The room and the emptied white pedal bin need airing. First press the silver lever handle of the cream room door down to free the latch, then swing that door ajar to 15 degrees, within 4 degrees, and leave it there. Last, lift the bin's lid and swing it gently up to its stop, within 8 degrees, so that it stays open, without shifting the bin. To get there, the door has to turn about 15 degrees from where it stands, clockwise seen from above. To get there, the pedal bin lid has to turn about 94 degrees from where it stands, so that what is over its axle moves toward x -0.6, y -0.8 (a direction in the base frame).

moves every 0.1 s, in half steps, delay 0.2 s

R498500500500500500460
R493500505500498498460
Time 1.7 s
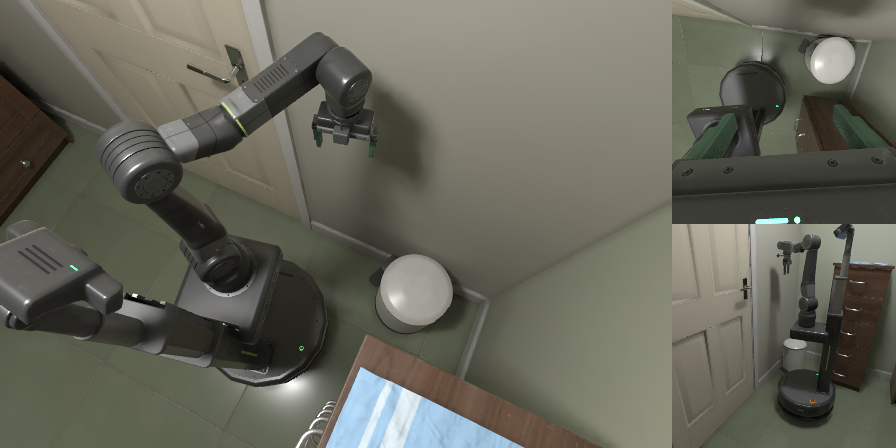C569 R502703375500600500597500476110e421640332

R484500509501494496460
R465498520503486495500
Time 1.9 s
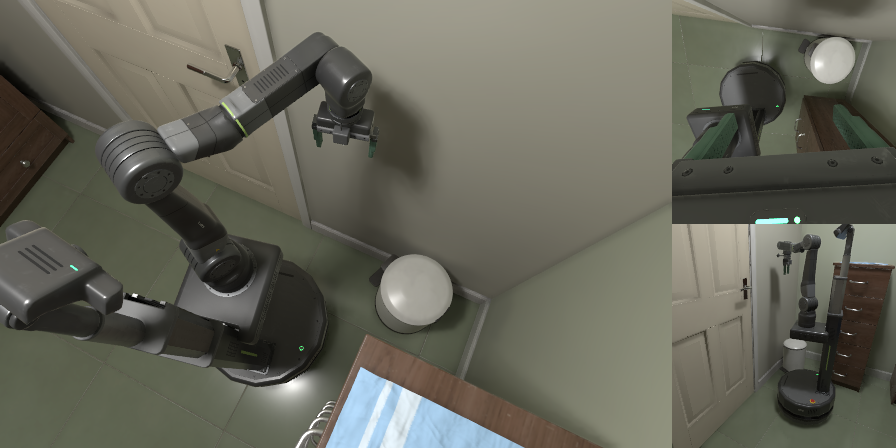C569 R502703375500600500597500476110e421640332

R449498532506480491500
R431498547507472485460
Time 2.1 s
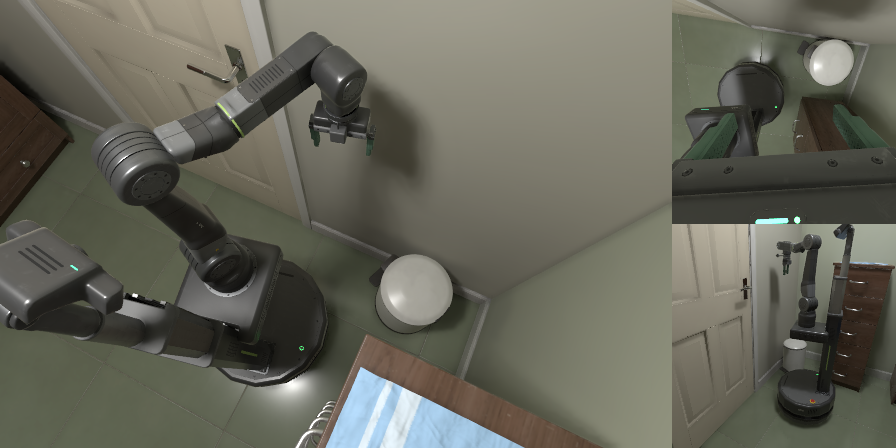C569 R500703376502600500598498480102e419640331

R416498561508466481476
R406498569510462480500
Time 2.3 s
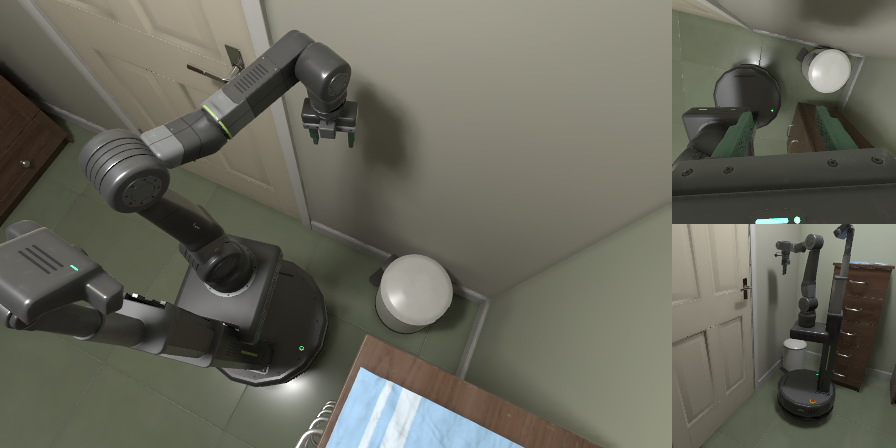C569 R494703380506600503599495488060e416640328

R402500572512460480500
R401500574512460482500
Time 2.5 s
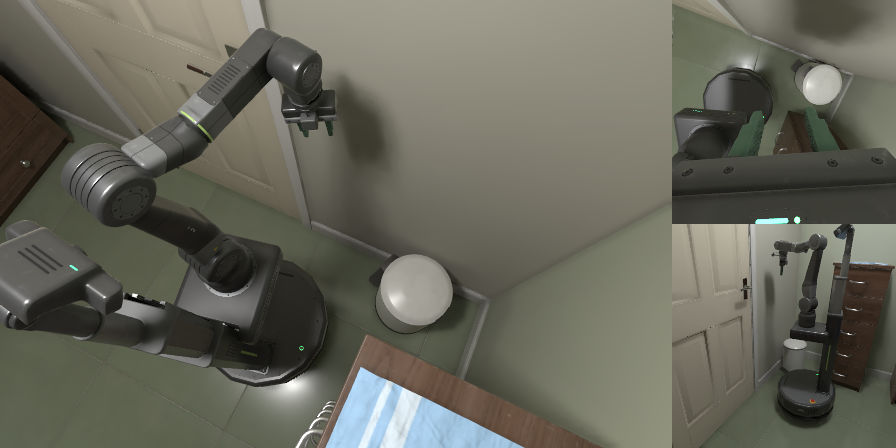C569 R485703387513599507599487501046e411640322

R401500574510462482500
R399502573510462482500
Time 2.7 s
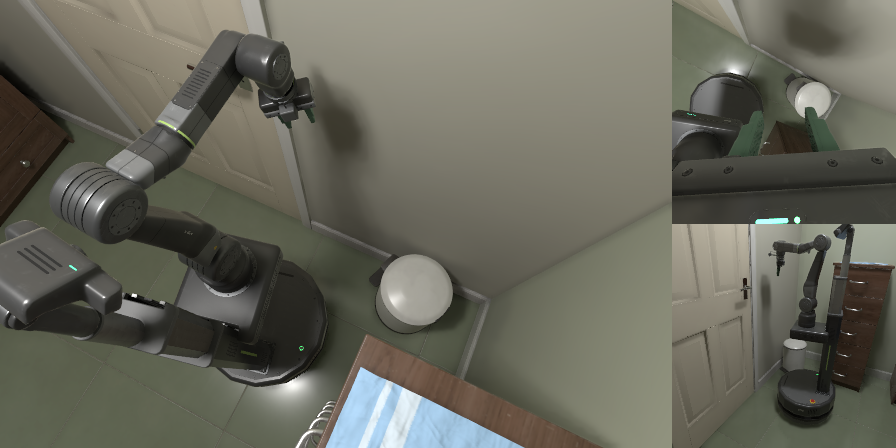C569 R474703395519597514597479516046e408641315

R397502573510462482500
R396504571510462482500
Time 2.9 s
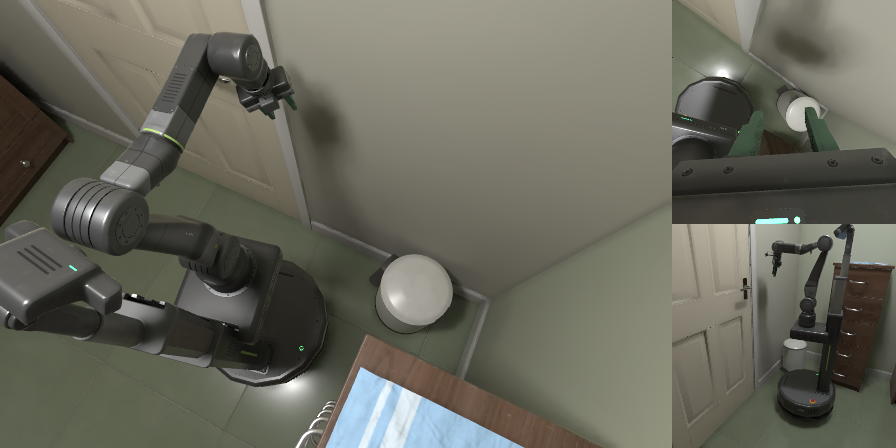C569 R463703403524595520592471528046e410642309

R394506568510462482500
R393508564509464484500
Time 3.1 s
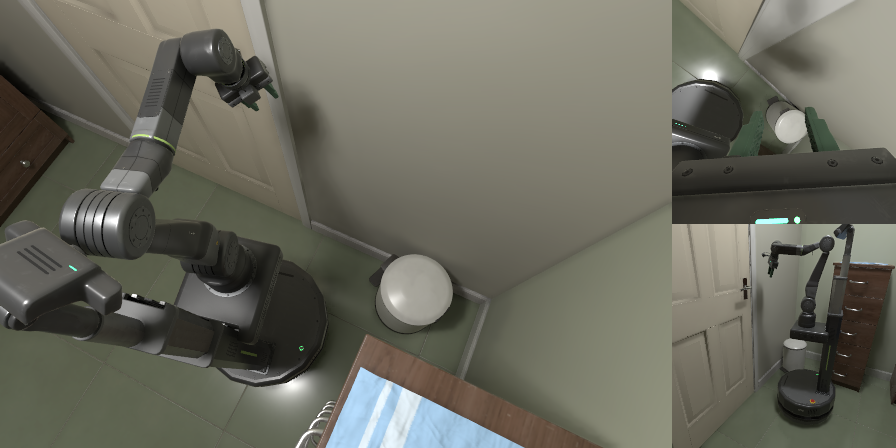C569 R452703411527593526584464540046e413642306

R391510564509464484500
R391514564509464484500
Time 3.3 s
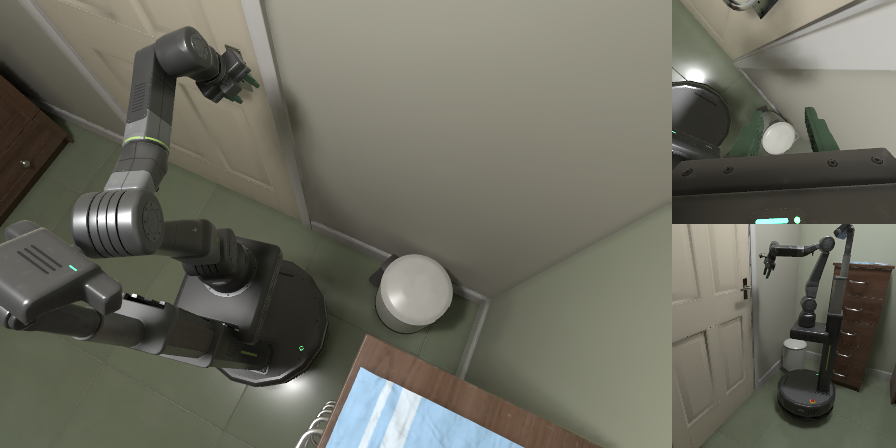C569 R440703418530589534575456549046e417642306

R392516562509466484500
R395524564509468486500
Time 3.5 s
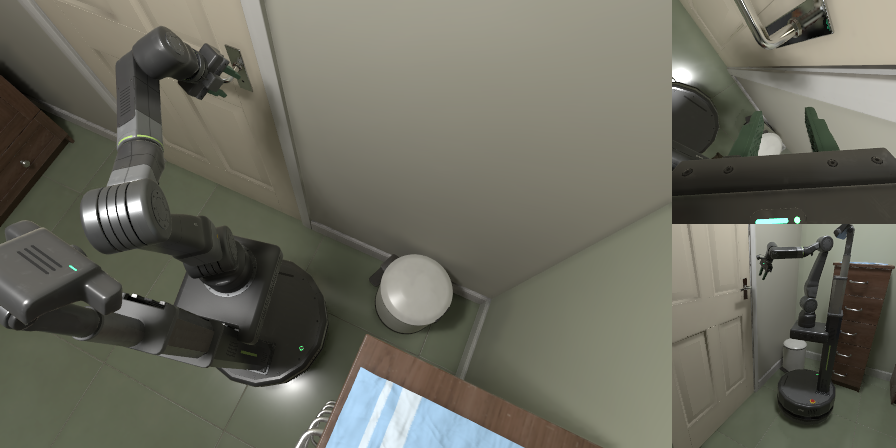C569 R428705424531586540565450557046e420642309

R398532569509468486500
R415544575507470485500
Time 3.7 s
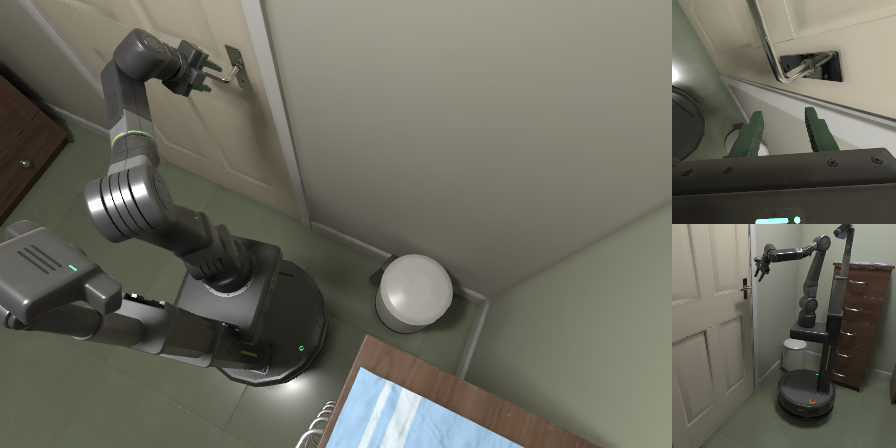C569 R417707430531583547554444563046e421641314

R439560579507474487500
R469566573506482493500
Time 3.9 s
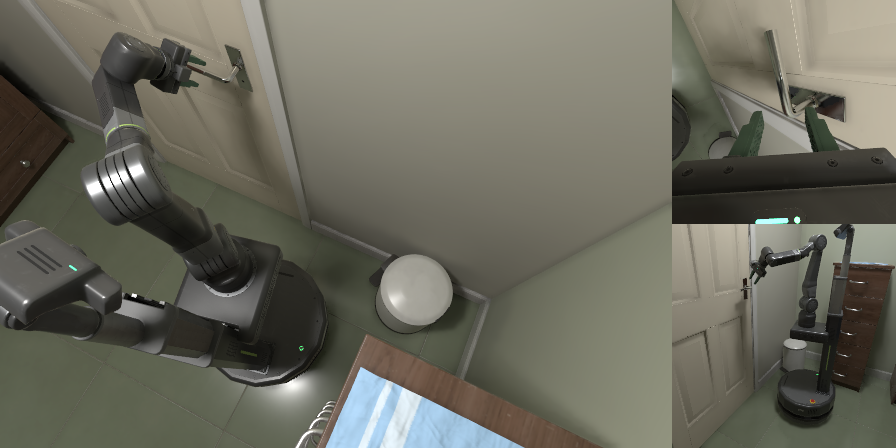C569 R406710438529580553543439567046e418640322

R496562558
R512548541500498500500
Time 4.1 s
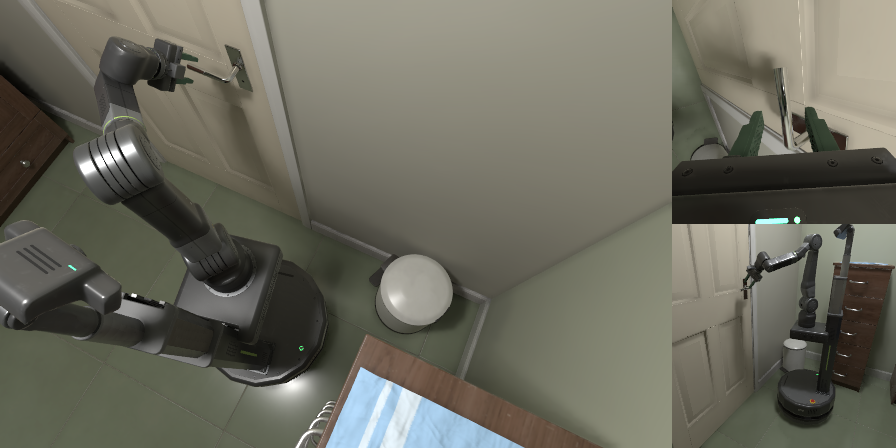C569 R400717446528577557534436569046e414640330

R514536529
R510524520
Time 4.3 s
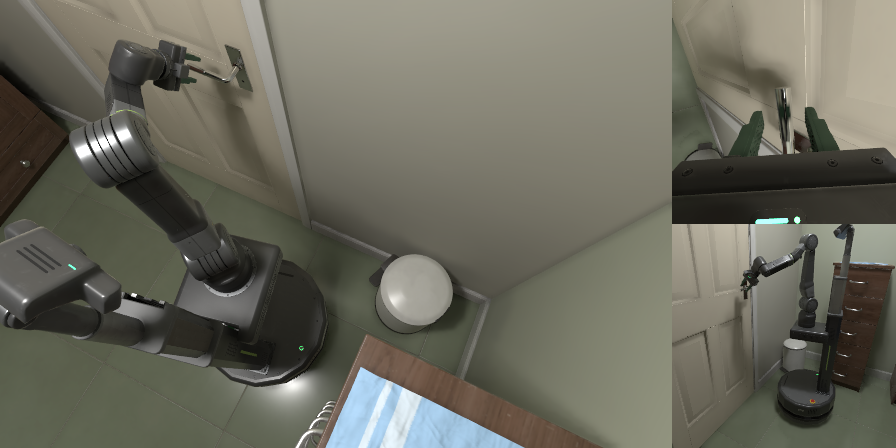C569 R400724452527577558533436569046e410641338

R508516512502500500460
R507508506502500500460
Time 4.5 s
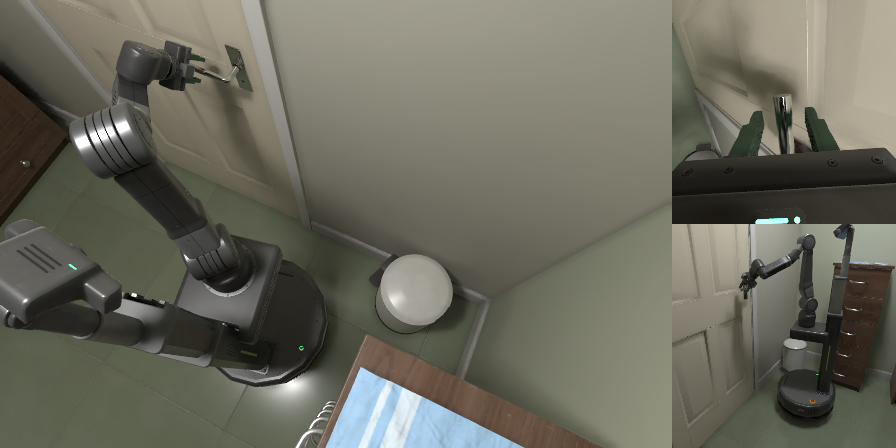C569 R401727455527577558533436570046e409641342

R504502501500500500460
R500500498500500500460
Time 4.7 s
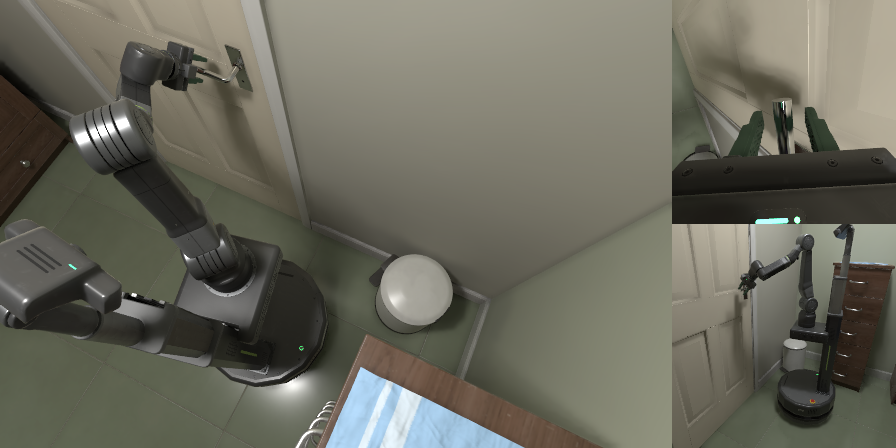C569 R402729456527577558533436569046e408642344

hold
R500500500
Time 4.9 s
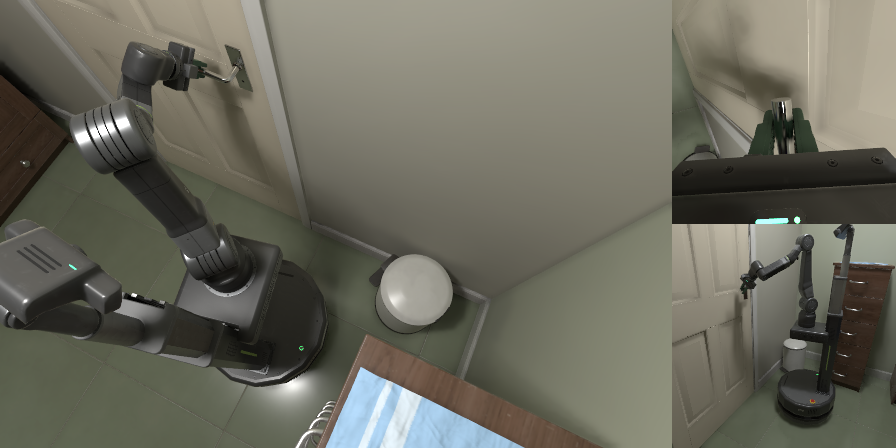C569 R402729456527577558533436569017e408642344

hold
hold
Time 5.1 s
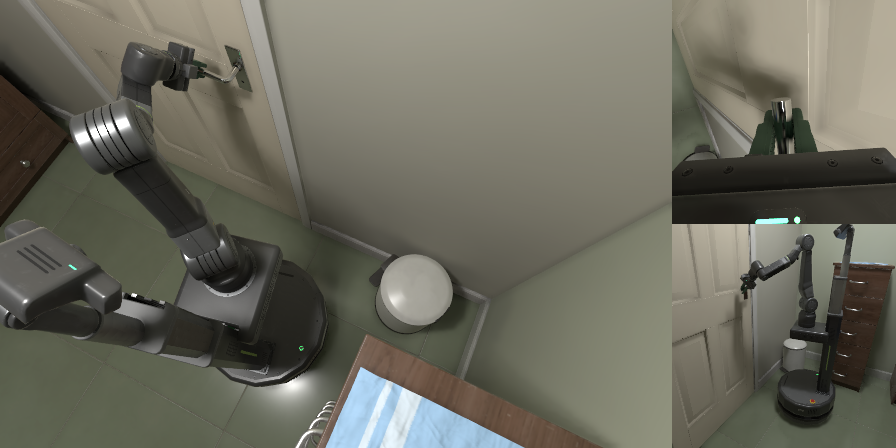C569 R402729456527577558533436569017e408642344

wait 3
R500502498498500498500
R502506498497500493500
R504510499494500489500
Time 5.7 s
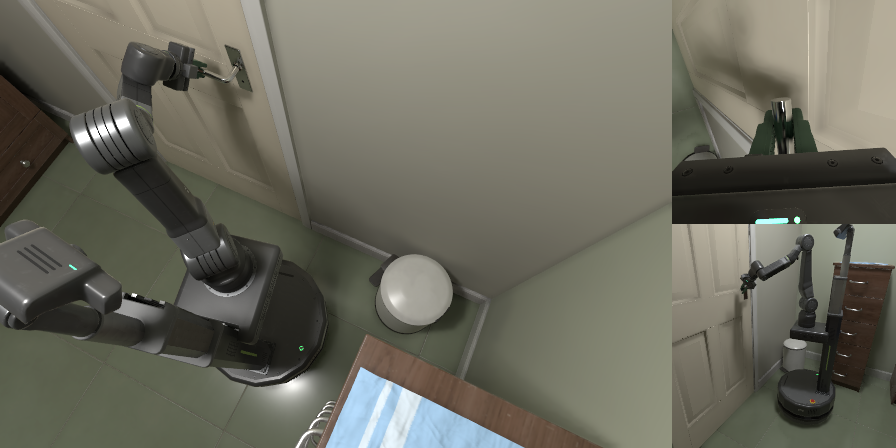C569 R402729456527577558532436569017e408642344

R504514499491500482500
R507520497488500477500
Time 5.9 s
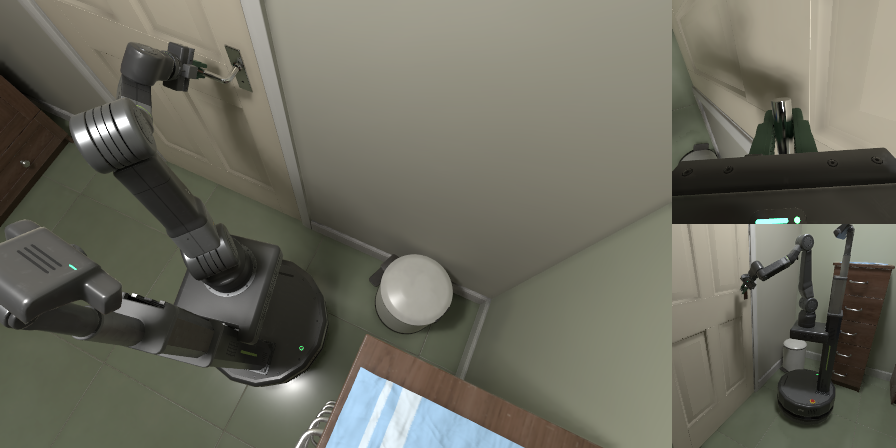C569 R402729456529577557531436570017e407642345

R509524496487500473500
R511526494484500468500
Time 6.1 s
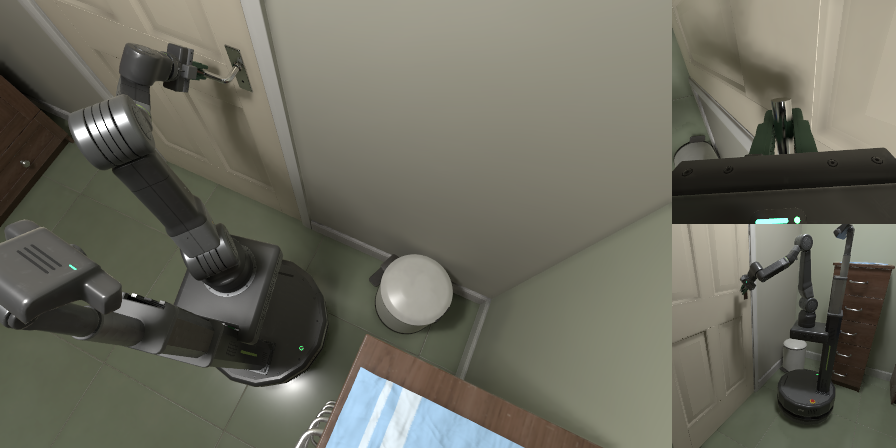C569 R403731456534576555527436572017e406642347

R514526493484500466500
R516526493484500466500
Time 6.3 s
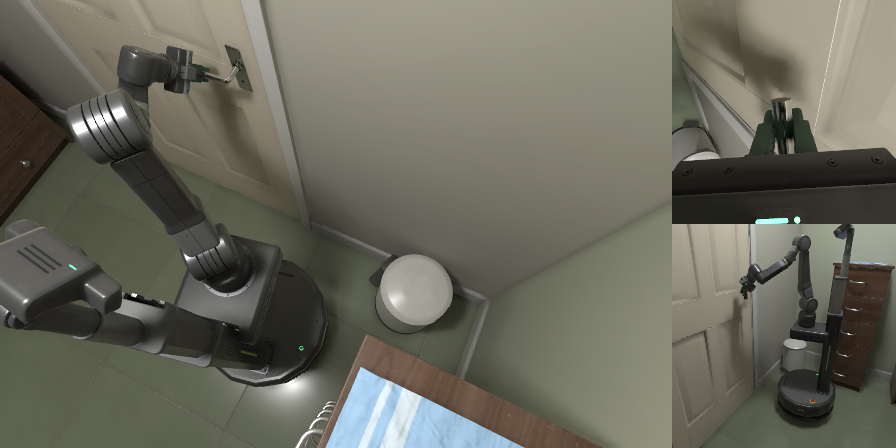C569 R404733455542575551520437575017e404643351

R516524491484500466500
R516520491484500470500
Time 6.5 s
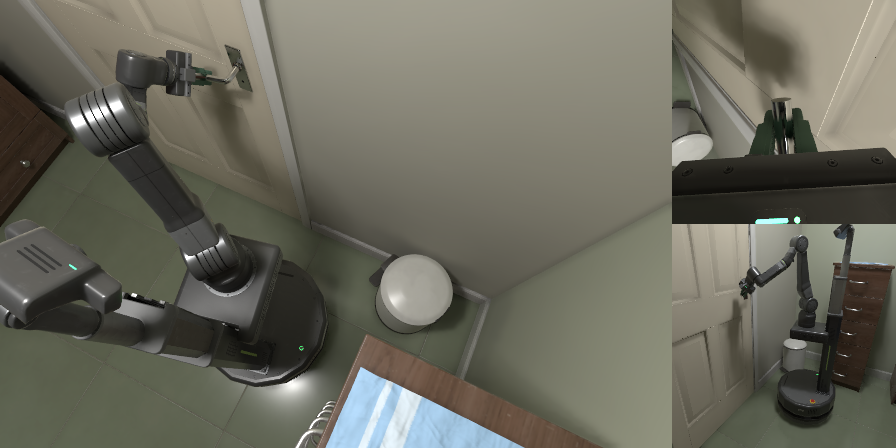C569 R405736455551572547513440579017e401645356

R516518491485500473500
R514514493488500477500
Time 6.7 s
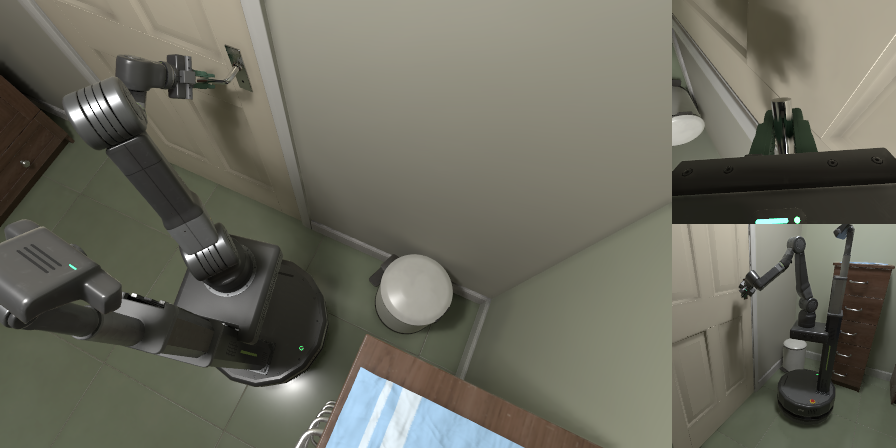C569 R407739454560567543505443582017e398646360

R510510492491500482500
R501506484493502486500
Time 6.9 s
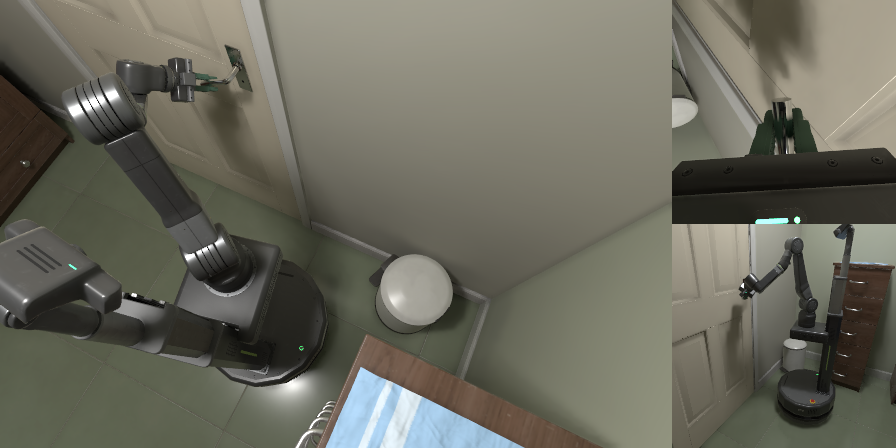C569 R409741453567563540500447585017e396648364

R495504474494504491500
R485502462495506495500
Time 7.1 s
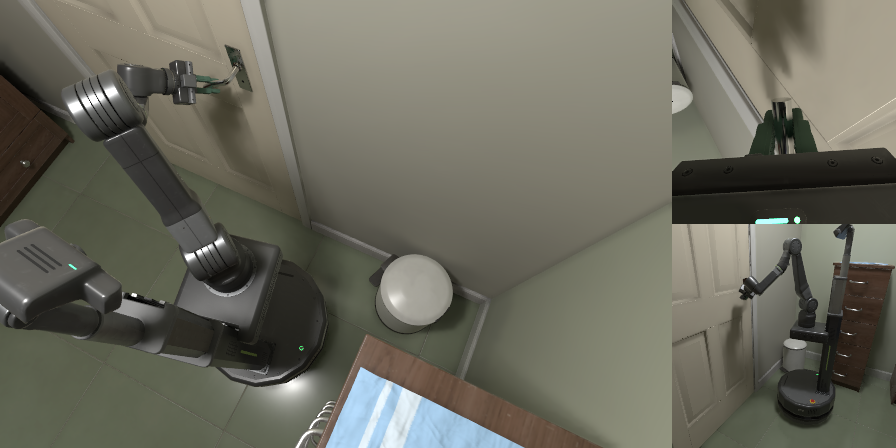C569 R410742452571559538496449586017e394649366

R477500454496508499500
R462494447502508509500
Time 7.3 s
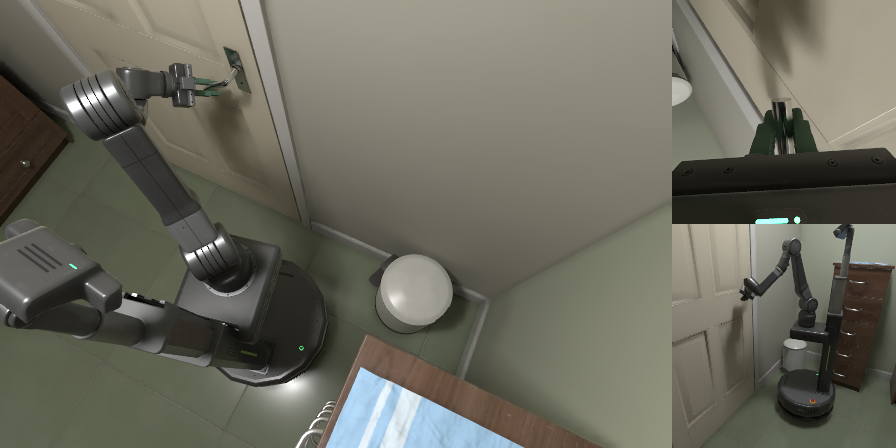C569 R409743450574557536496451587017e393650366

R450488445509510518500
R445484448513510525500
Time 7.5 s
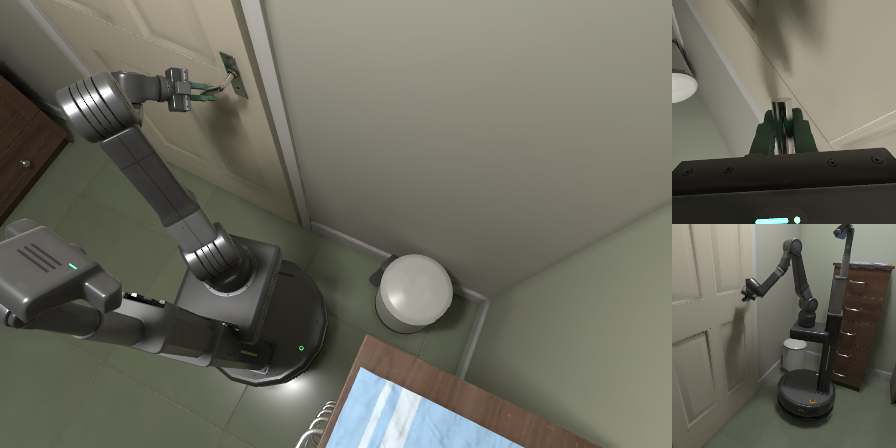C569 R407743446575557533498451587017e392649364

R446480454516508530500
R449478461518506530500
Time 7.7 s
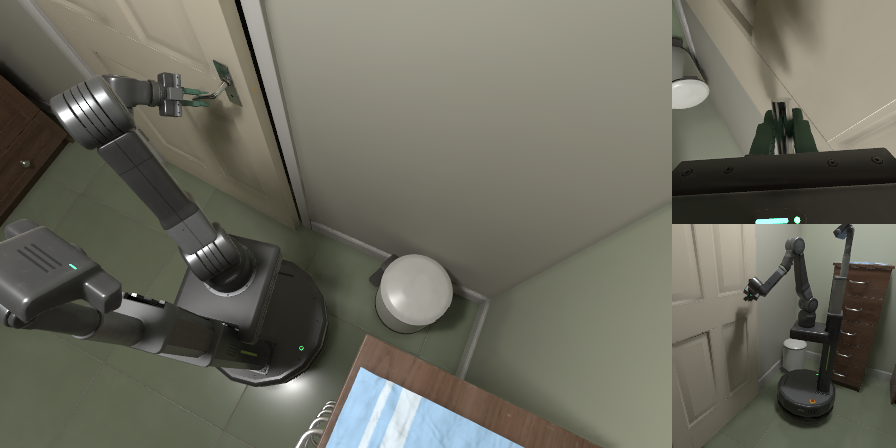C569 R401742440573561532505448585017e392648359

R452478464518506530500
R454478466518506530500
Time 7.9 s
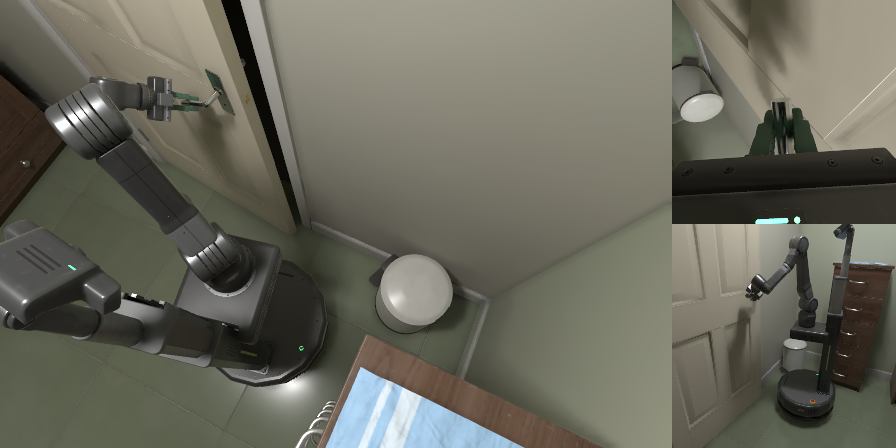C569 R395739434567566534515444581017e394645353

R456476467520506531500
R456474465520506531500
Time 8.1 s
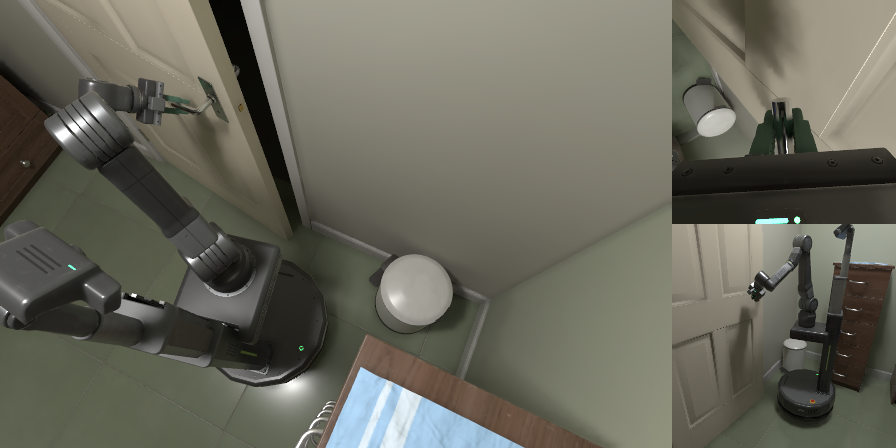C569 R390737430561570537523440576017e396644348

R457476463521506529500
R460480465518506524500
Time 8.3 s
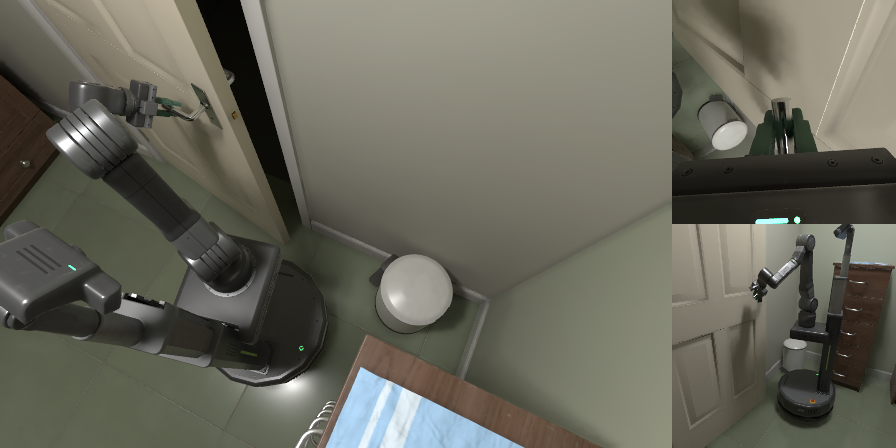C569 R385734427554574540532437571017e400642342

R468484469513504519528
R480490478509502514500
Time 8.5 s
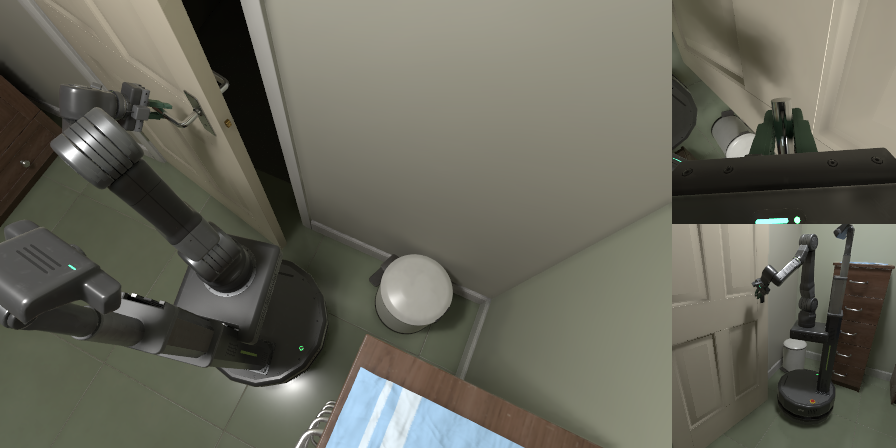C569 R380731423548576545541436565017e404641338

R489494485507502507500
R497498493
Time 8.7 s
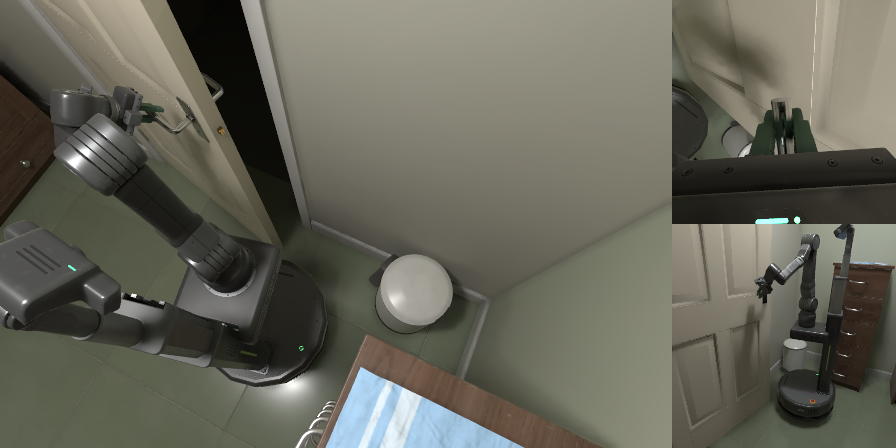C569 R376729419544576547547436561017e406641335

hold
hold
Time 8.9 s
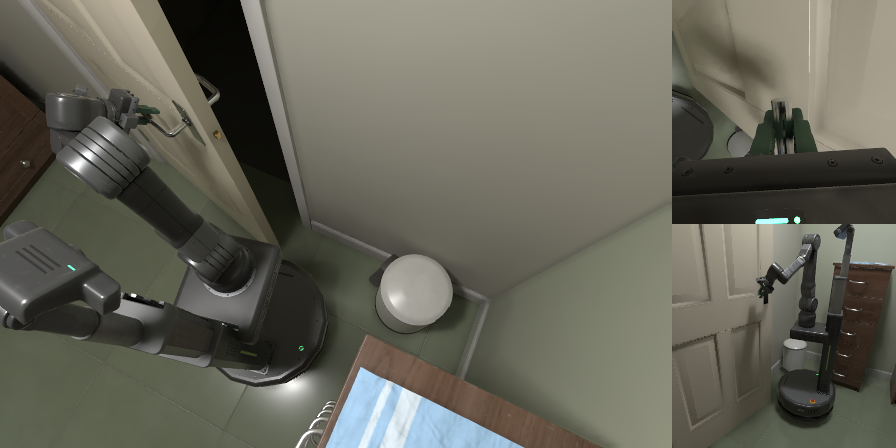C569 R374729418543576549549435558026e407641334

hold
hold
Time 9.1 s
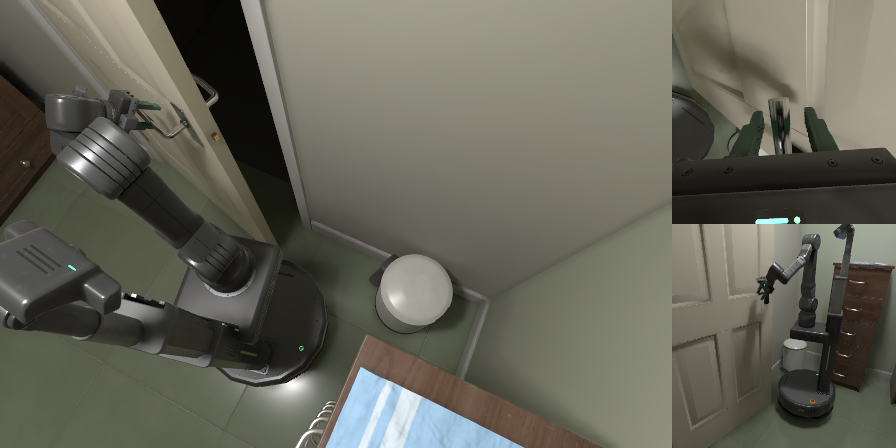C569 R374729418542576549549435558045e407641333

R497490493
R491480486
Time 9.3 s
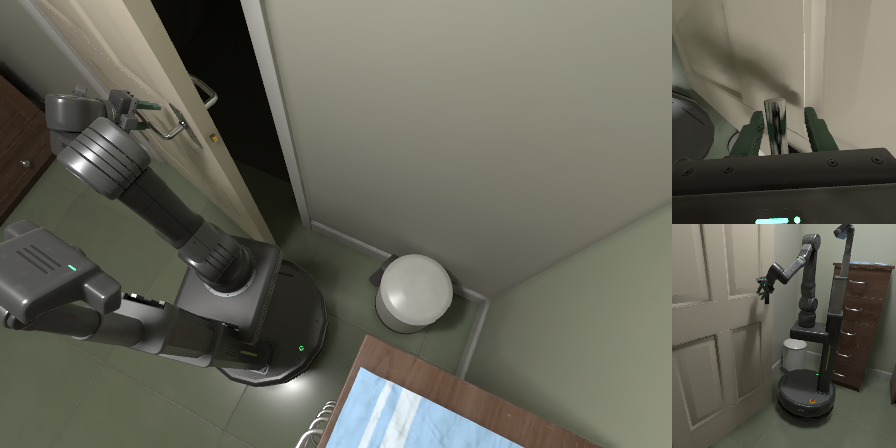C569 R374729418542576549549435558045e407640333

R480462476
R477448465498500502500
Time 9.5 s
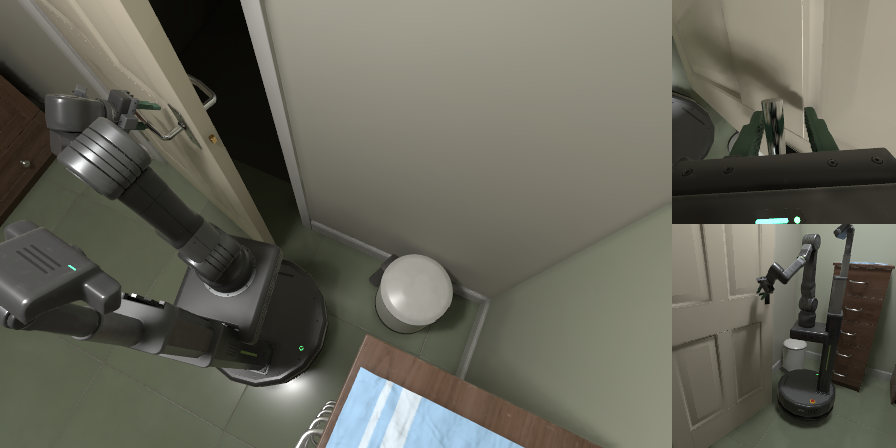C569 R374728417542576549549435558045e408640333

R492448441496498501500
R516454422494496501500
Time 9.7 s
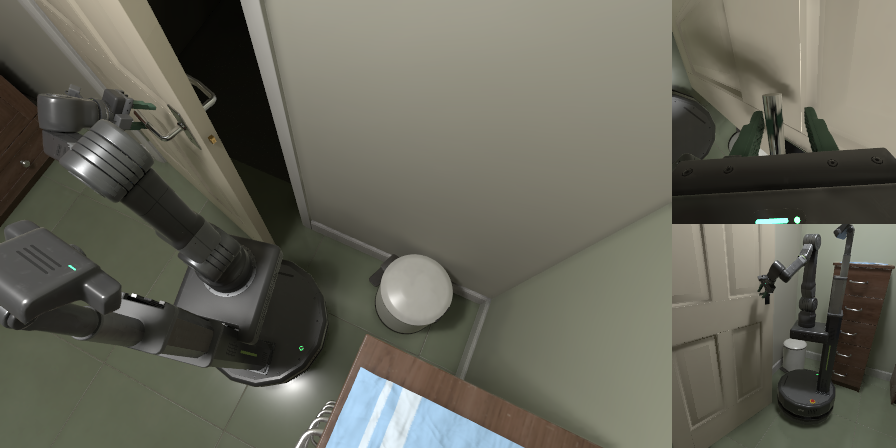C569 R372724415542576549549435558045e409640332

R543466409488496500500
R566478405484498499500
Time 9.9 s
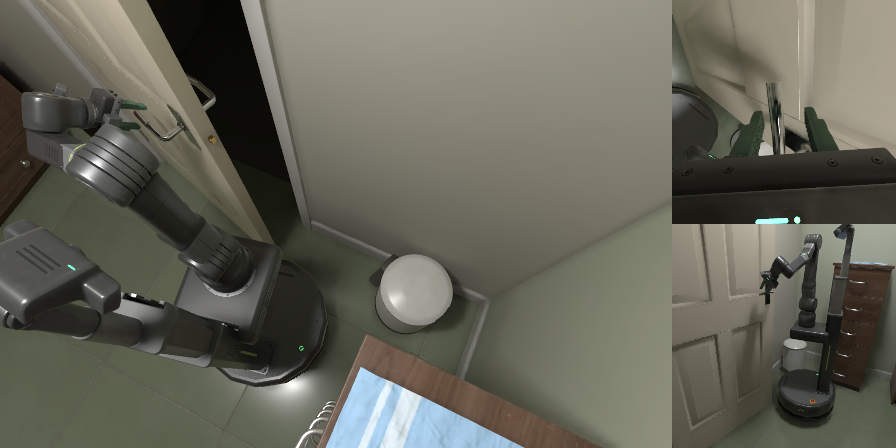C569 R370719409541577548549436560045e413640329

R585494411482500496500
R597508422482500496500
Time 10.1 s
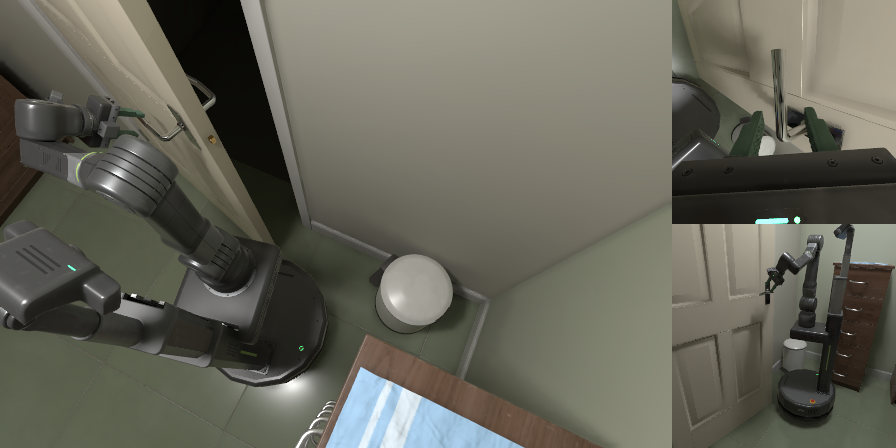C569 R374714399540579546548439563045e423640324

R603522435483504494500
R604534448485508493500
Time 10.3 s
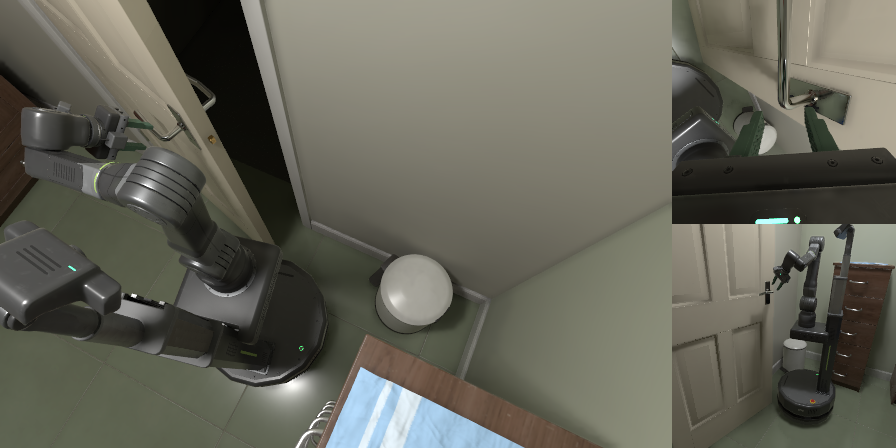C569 R383713389541581542547442566045e434642320

R604546460486514491500
R604552470487520491500
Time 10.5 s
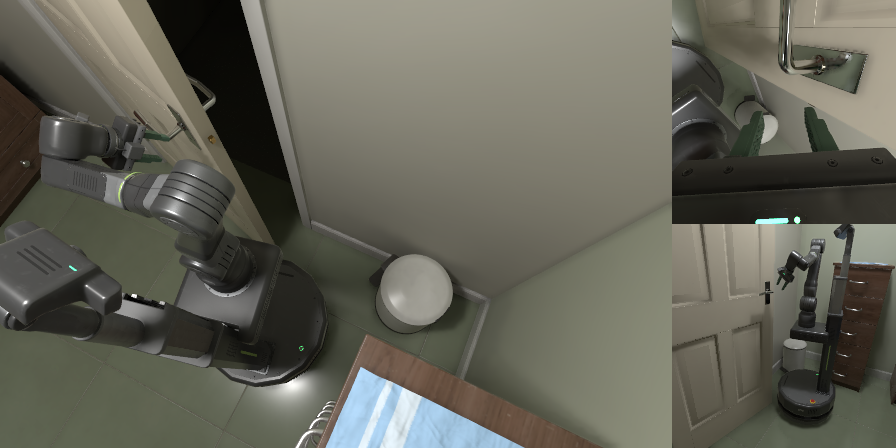C569 R394715382542583537547445570045e445645316

R601556476491524492500
R600560479494528491500
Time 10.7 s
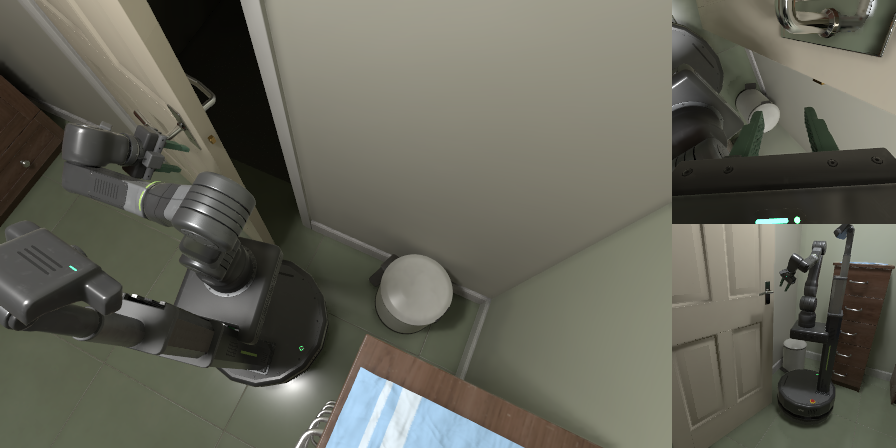C569 R405720377546583530548448570045e451647312

R602562482494534489500
R599562483495540487500
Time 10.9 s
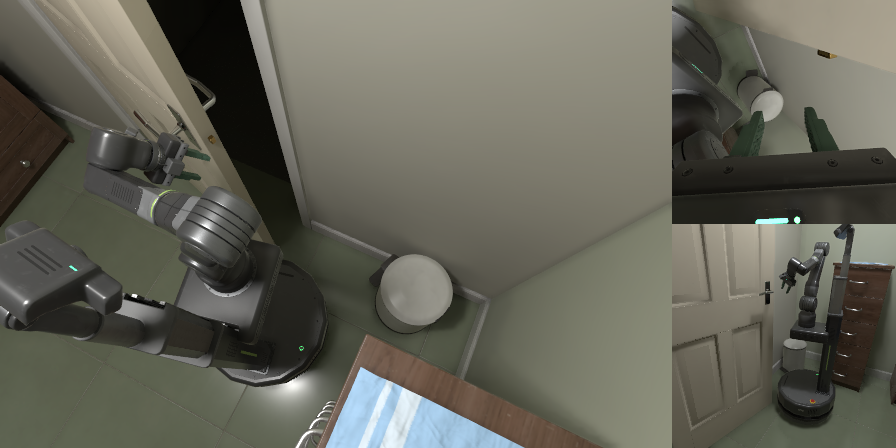C569 R416726375551583524553449568045e453649306

R595558483497540487500
R591554482497540487500
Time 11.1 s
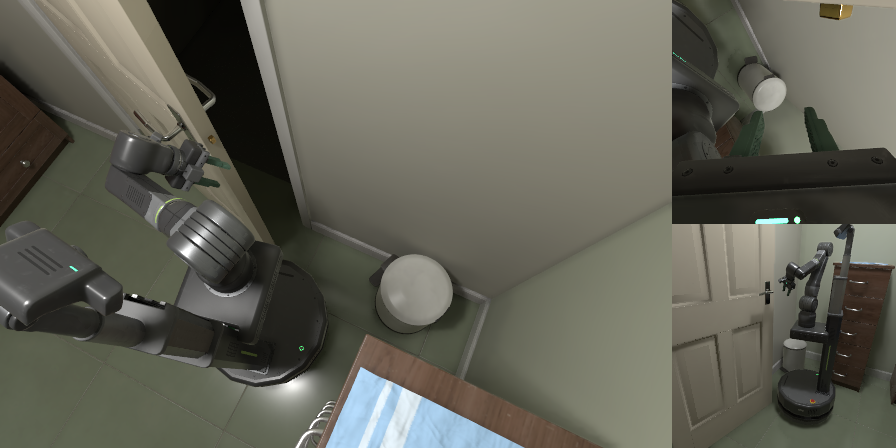C569 R427733373556581515559448562045e448649301

R584548480496538489500
R575544483496534491500
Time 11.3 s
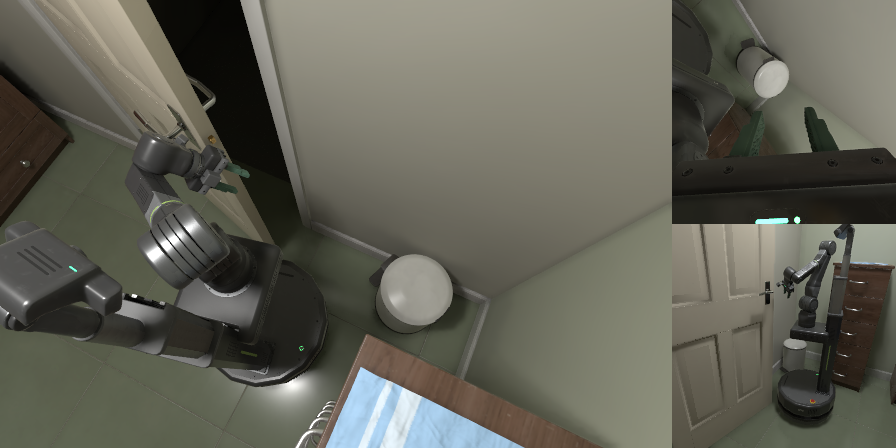C569 R437739371561579505565446553045e438646299

R569542481495530493500
R565542481495530493500
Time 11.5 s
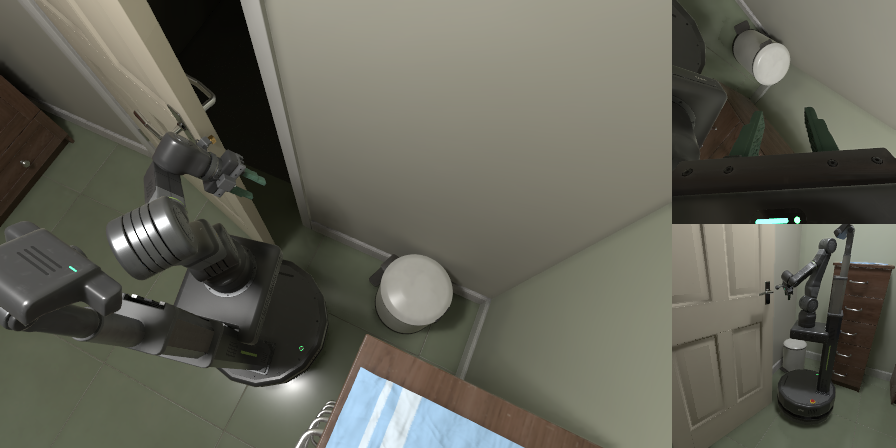C569 R446744369564576494570444545045e427643303

R561544482495528495500
R561548482495528497500
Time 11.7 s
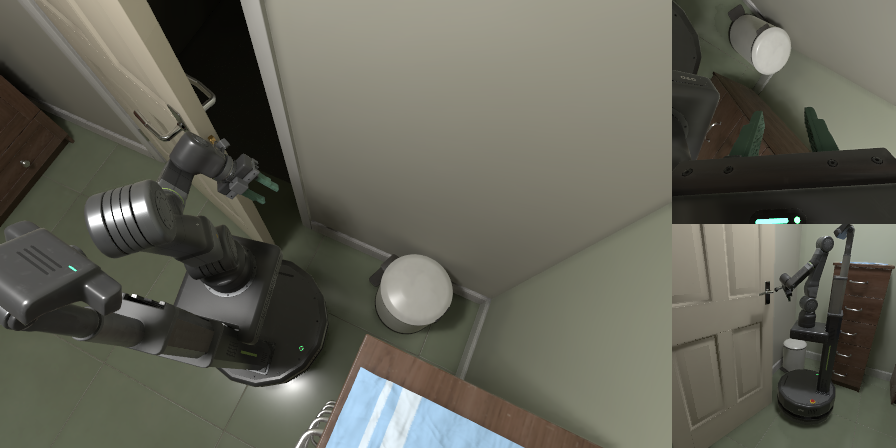C569 R454749367565574485573443537045e420641311

R566556477494530501500
R570566475493532503500
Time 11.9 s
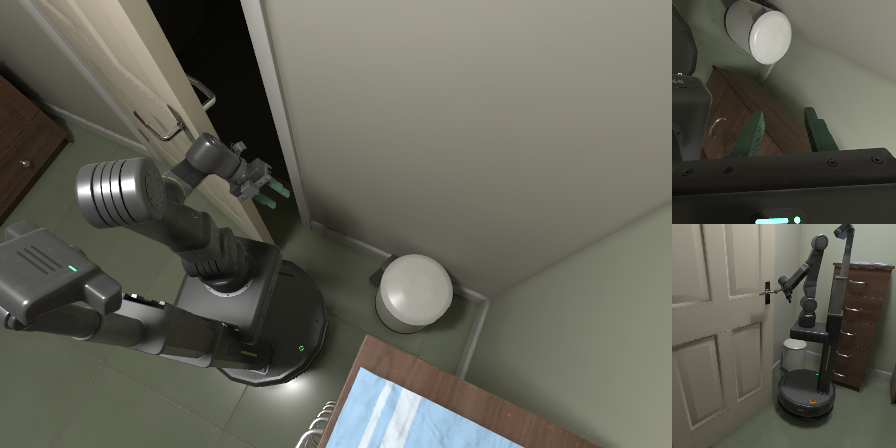C569 R460754365564573477576442530045e416640321

R575582474493532503500
R577596473495532505540
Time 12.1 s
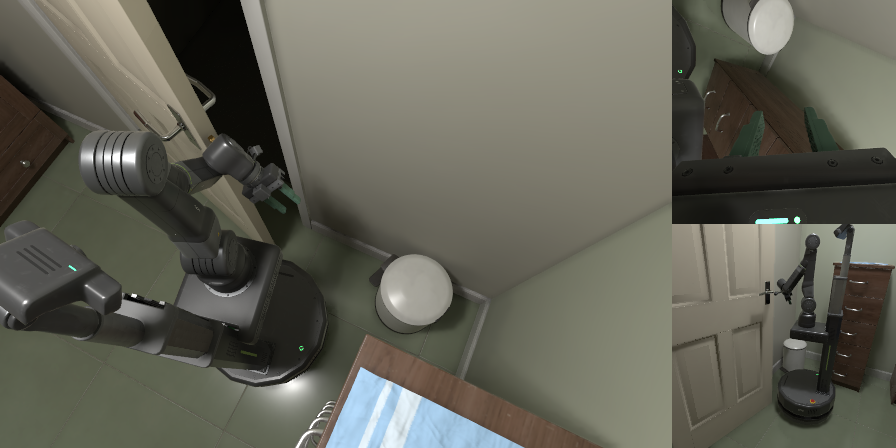C569 R467759362561572468579443523045e416640335

R577606475498532508540
R572612476500530508540
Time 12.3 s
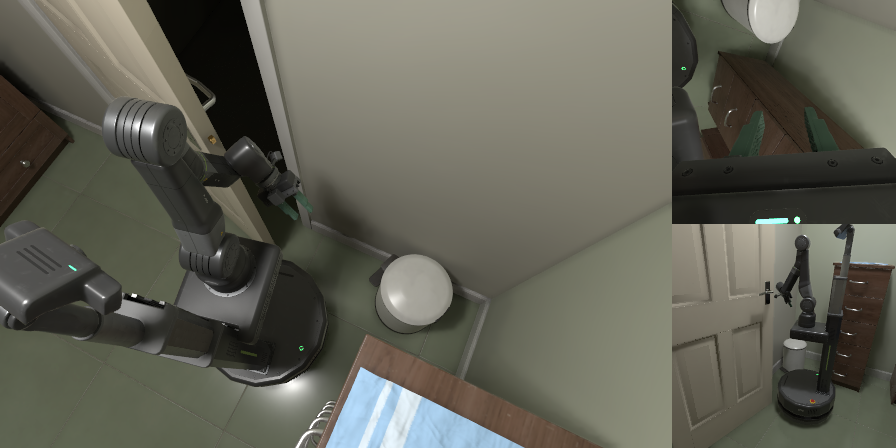C569 R475768359556572459582445515045e423643352

R568616477502526509540
R563618480503524507532
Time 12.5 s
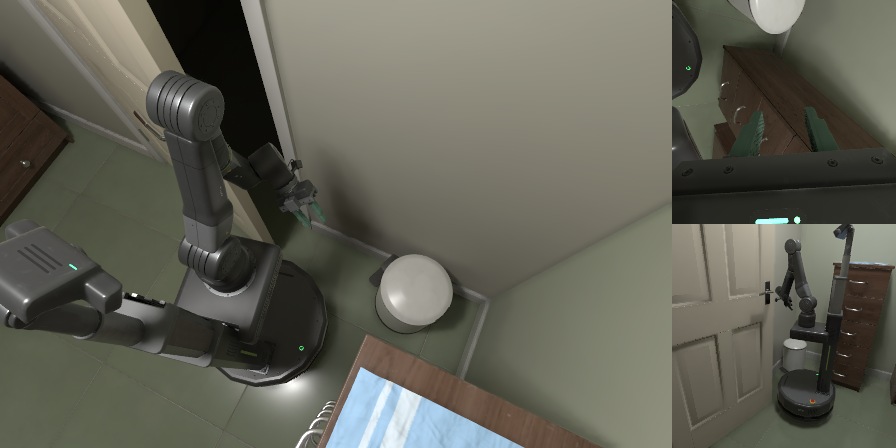C569 R484779357548573452585447505056e436649367

R560620484504522503500
R558624487506518501500
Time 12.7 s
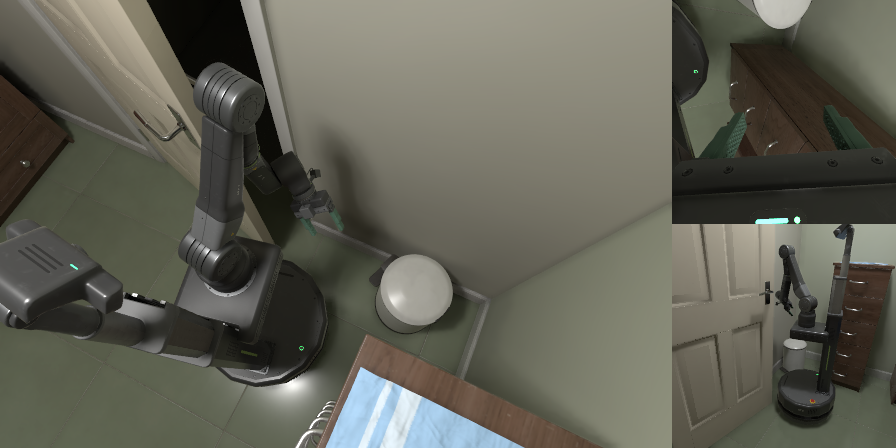C569 R491791354541574447586450496096e452659376

R555624489506516499500
R555622493507514497500
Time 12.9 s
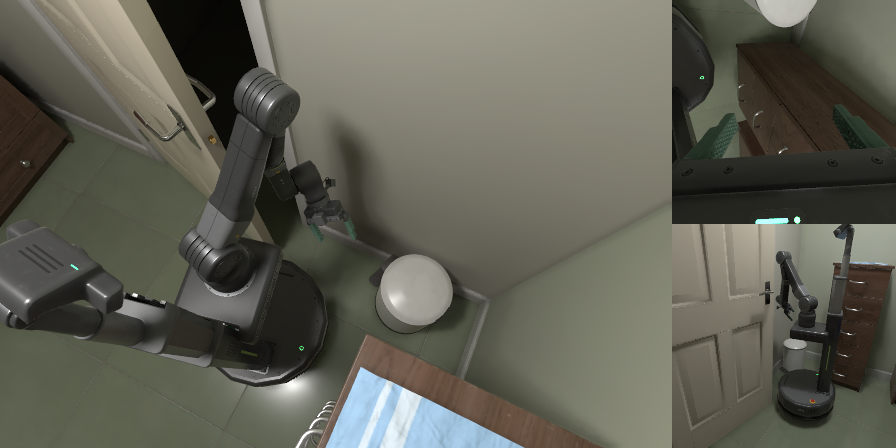C569 R498804353535575445586451488109e467670382

R551624500507512495500
R552624504507508493500
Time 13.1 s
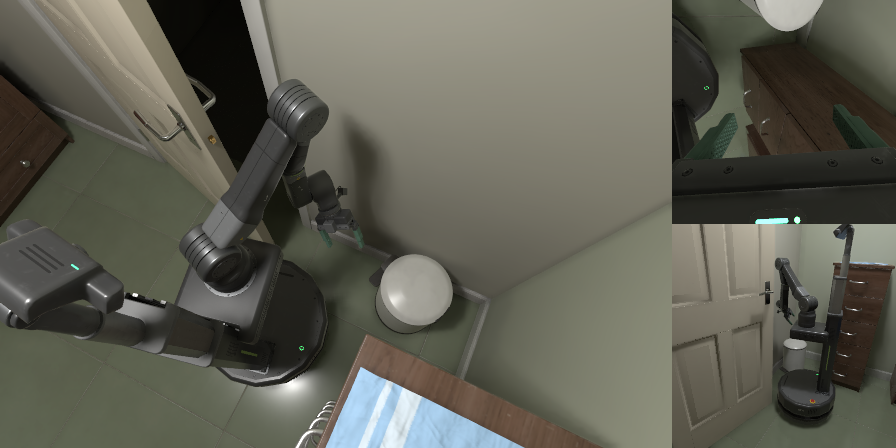C569 R504818352532576444586451482109e480683384

R553622511508506489500
R552620515509504487500
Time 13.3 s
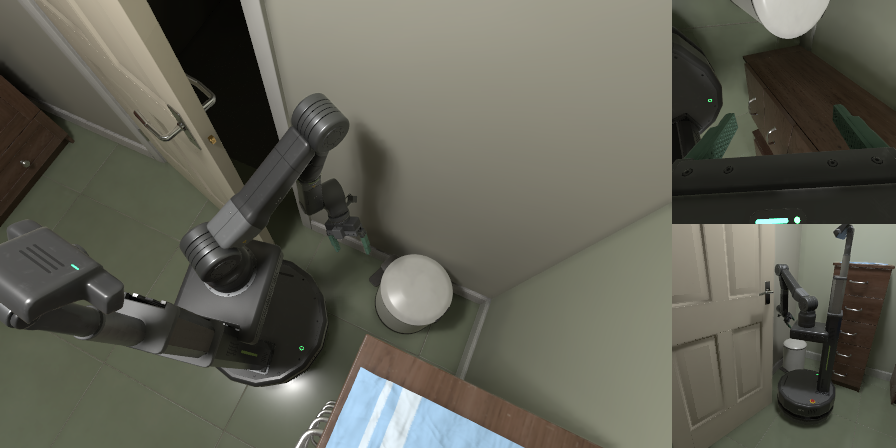C569 R510831351530577444584451477109e490696385

R553620519509502484500
R554620525512502482500
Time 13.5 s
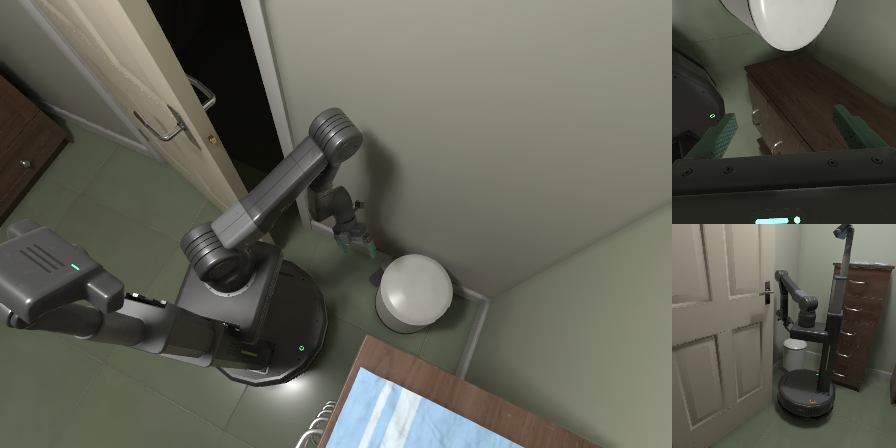C569 R516845353531578445581448473109e498709386

R555620530512500480500
R554618533514498480500
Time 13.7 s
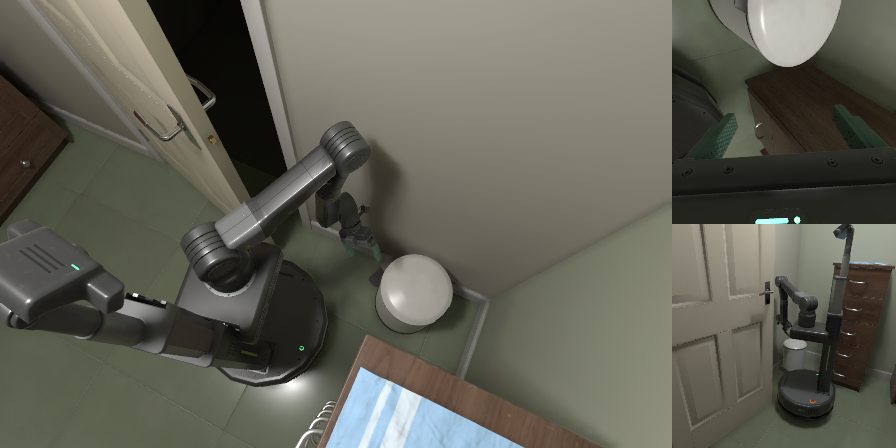C569 R522858355535577447578445471109e503723385

R552612533515496478500
R551604531517496479500
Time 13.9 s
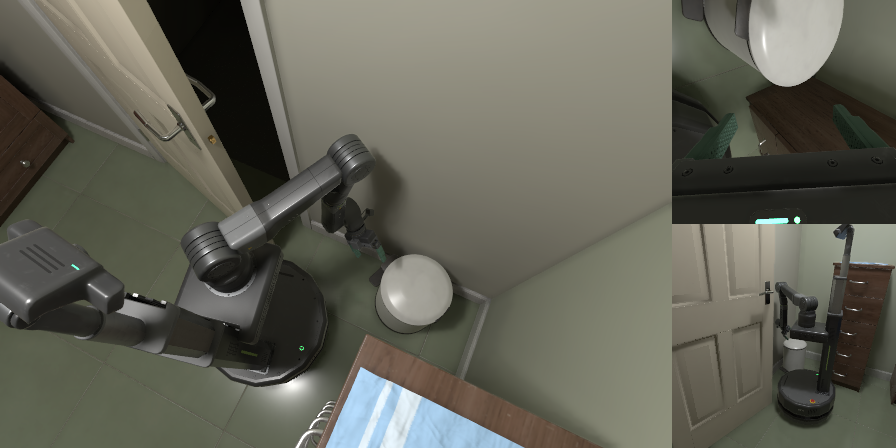C569 R528872358540577450574441468109e506736385

R542586525514496482500
R531564519513496486500
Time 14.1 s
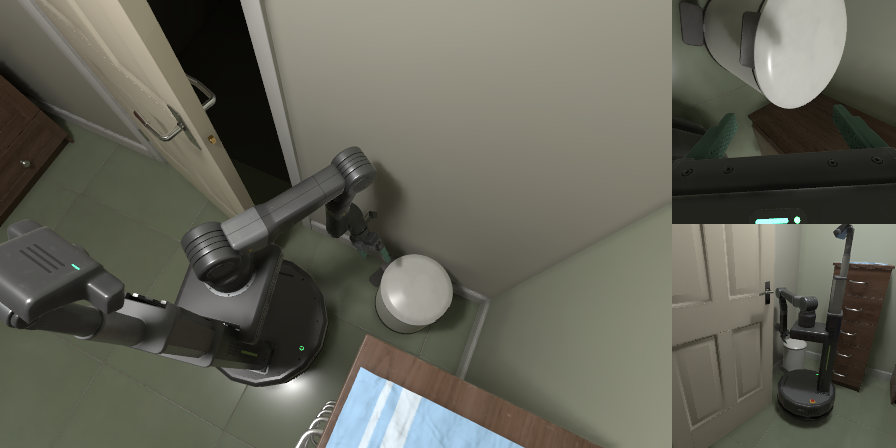C569 R534884361546576454569437465109e508750384

R524548513510496490500
R519538508507496493500
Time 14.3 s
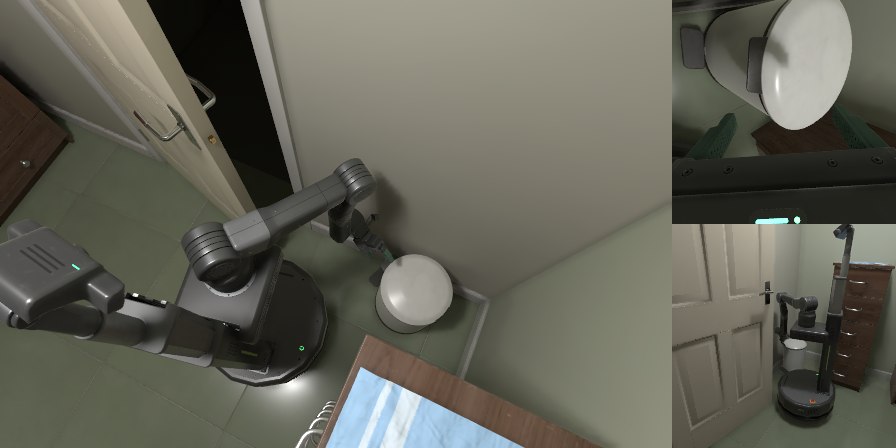C569 R539895364551575458566434463109e508760382

R509520504505498497500
hold
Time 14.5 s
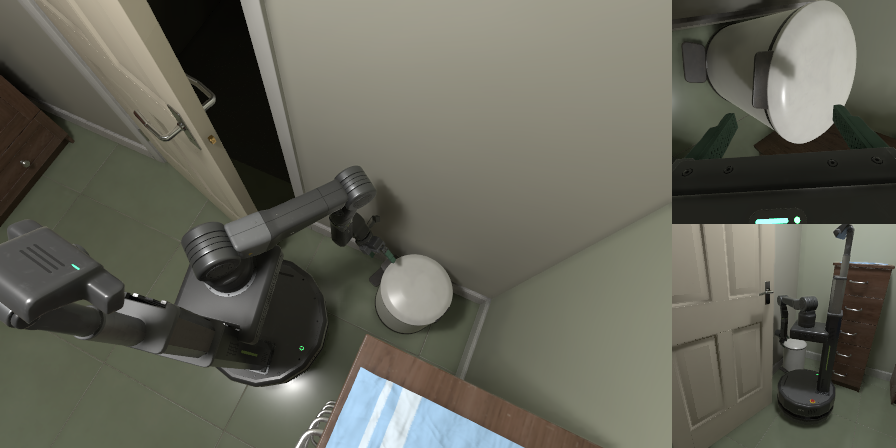C569 R542900365555574462564433461109e509767380

hold
hold
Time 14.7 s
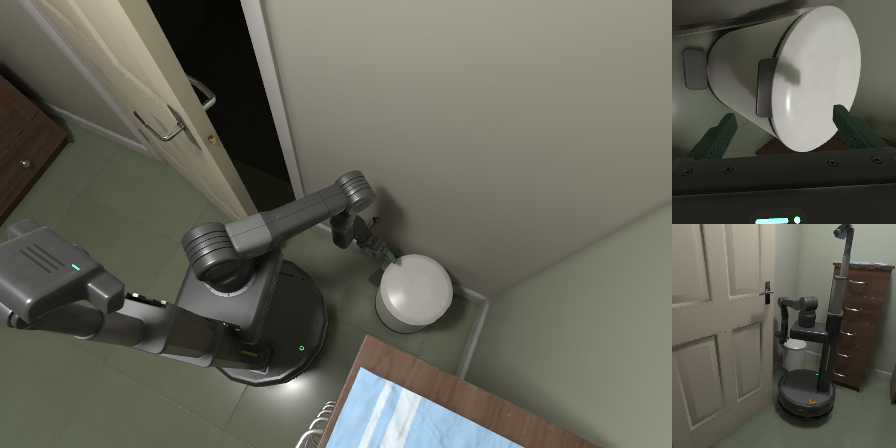C569 R543903366556574464563433460109e509770378

hold
hold
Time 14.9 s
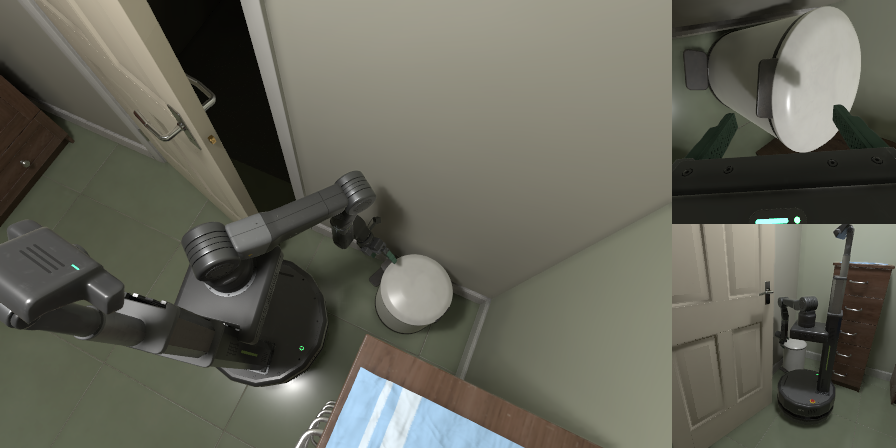C569 R543903366556575464563433460109e509769378

hold
R498496500
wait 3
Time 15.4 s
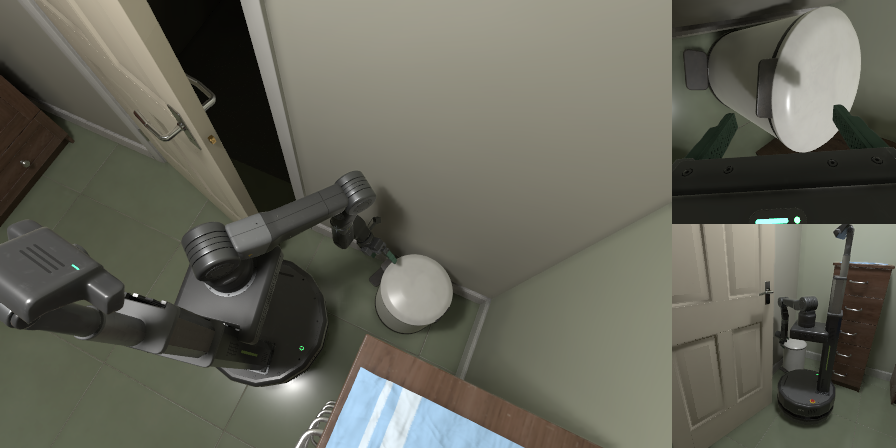C569 R543903366556575464563433460109e509769378

R503504496
R509510494
R518518489
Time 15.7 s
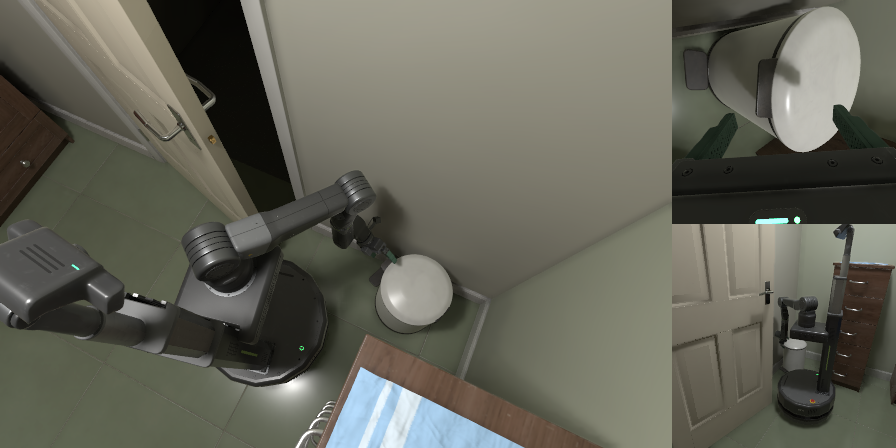C569 R543903366556575464563433460109e509769378

R527528485
R532536482
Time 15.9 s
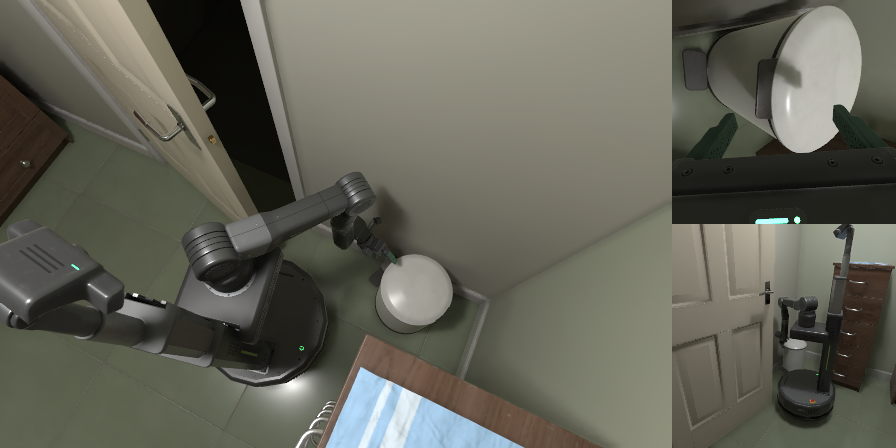C569 R544904365556575464563433460109e509770377

R535538480
R531534480500500498500
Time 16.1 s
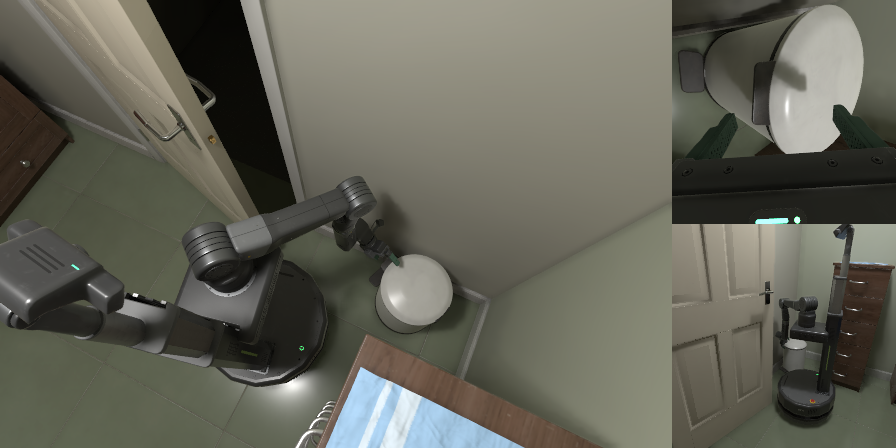C569 R547907364556575464563433460109e509774375

R526526483
R519516487
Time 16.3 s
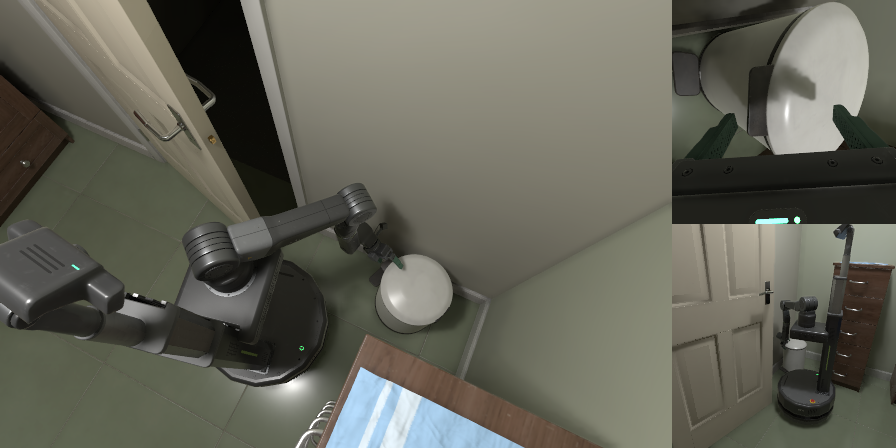C569 R551912362556575464563433460109e510778371

R512510492
hold
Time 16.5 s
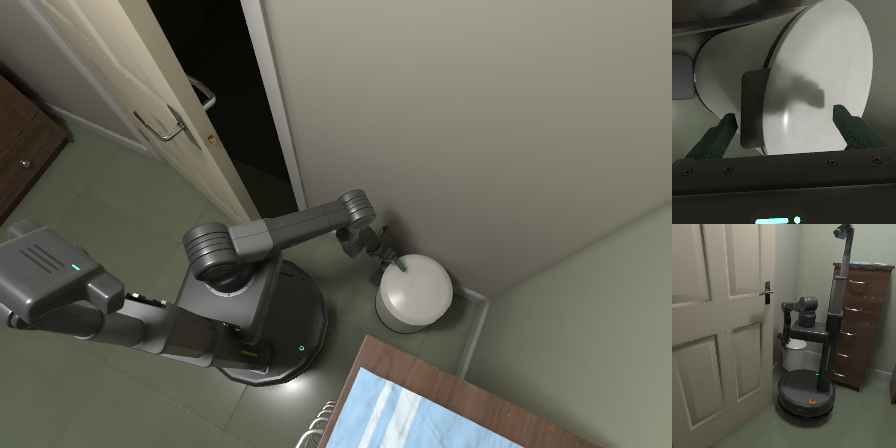C569 R554915360556574464563433460109e510782369

R500500498
R500498498
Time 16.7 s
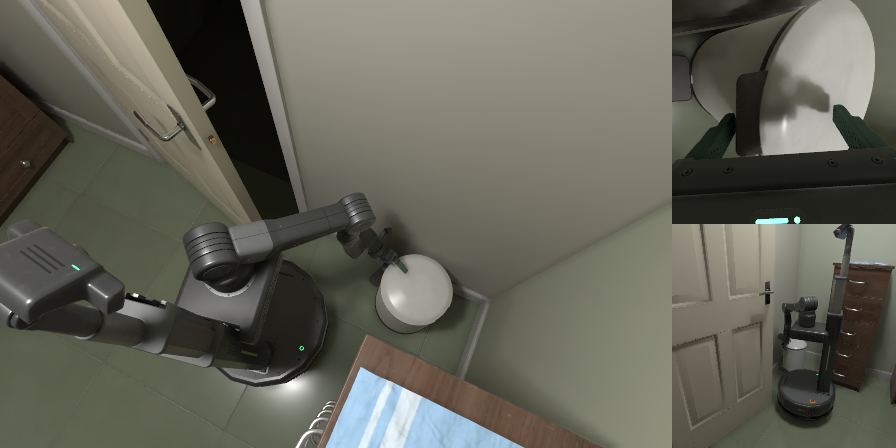C569 R555916359556574464563433460109e510784367

hold
R498496500
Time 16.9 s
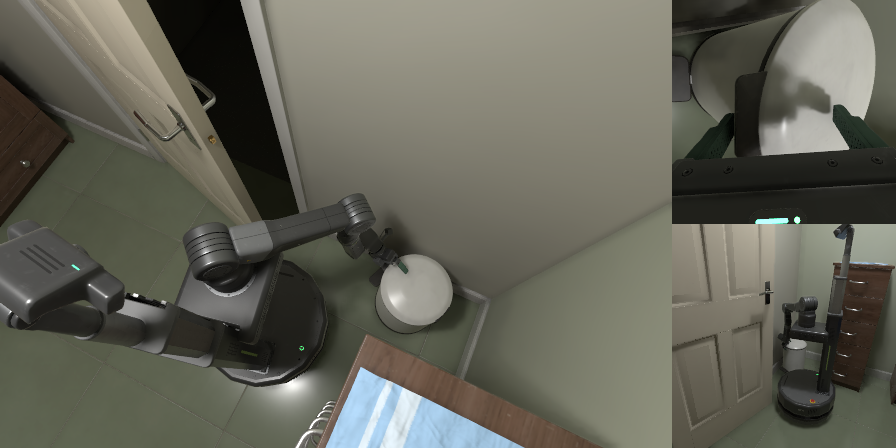C569 R555916359556574464563433460109e510784367

R498490500
R500484500
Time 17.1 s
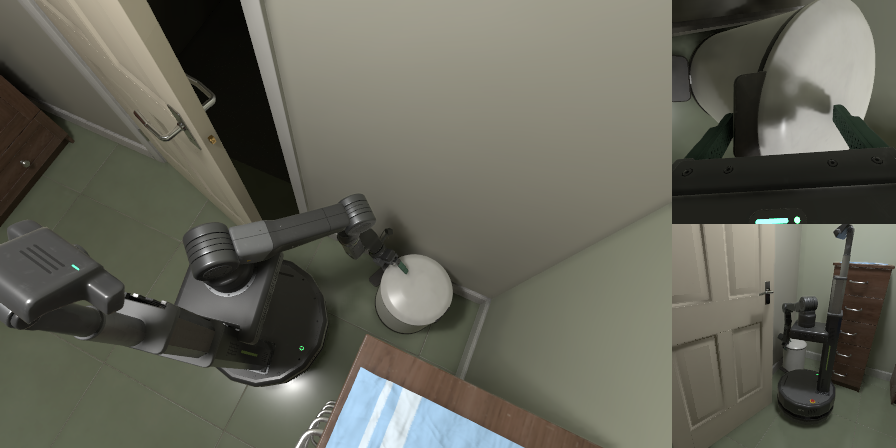C569 R556916359556574464563433460109e510784367

R500474500
R498464500
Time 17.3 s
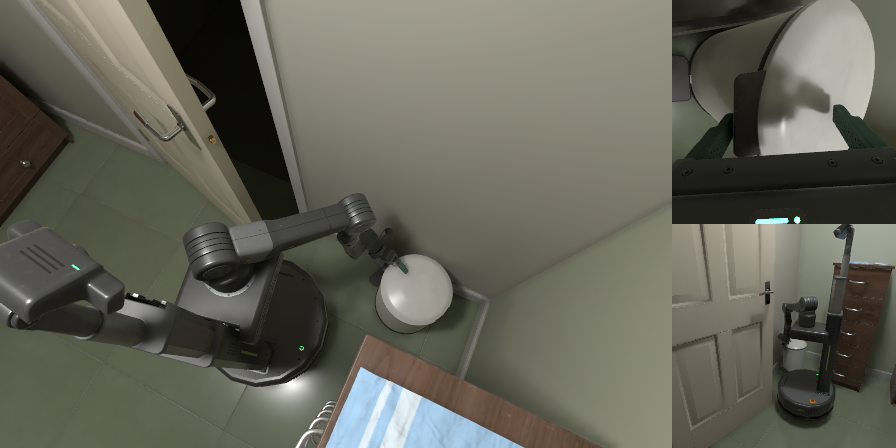C569 R555916359556574464563433460109e510783367

R500452498
R500442498498500498500
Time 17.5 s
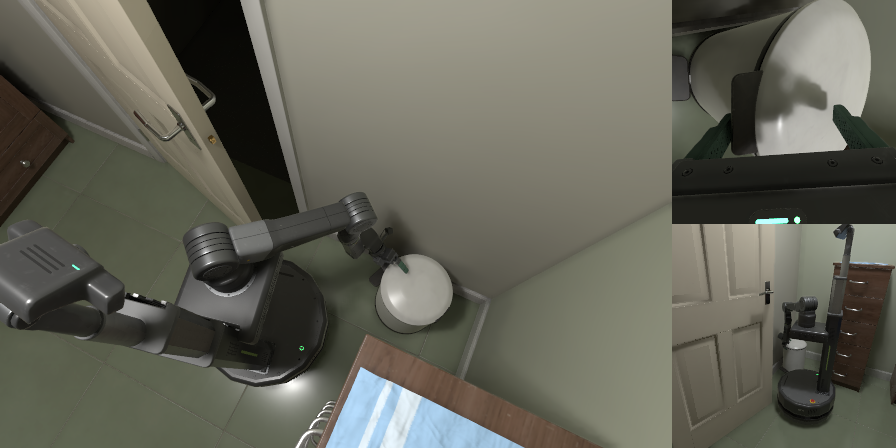C569 R556913359556574464563433460110e511781367

R503430495497500495500
R508418489497500495500
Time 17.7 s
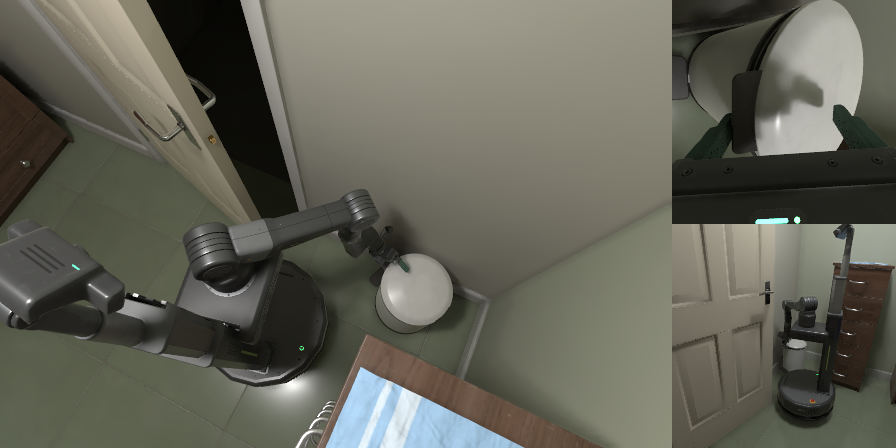C569 R555909359557574464563433460110e512776368

R513410484497502495500
R516408481495500493500
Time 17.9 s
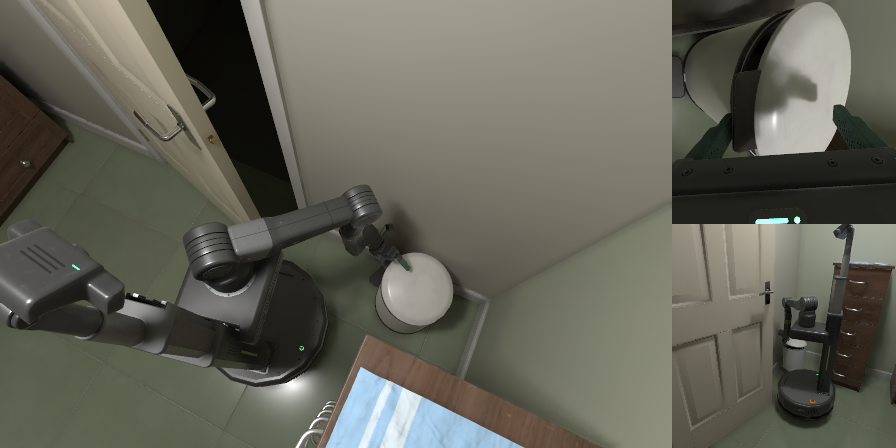C569 R556901358558573463562432461110e514769368

R519406477495500493500
R520408473495500495500
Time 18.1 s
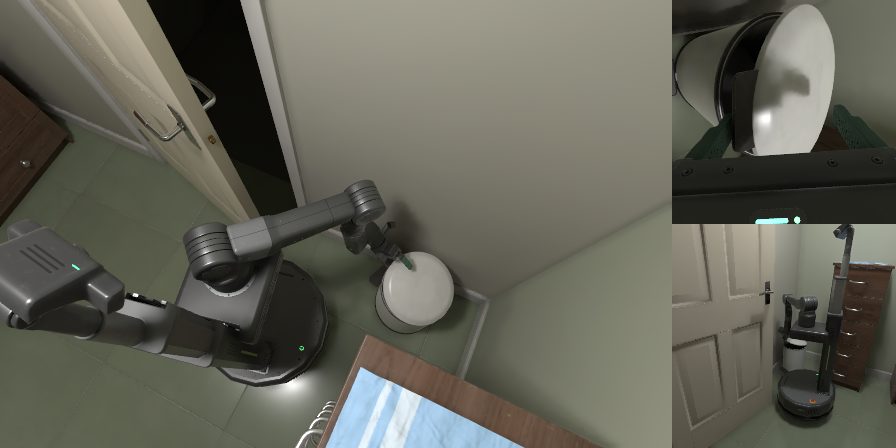C569 R557892357559572462560430461110e515760367

R524412470495500493500
R527414467497500493500
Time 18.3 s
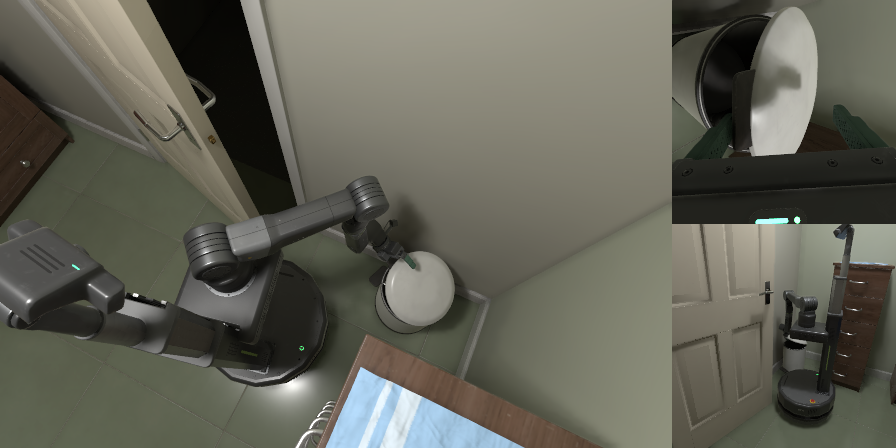C569 R559882355561569461559428463110e517751366

R532418462497500493500
R535420458495502495500
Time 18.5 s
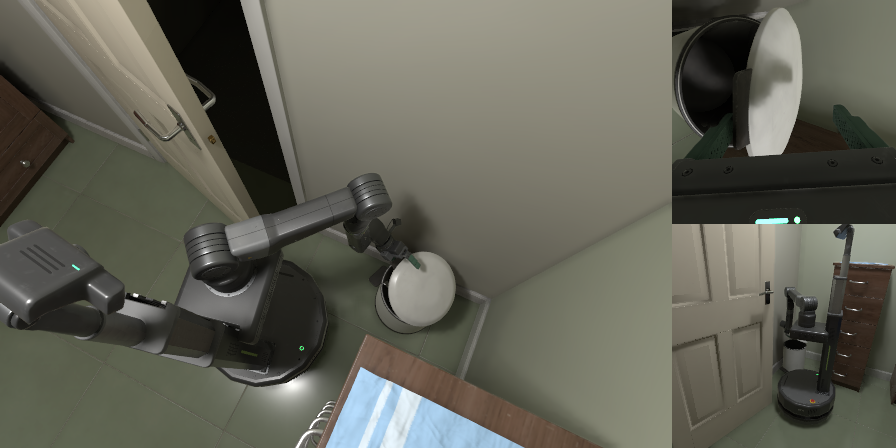C569 R562872351562567460557426464110e518743363

R538426455495502495500
R542428451495500493500
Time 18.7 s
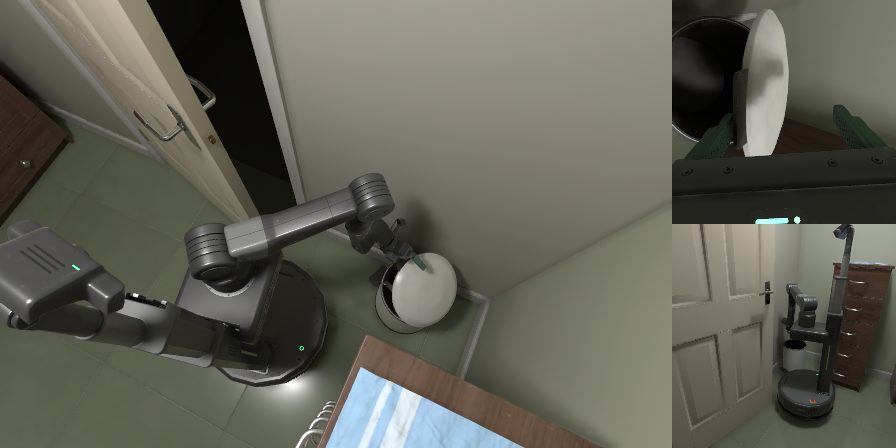C569 R565863347564566460555425465110e518735359

R546434446495500493500
R548438444497500493500
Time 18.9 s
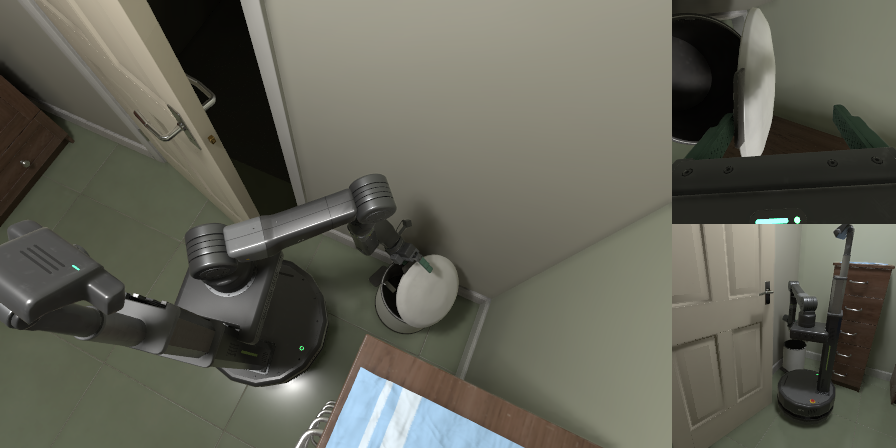C569 R570855343565564458554423466109e519729354

R551444441497500493500
R553450439495500493500
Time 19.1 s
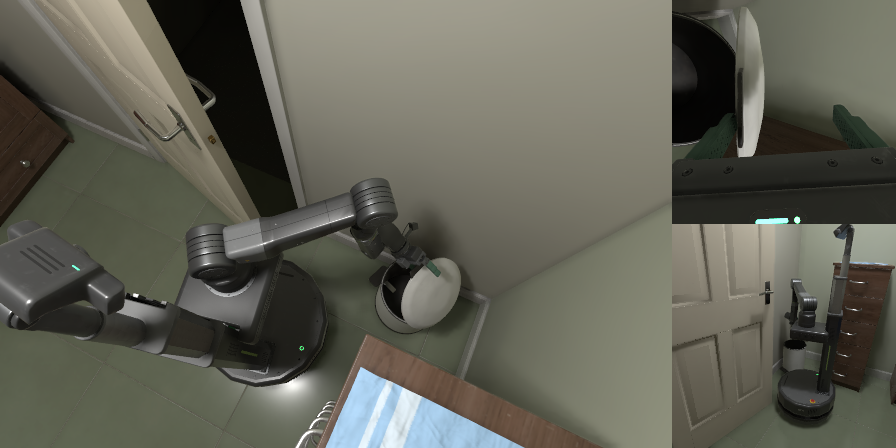C569 R575848337566561457552421467109e519724349

R554456437495500493500
R554462435495500493500
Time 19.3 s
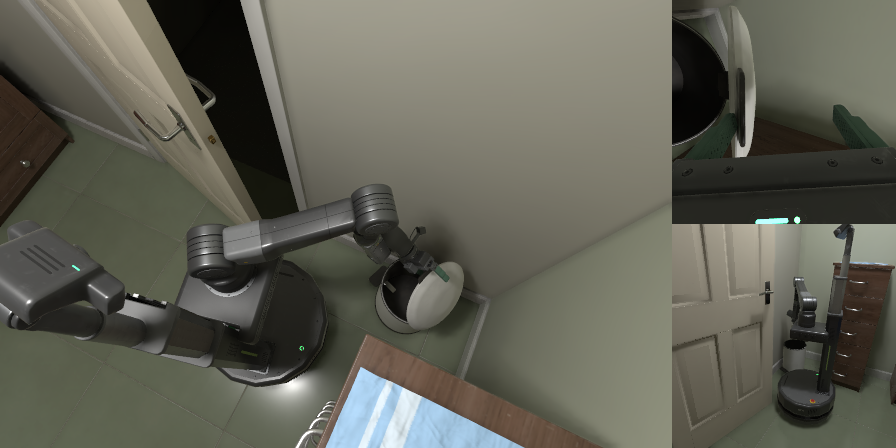C569 R580842331568560457550420468109e519720343

R554470437495500495500
R551476441497500495500
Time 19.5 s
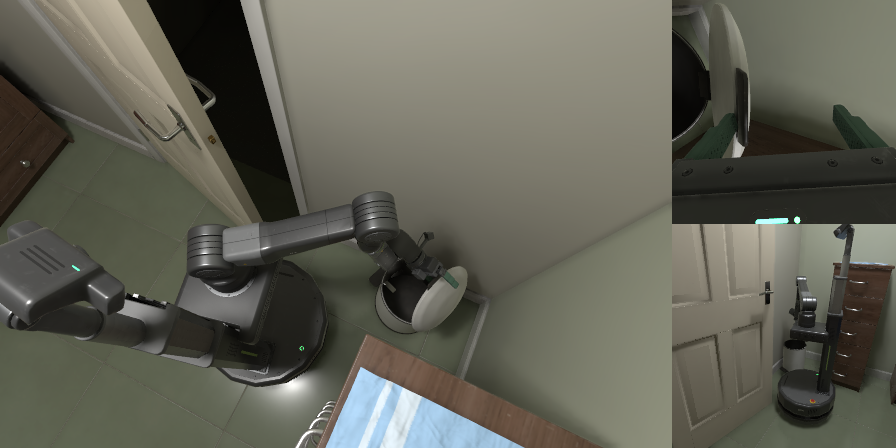C569 R586838324569557455548418469109e519718337

R543482448497500495500
R538488455497500495500
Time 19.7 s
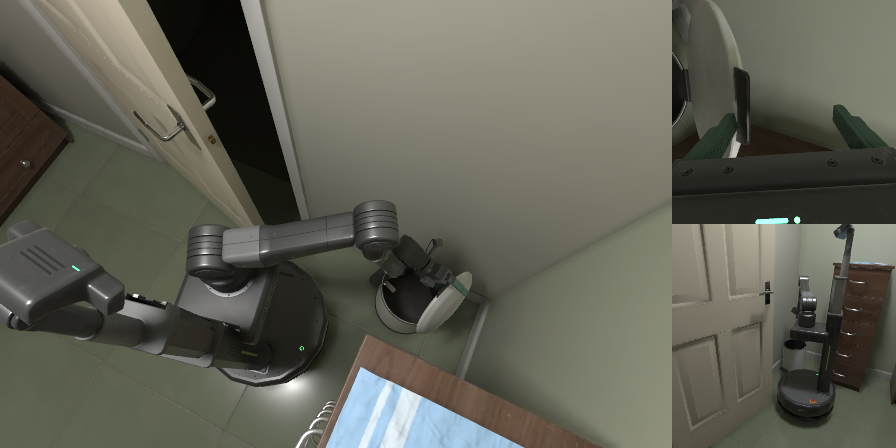C569 R593834317570555454546417470109e519718332

R532494464499500496500
R527494467499500496500
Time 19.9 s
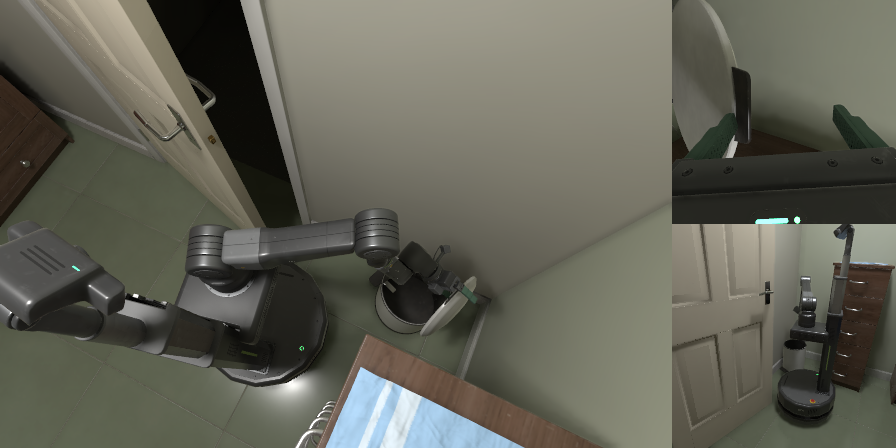C569 R598832311571554454545416471109e519718327

R524496472
R519498477498500498500
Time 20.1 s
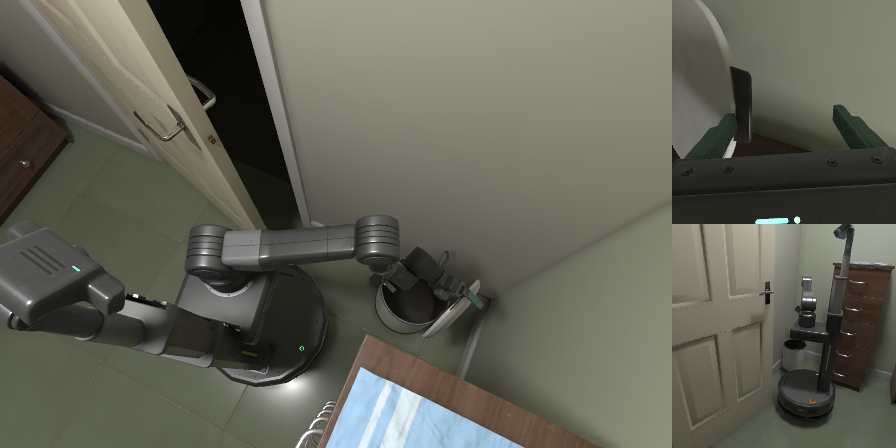C569 R602832307571552454544415472109e520720324

R513500484498500498500
R508498489
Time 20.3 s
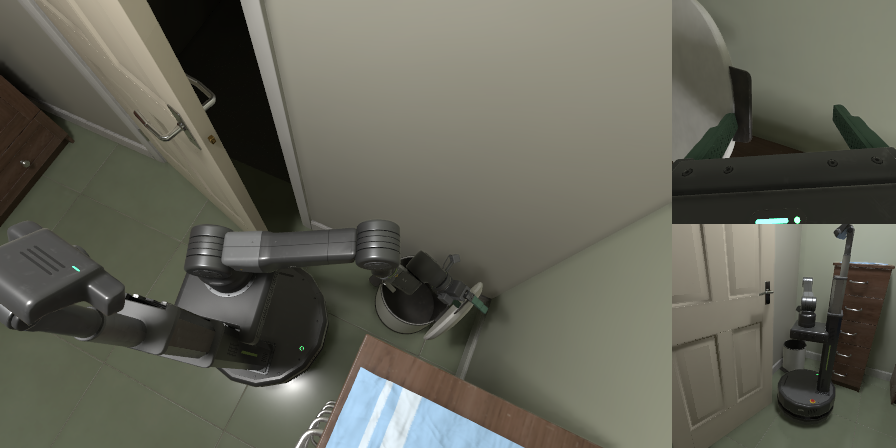C569 R604831304572551453543414472109e520721322

R504498493
hold
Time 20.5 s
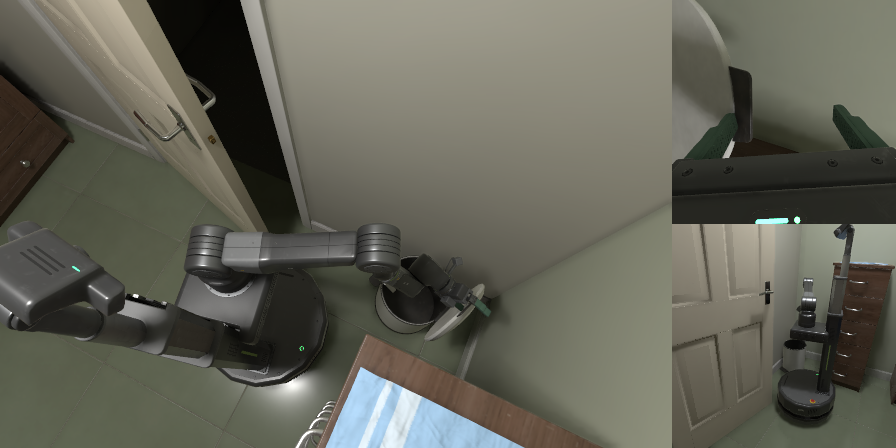C569 R606832302572550453542414473109e520722321

hold
hold
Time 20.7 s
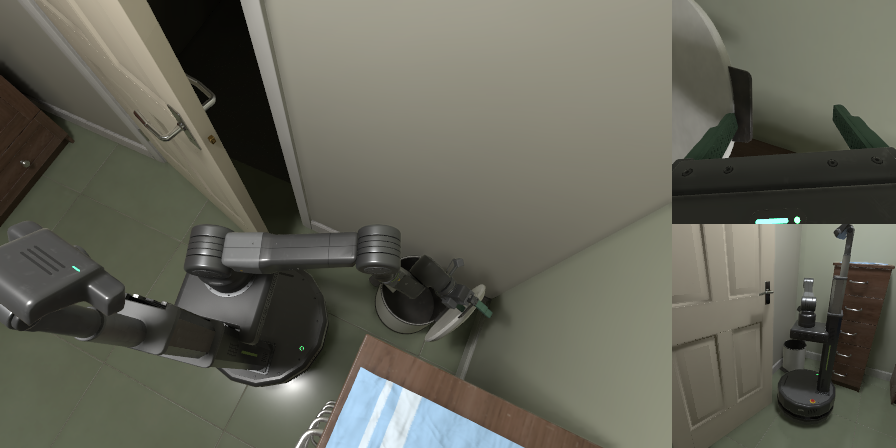C569 R607832301573550453542414473109e520722320

hold
R493494507
R485490511
R471482521
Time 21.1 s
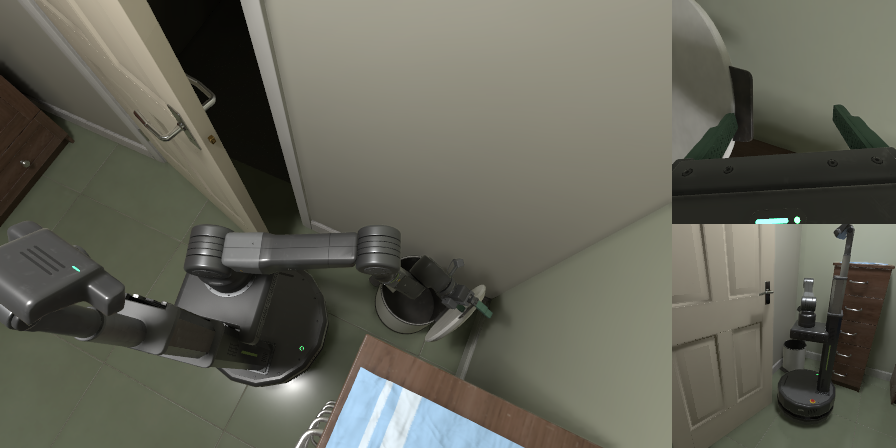C569 R607832301573550453542414473109e520722320

R459476530
R447468538
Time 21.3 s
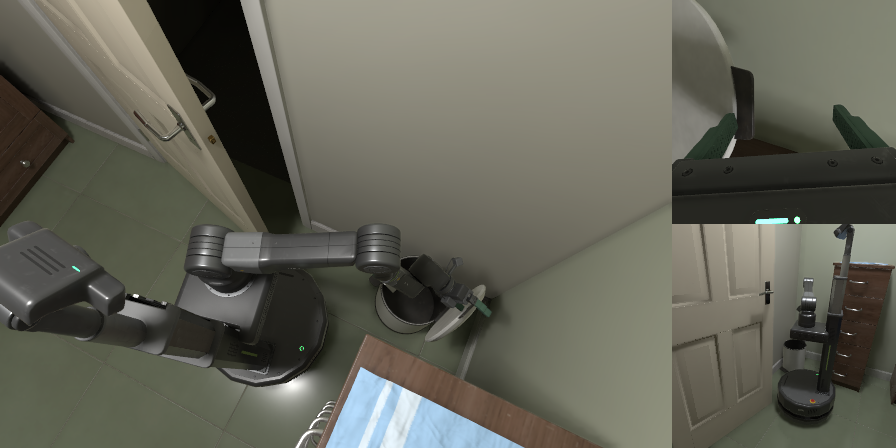C569 R606831302573550453542414473109e520721321

R440466543
R445468540
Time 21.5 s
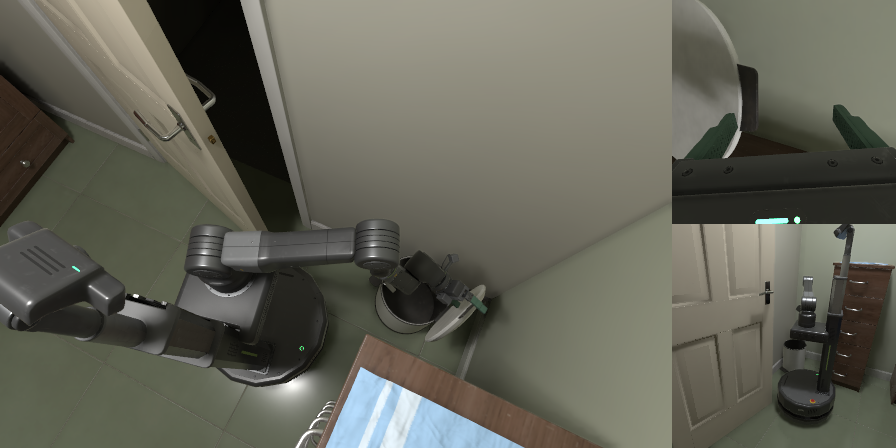C569 R601828305573550453542414473109e519717323

R454472534
R467480522
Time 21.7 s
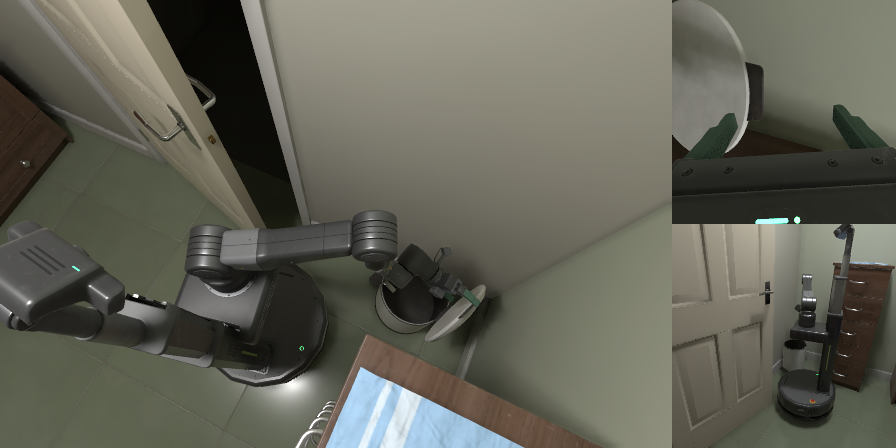C569 R595825310573550453542414473109e517712326

R479488514
R491494506
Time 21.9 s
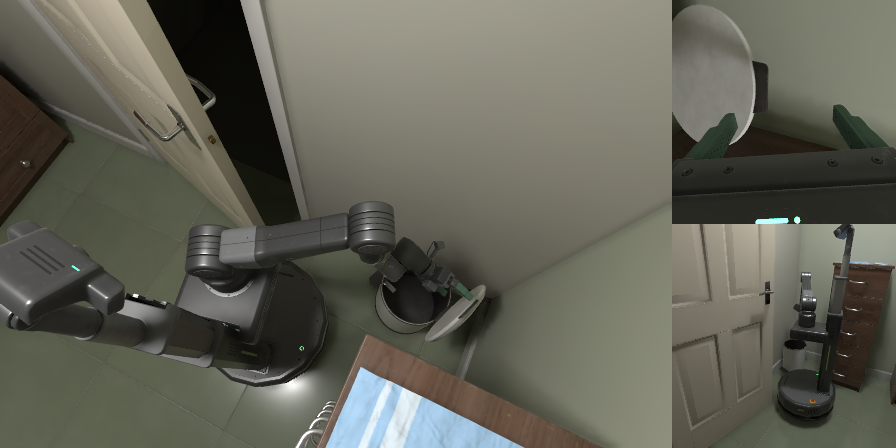C569 R590822313573550453542413473109e516707329

hold
hold
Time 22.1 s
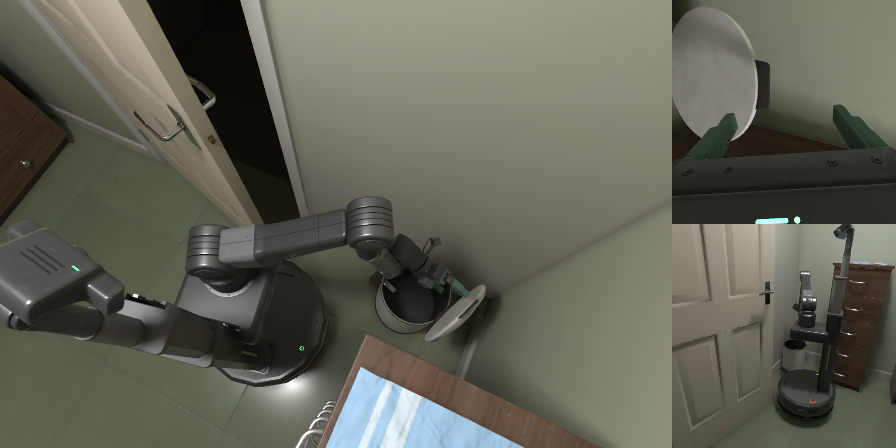C569 R587820315573550453542414473109e515706330

hold
hold
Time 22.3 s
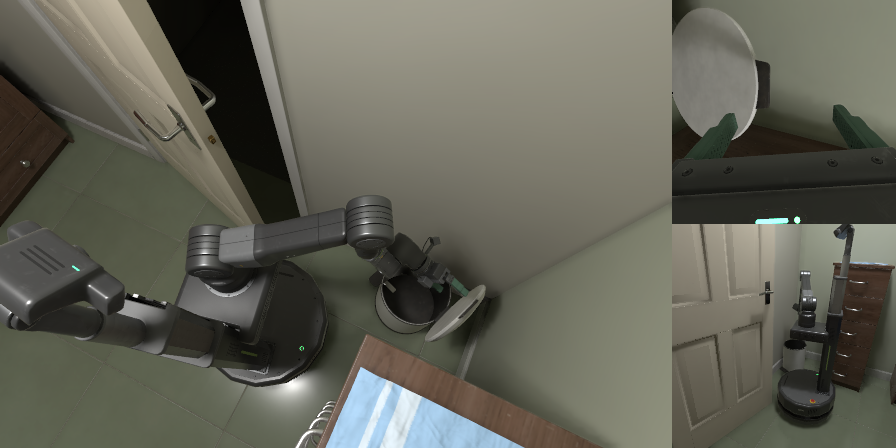C569 R587820315573550453542414473109e515705330

hold
hold
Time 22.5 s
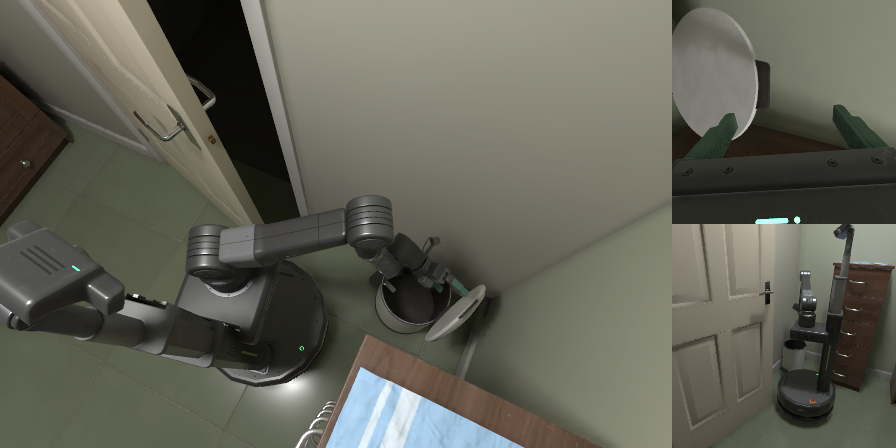C569 R587820315573550453542414473109e515705330

hold
hold
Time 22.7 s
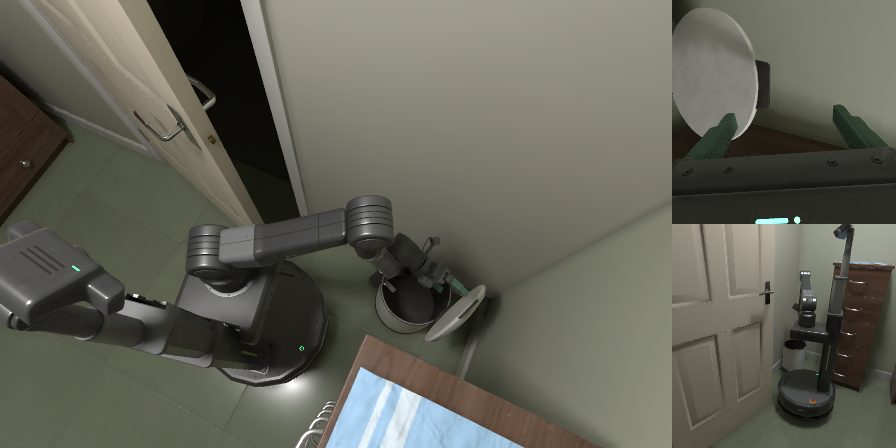C569 R587820315573550453542414473109e515705330

hold
hold
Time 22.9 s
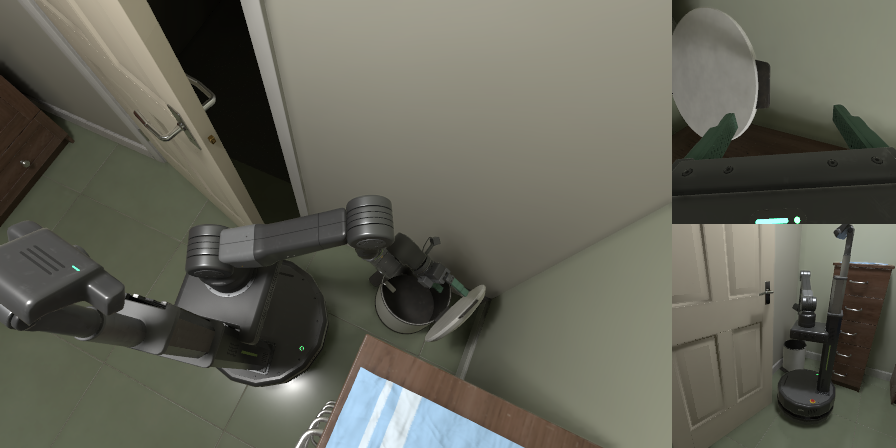C569 R587820315573550453542414473109e515705330

done
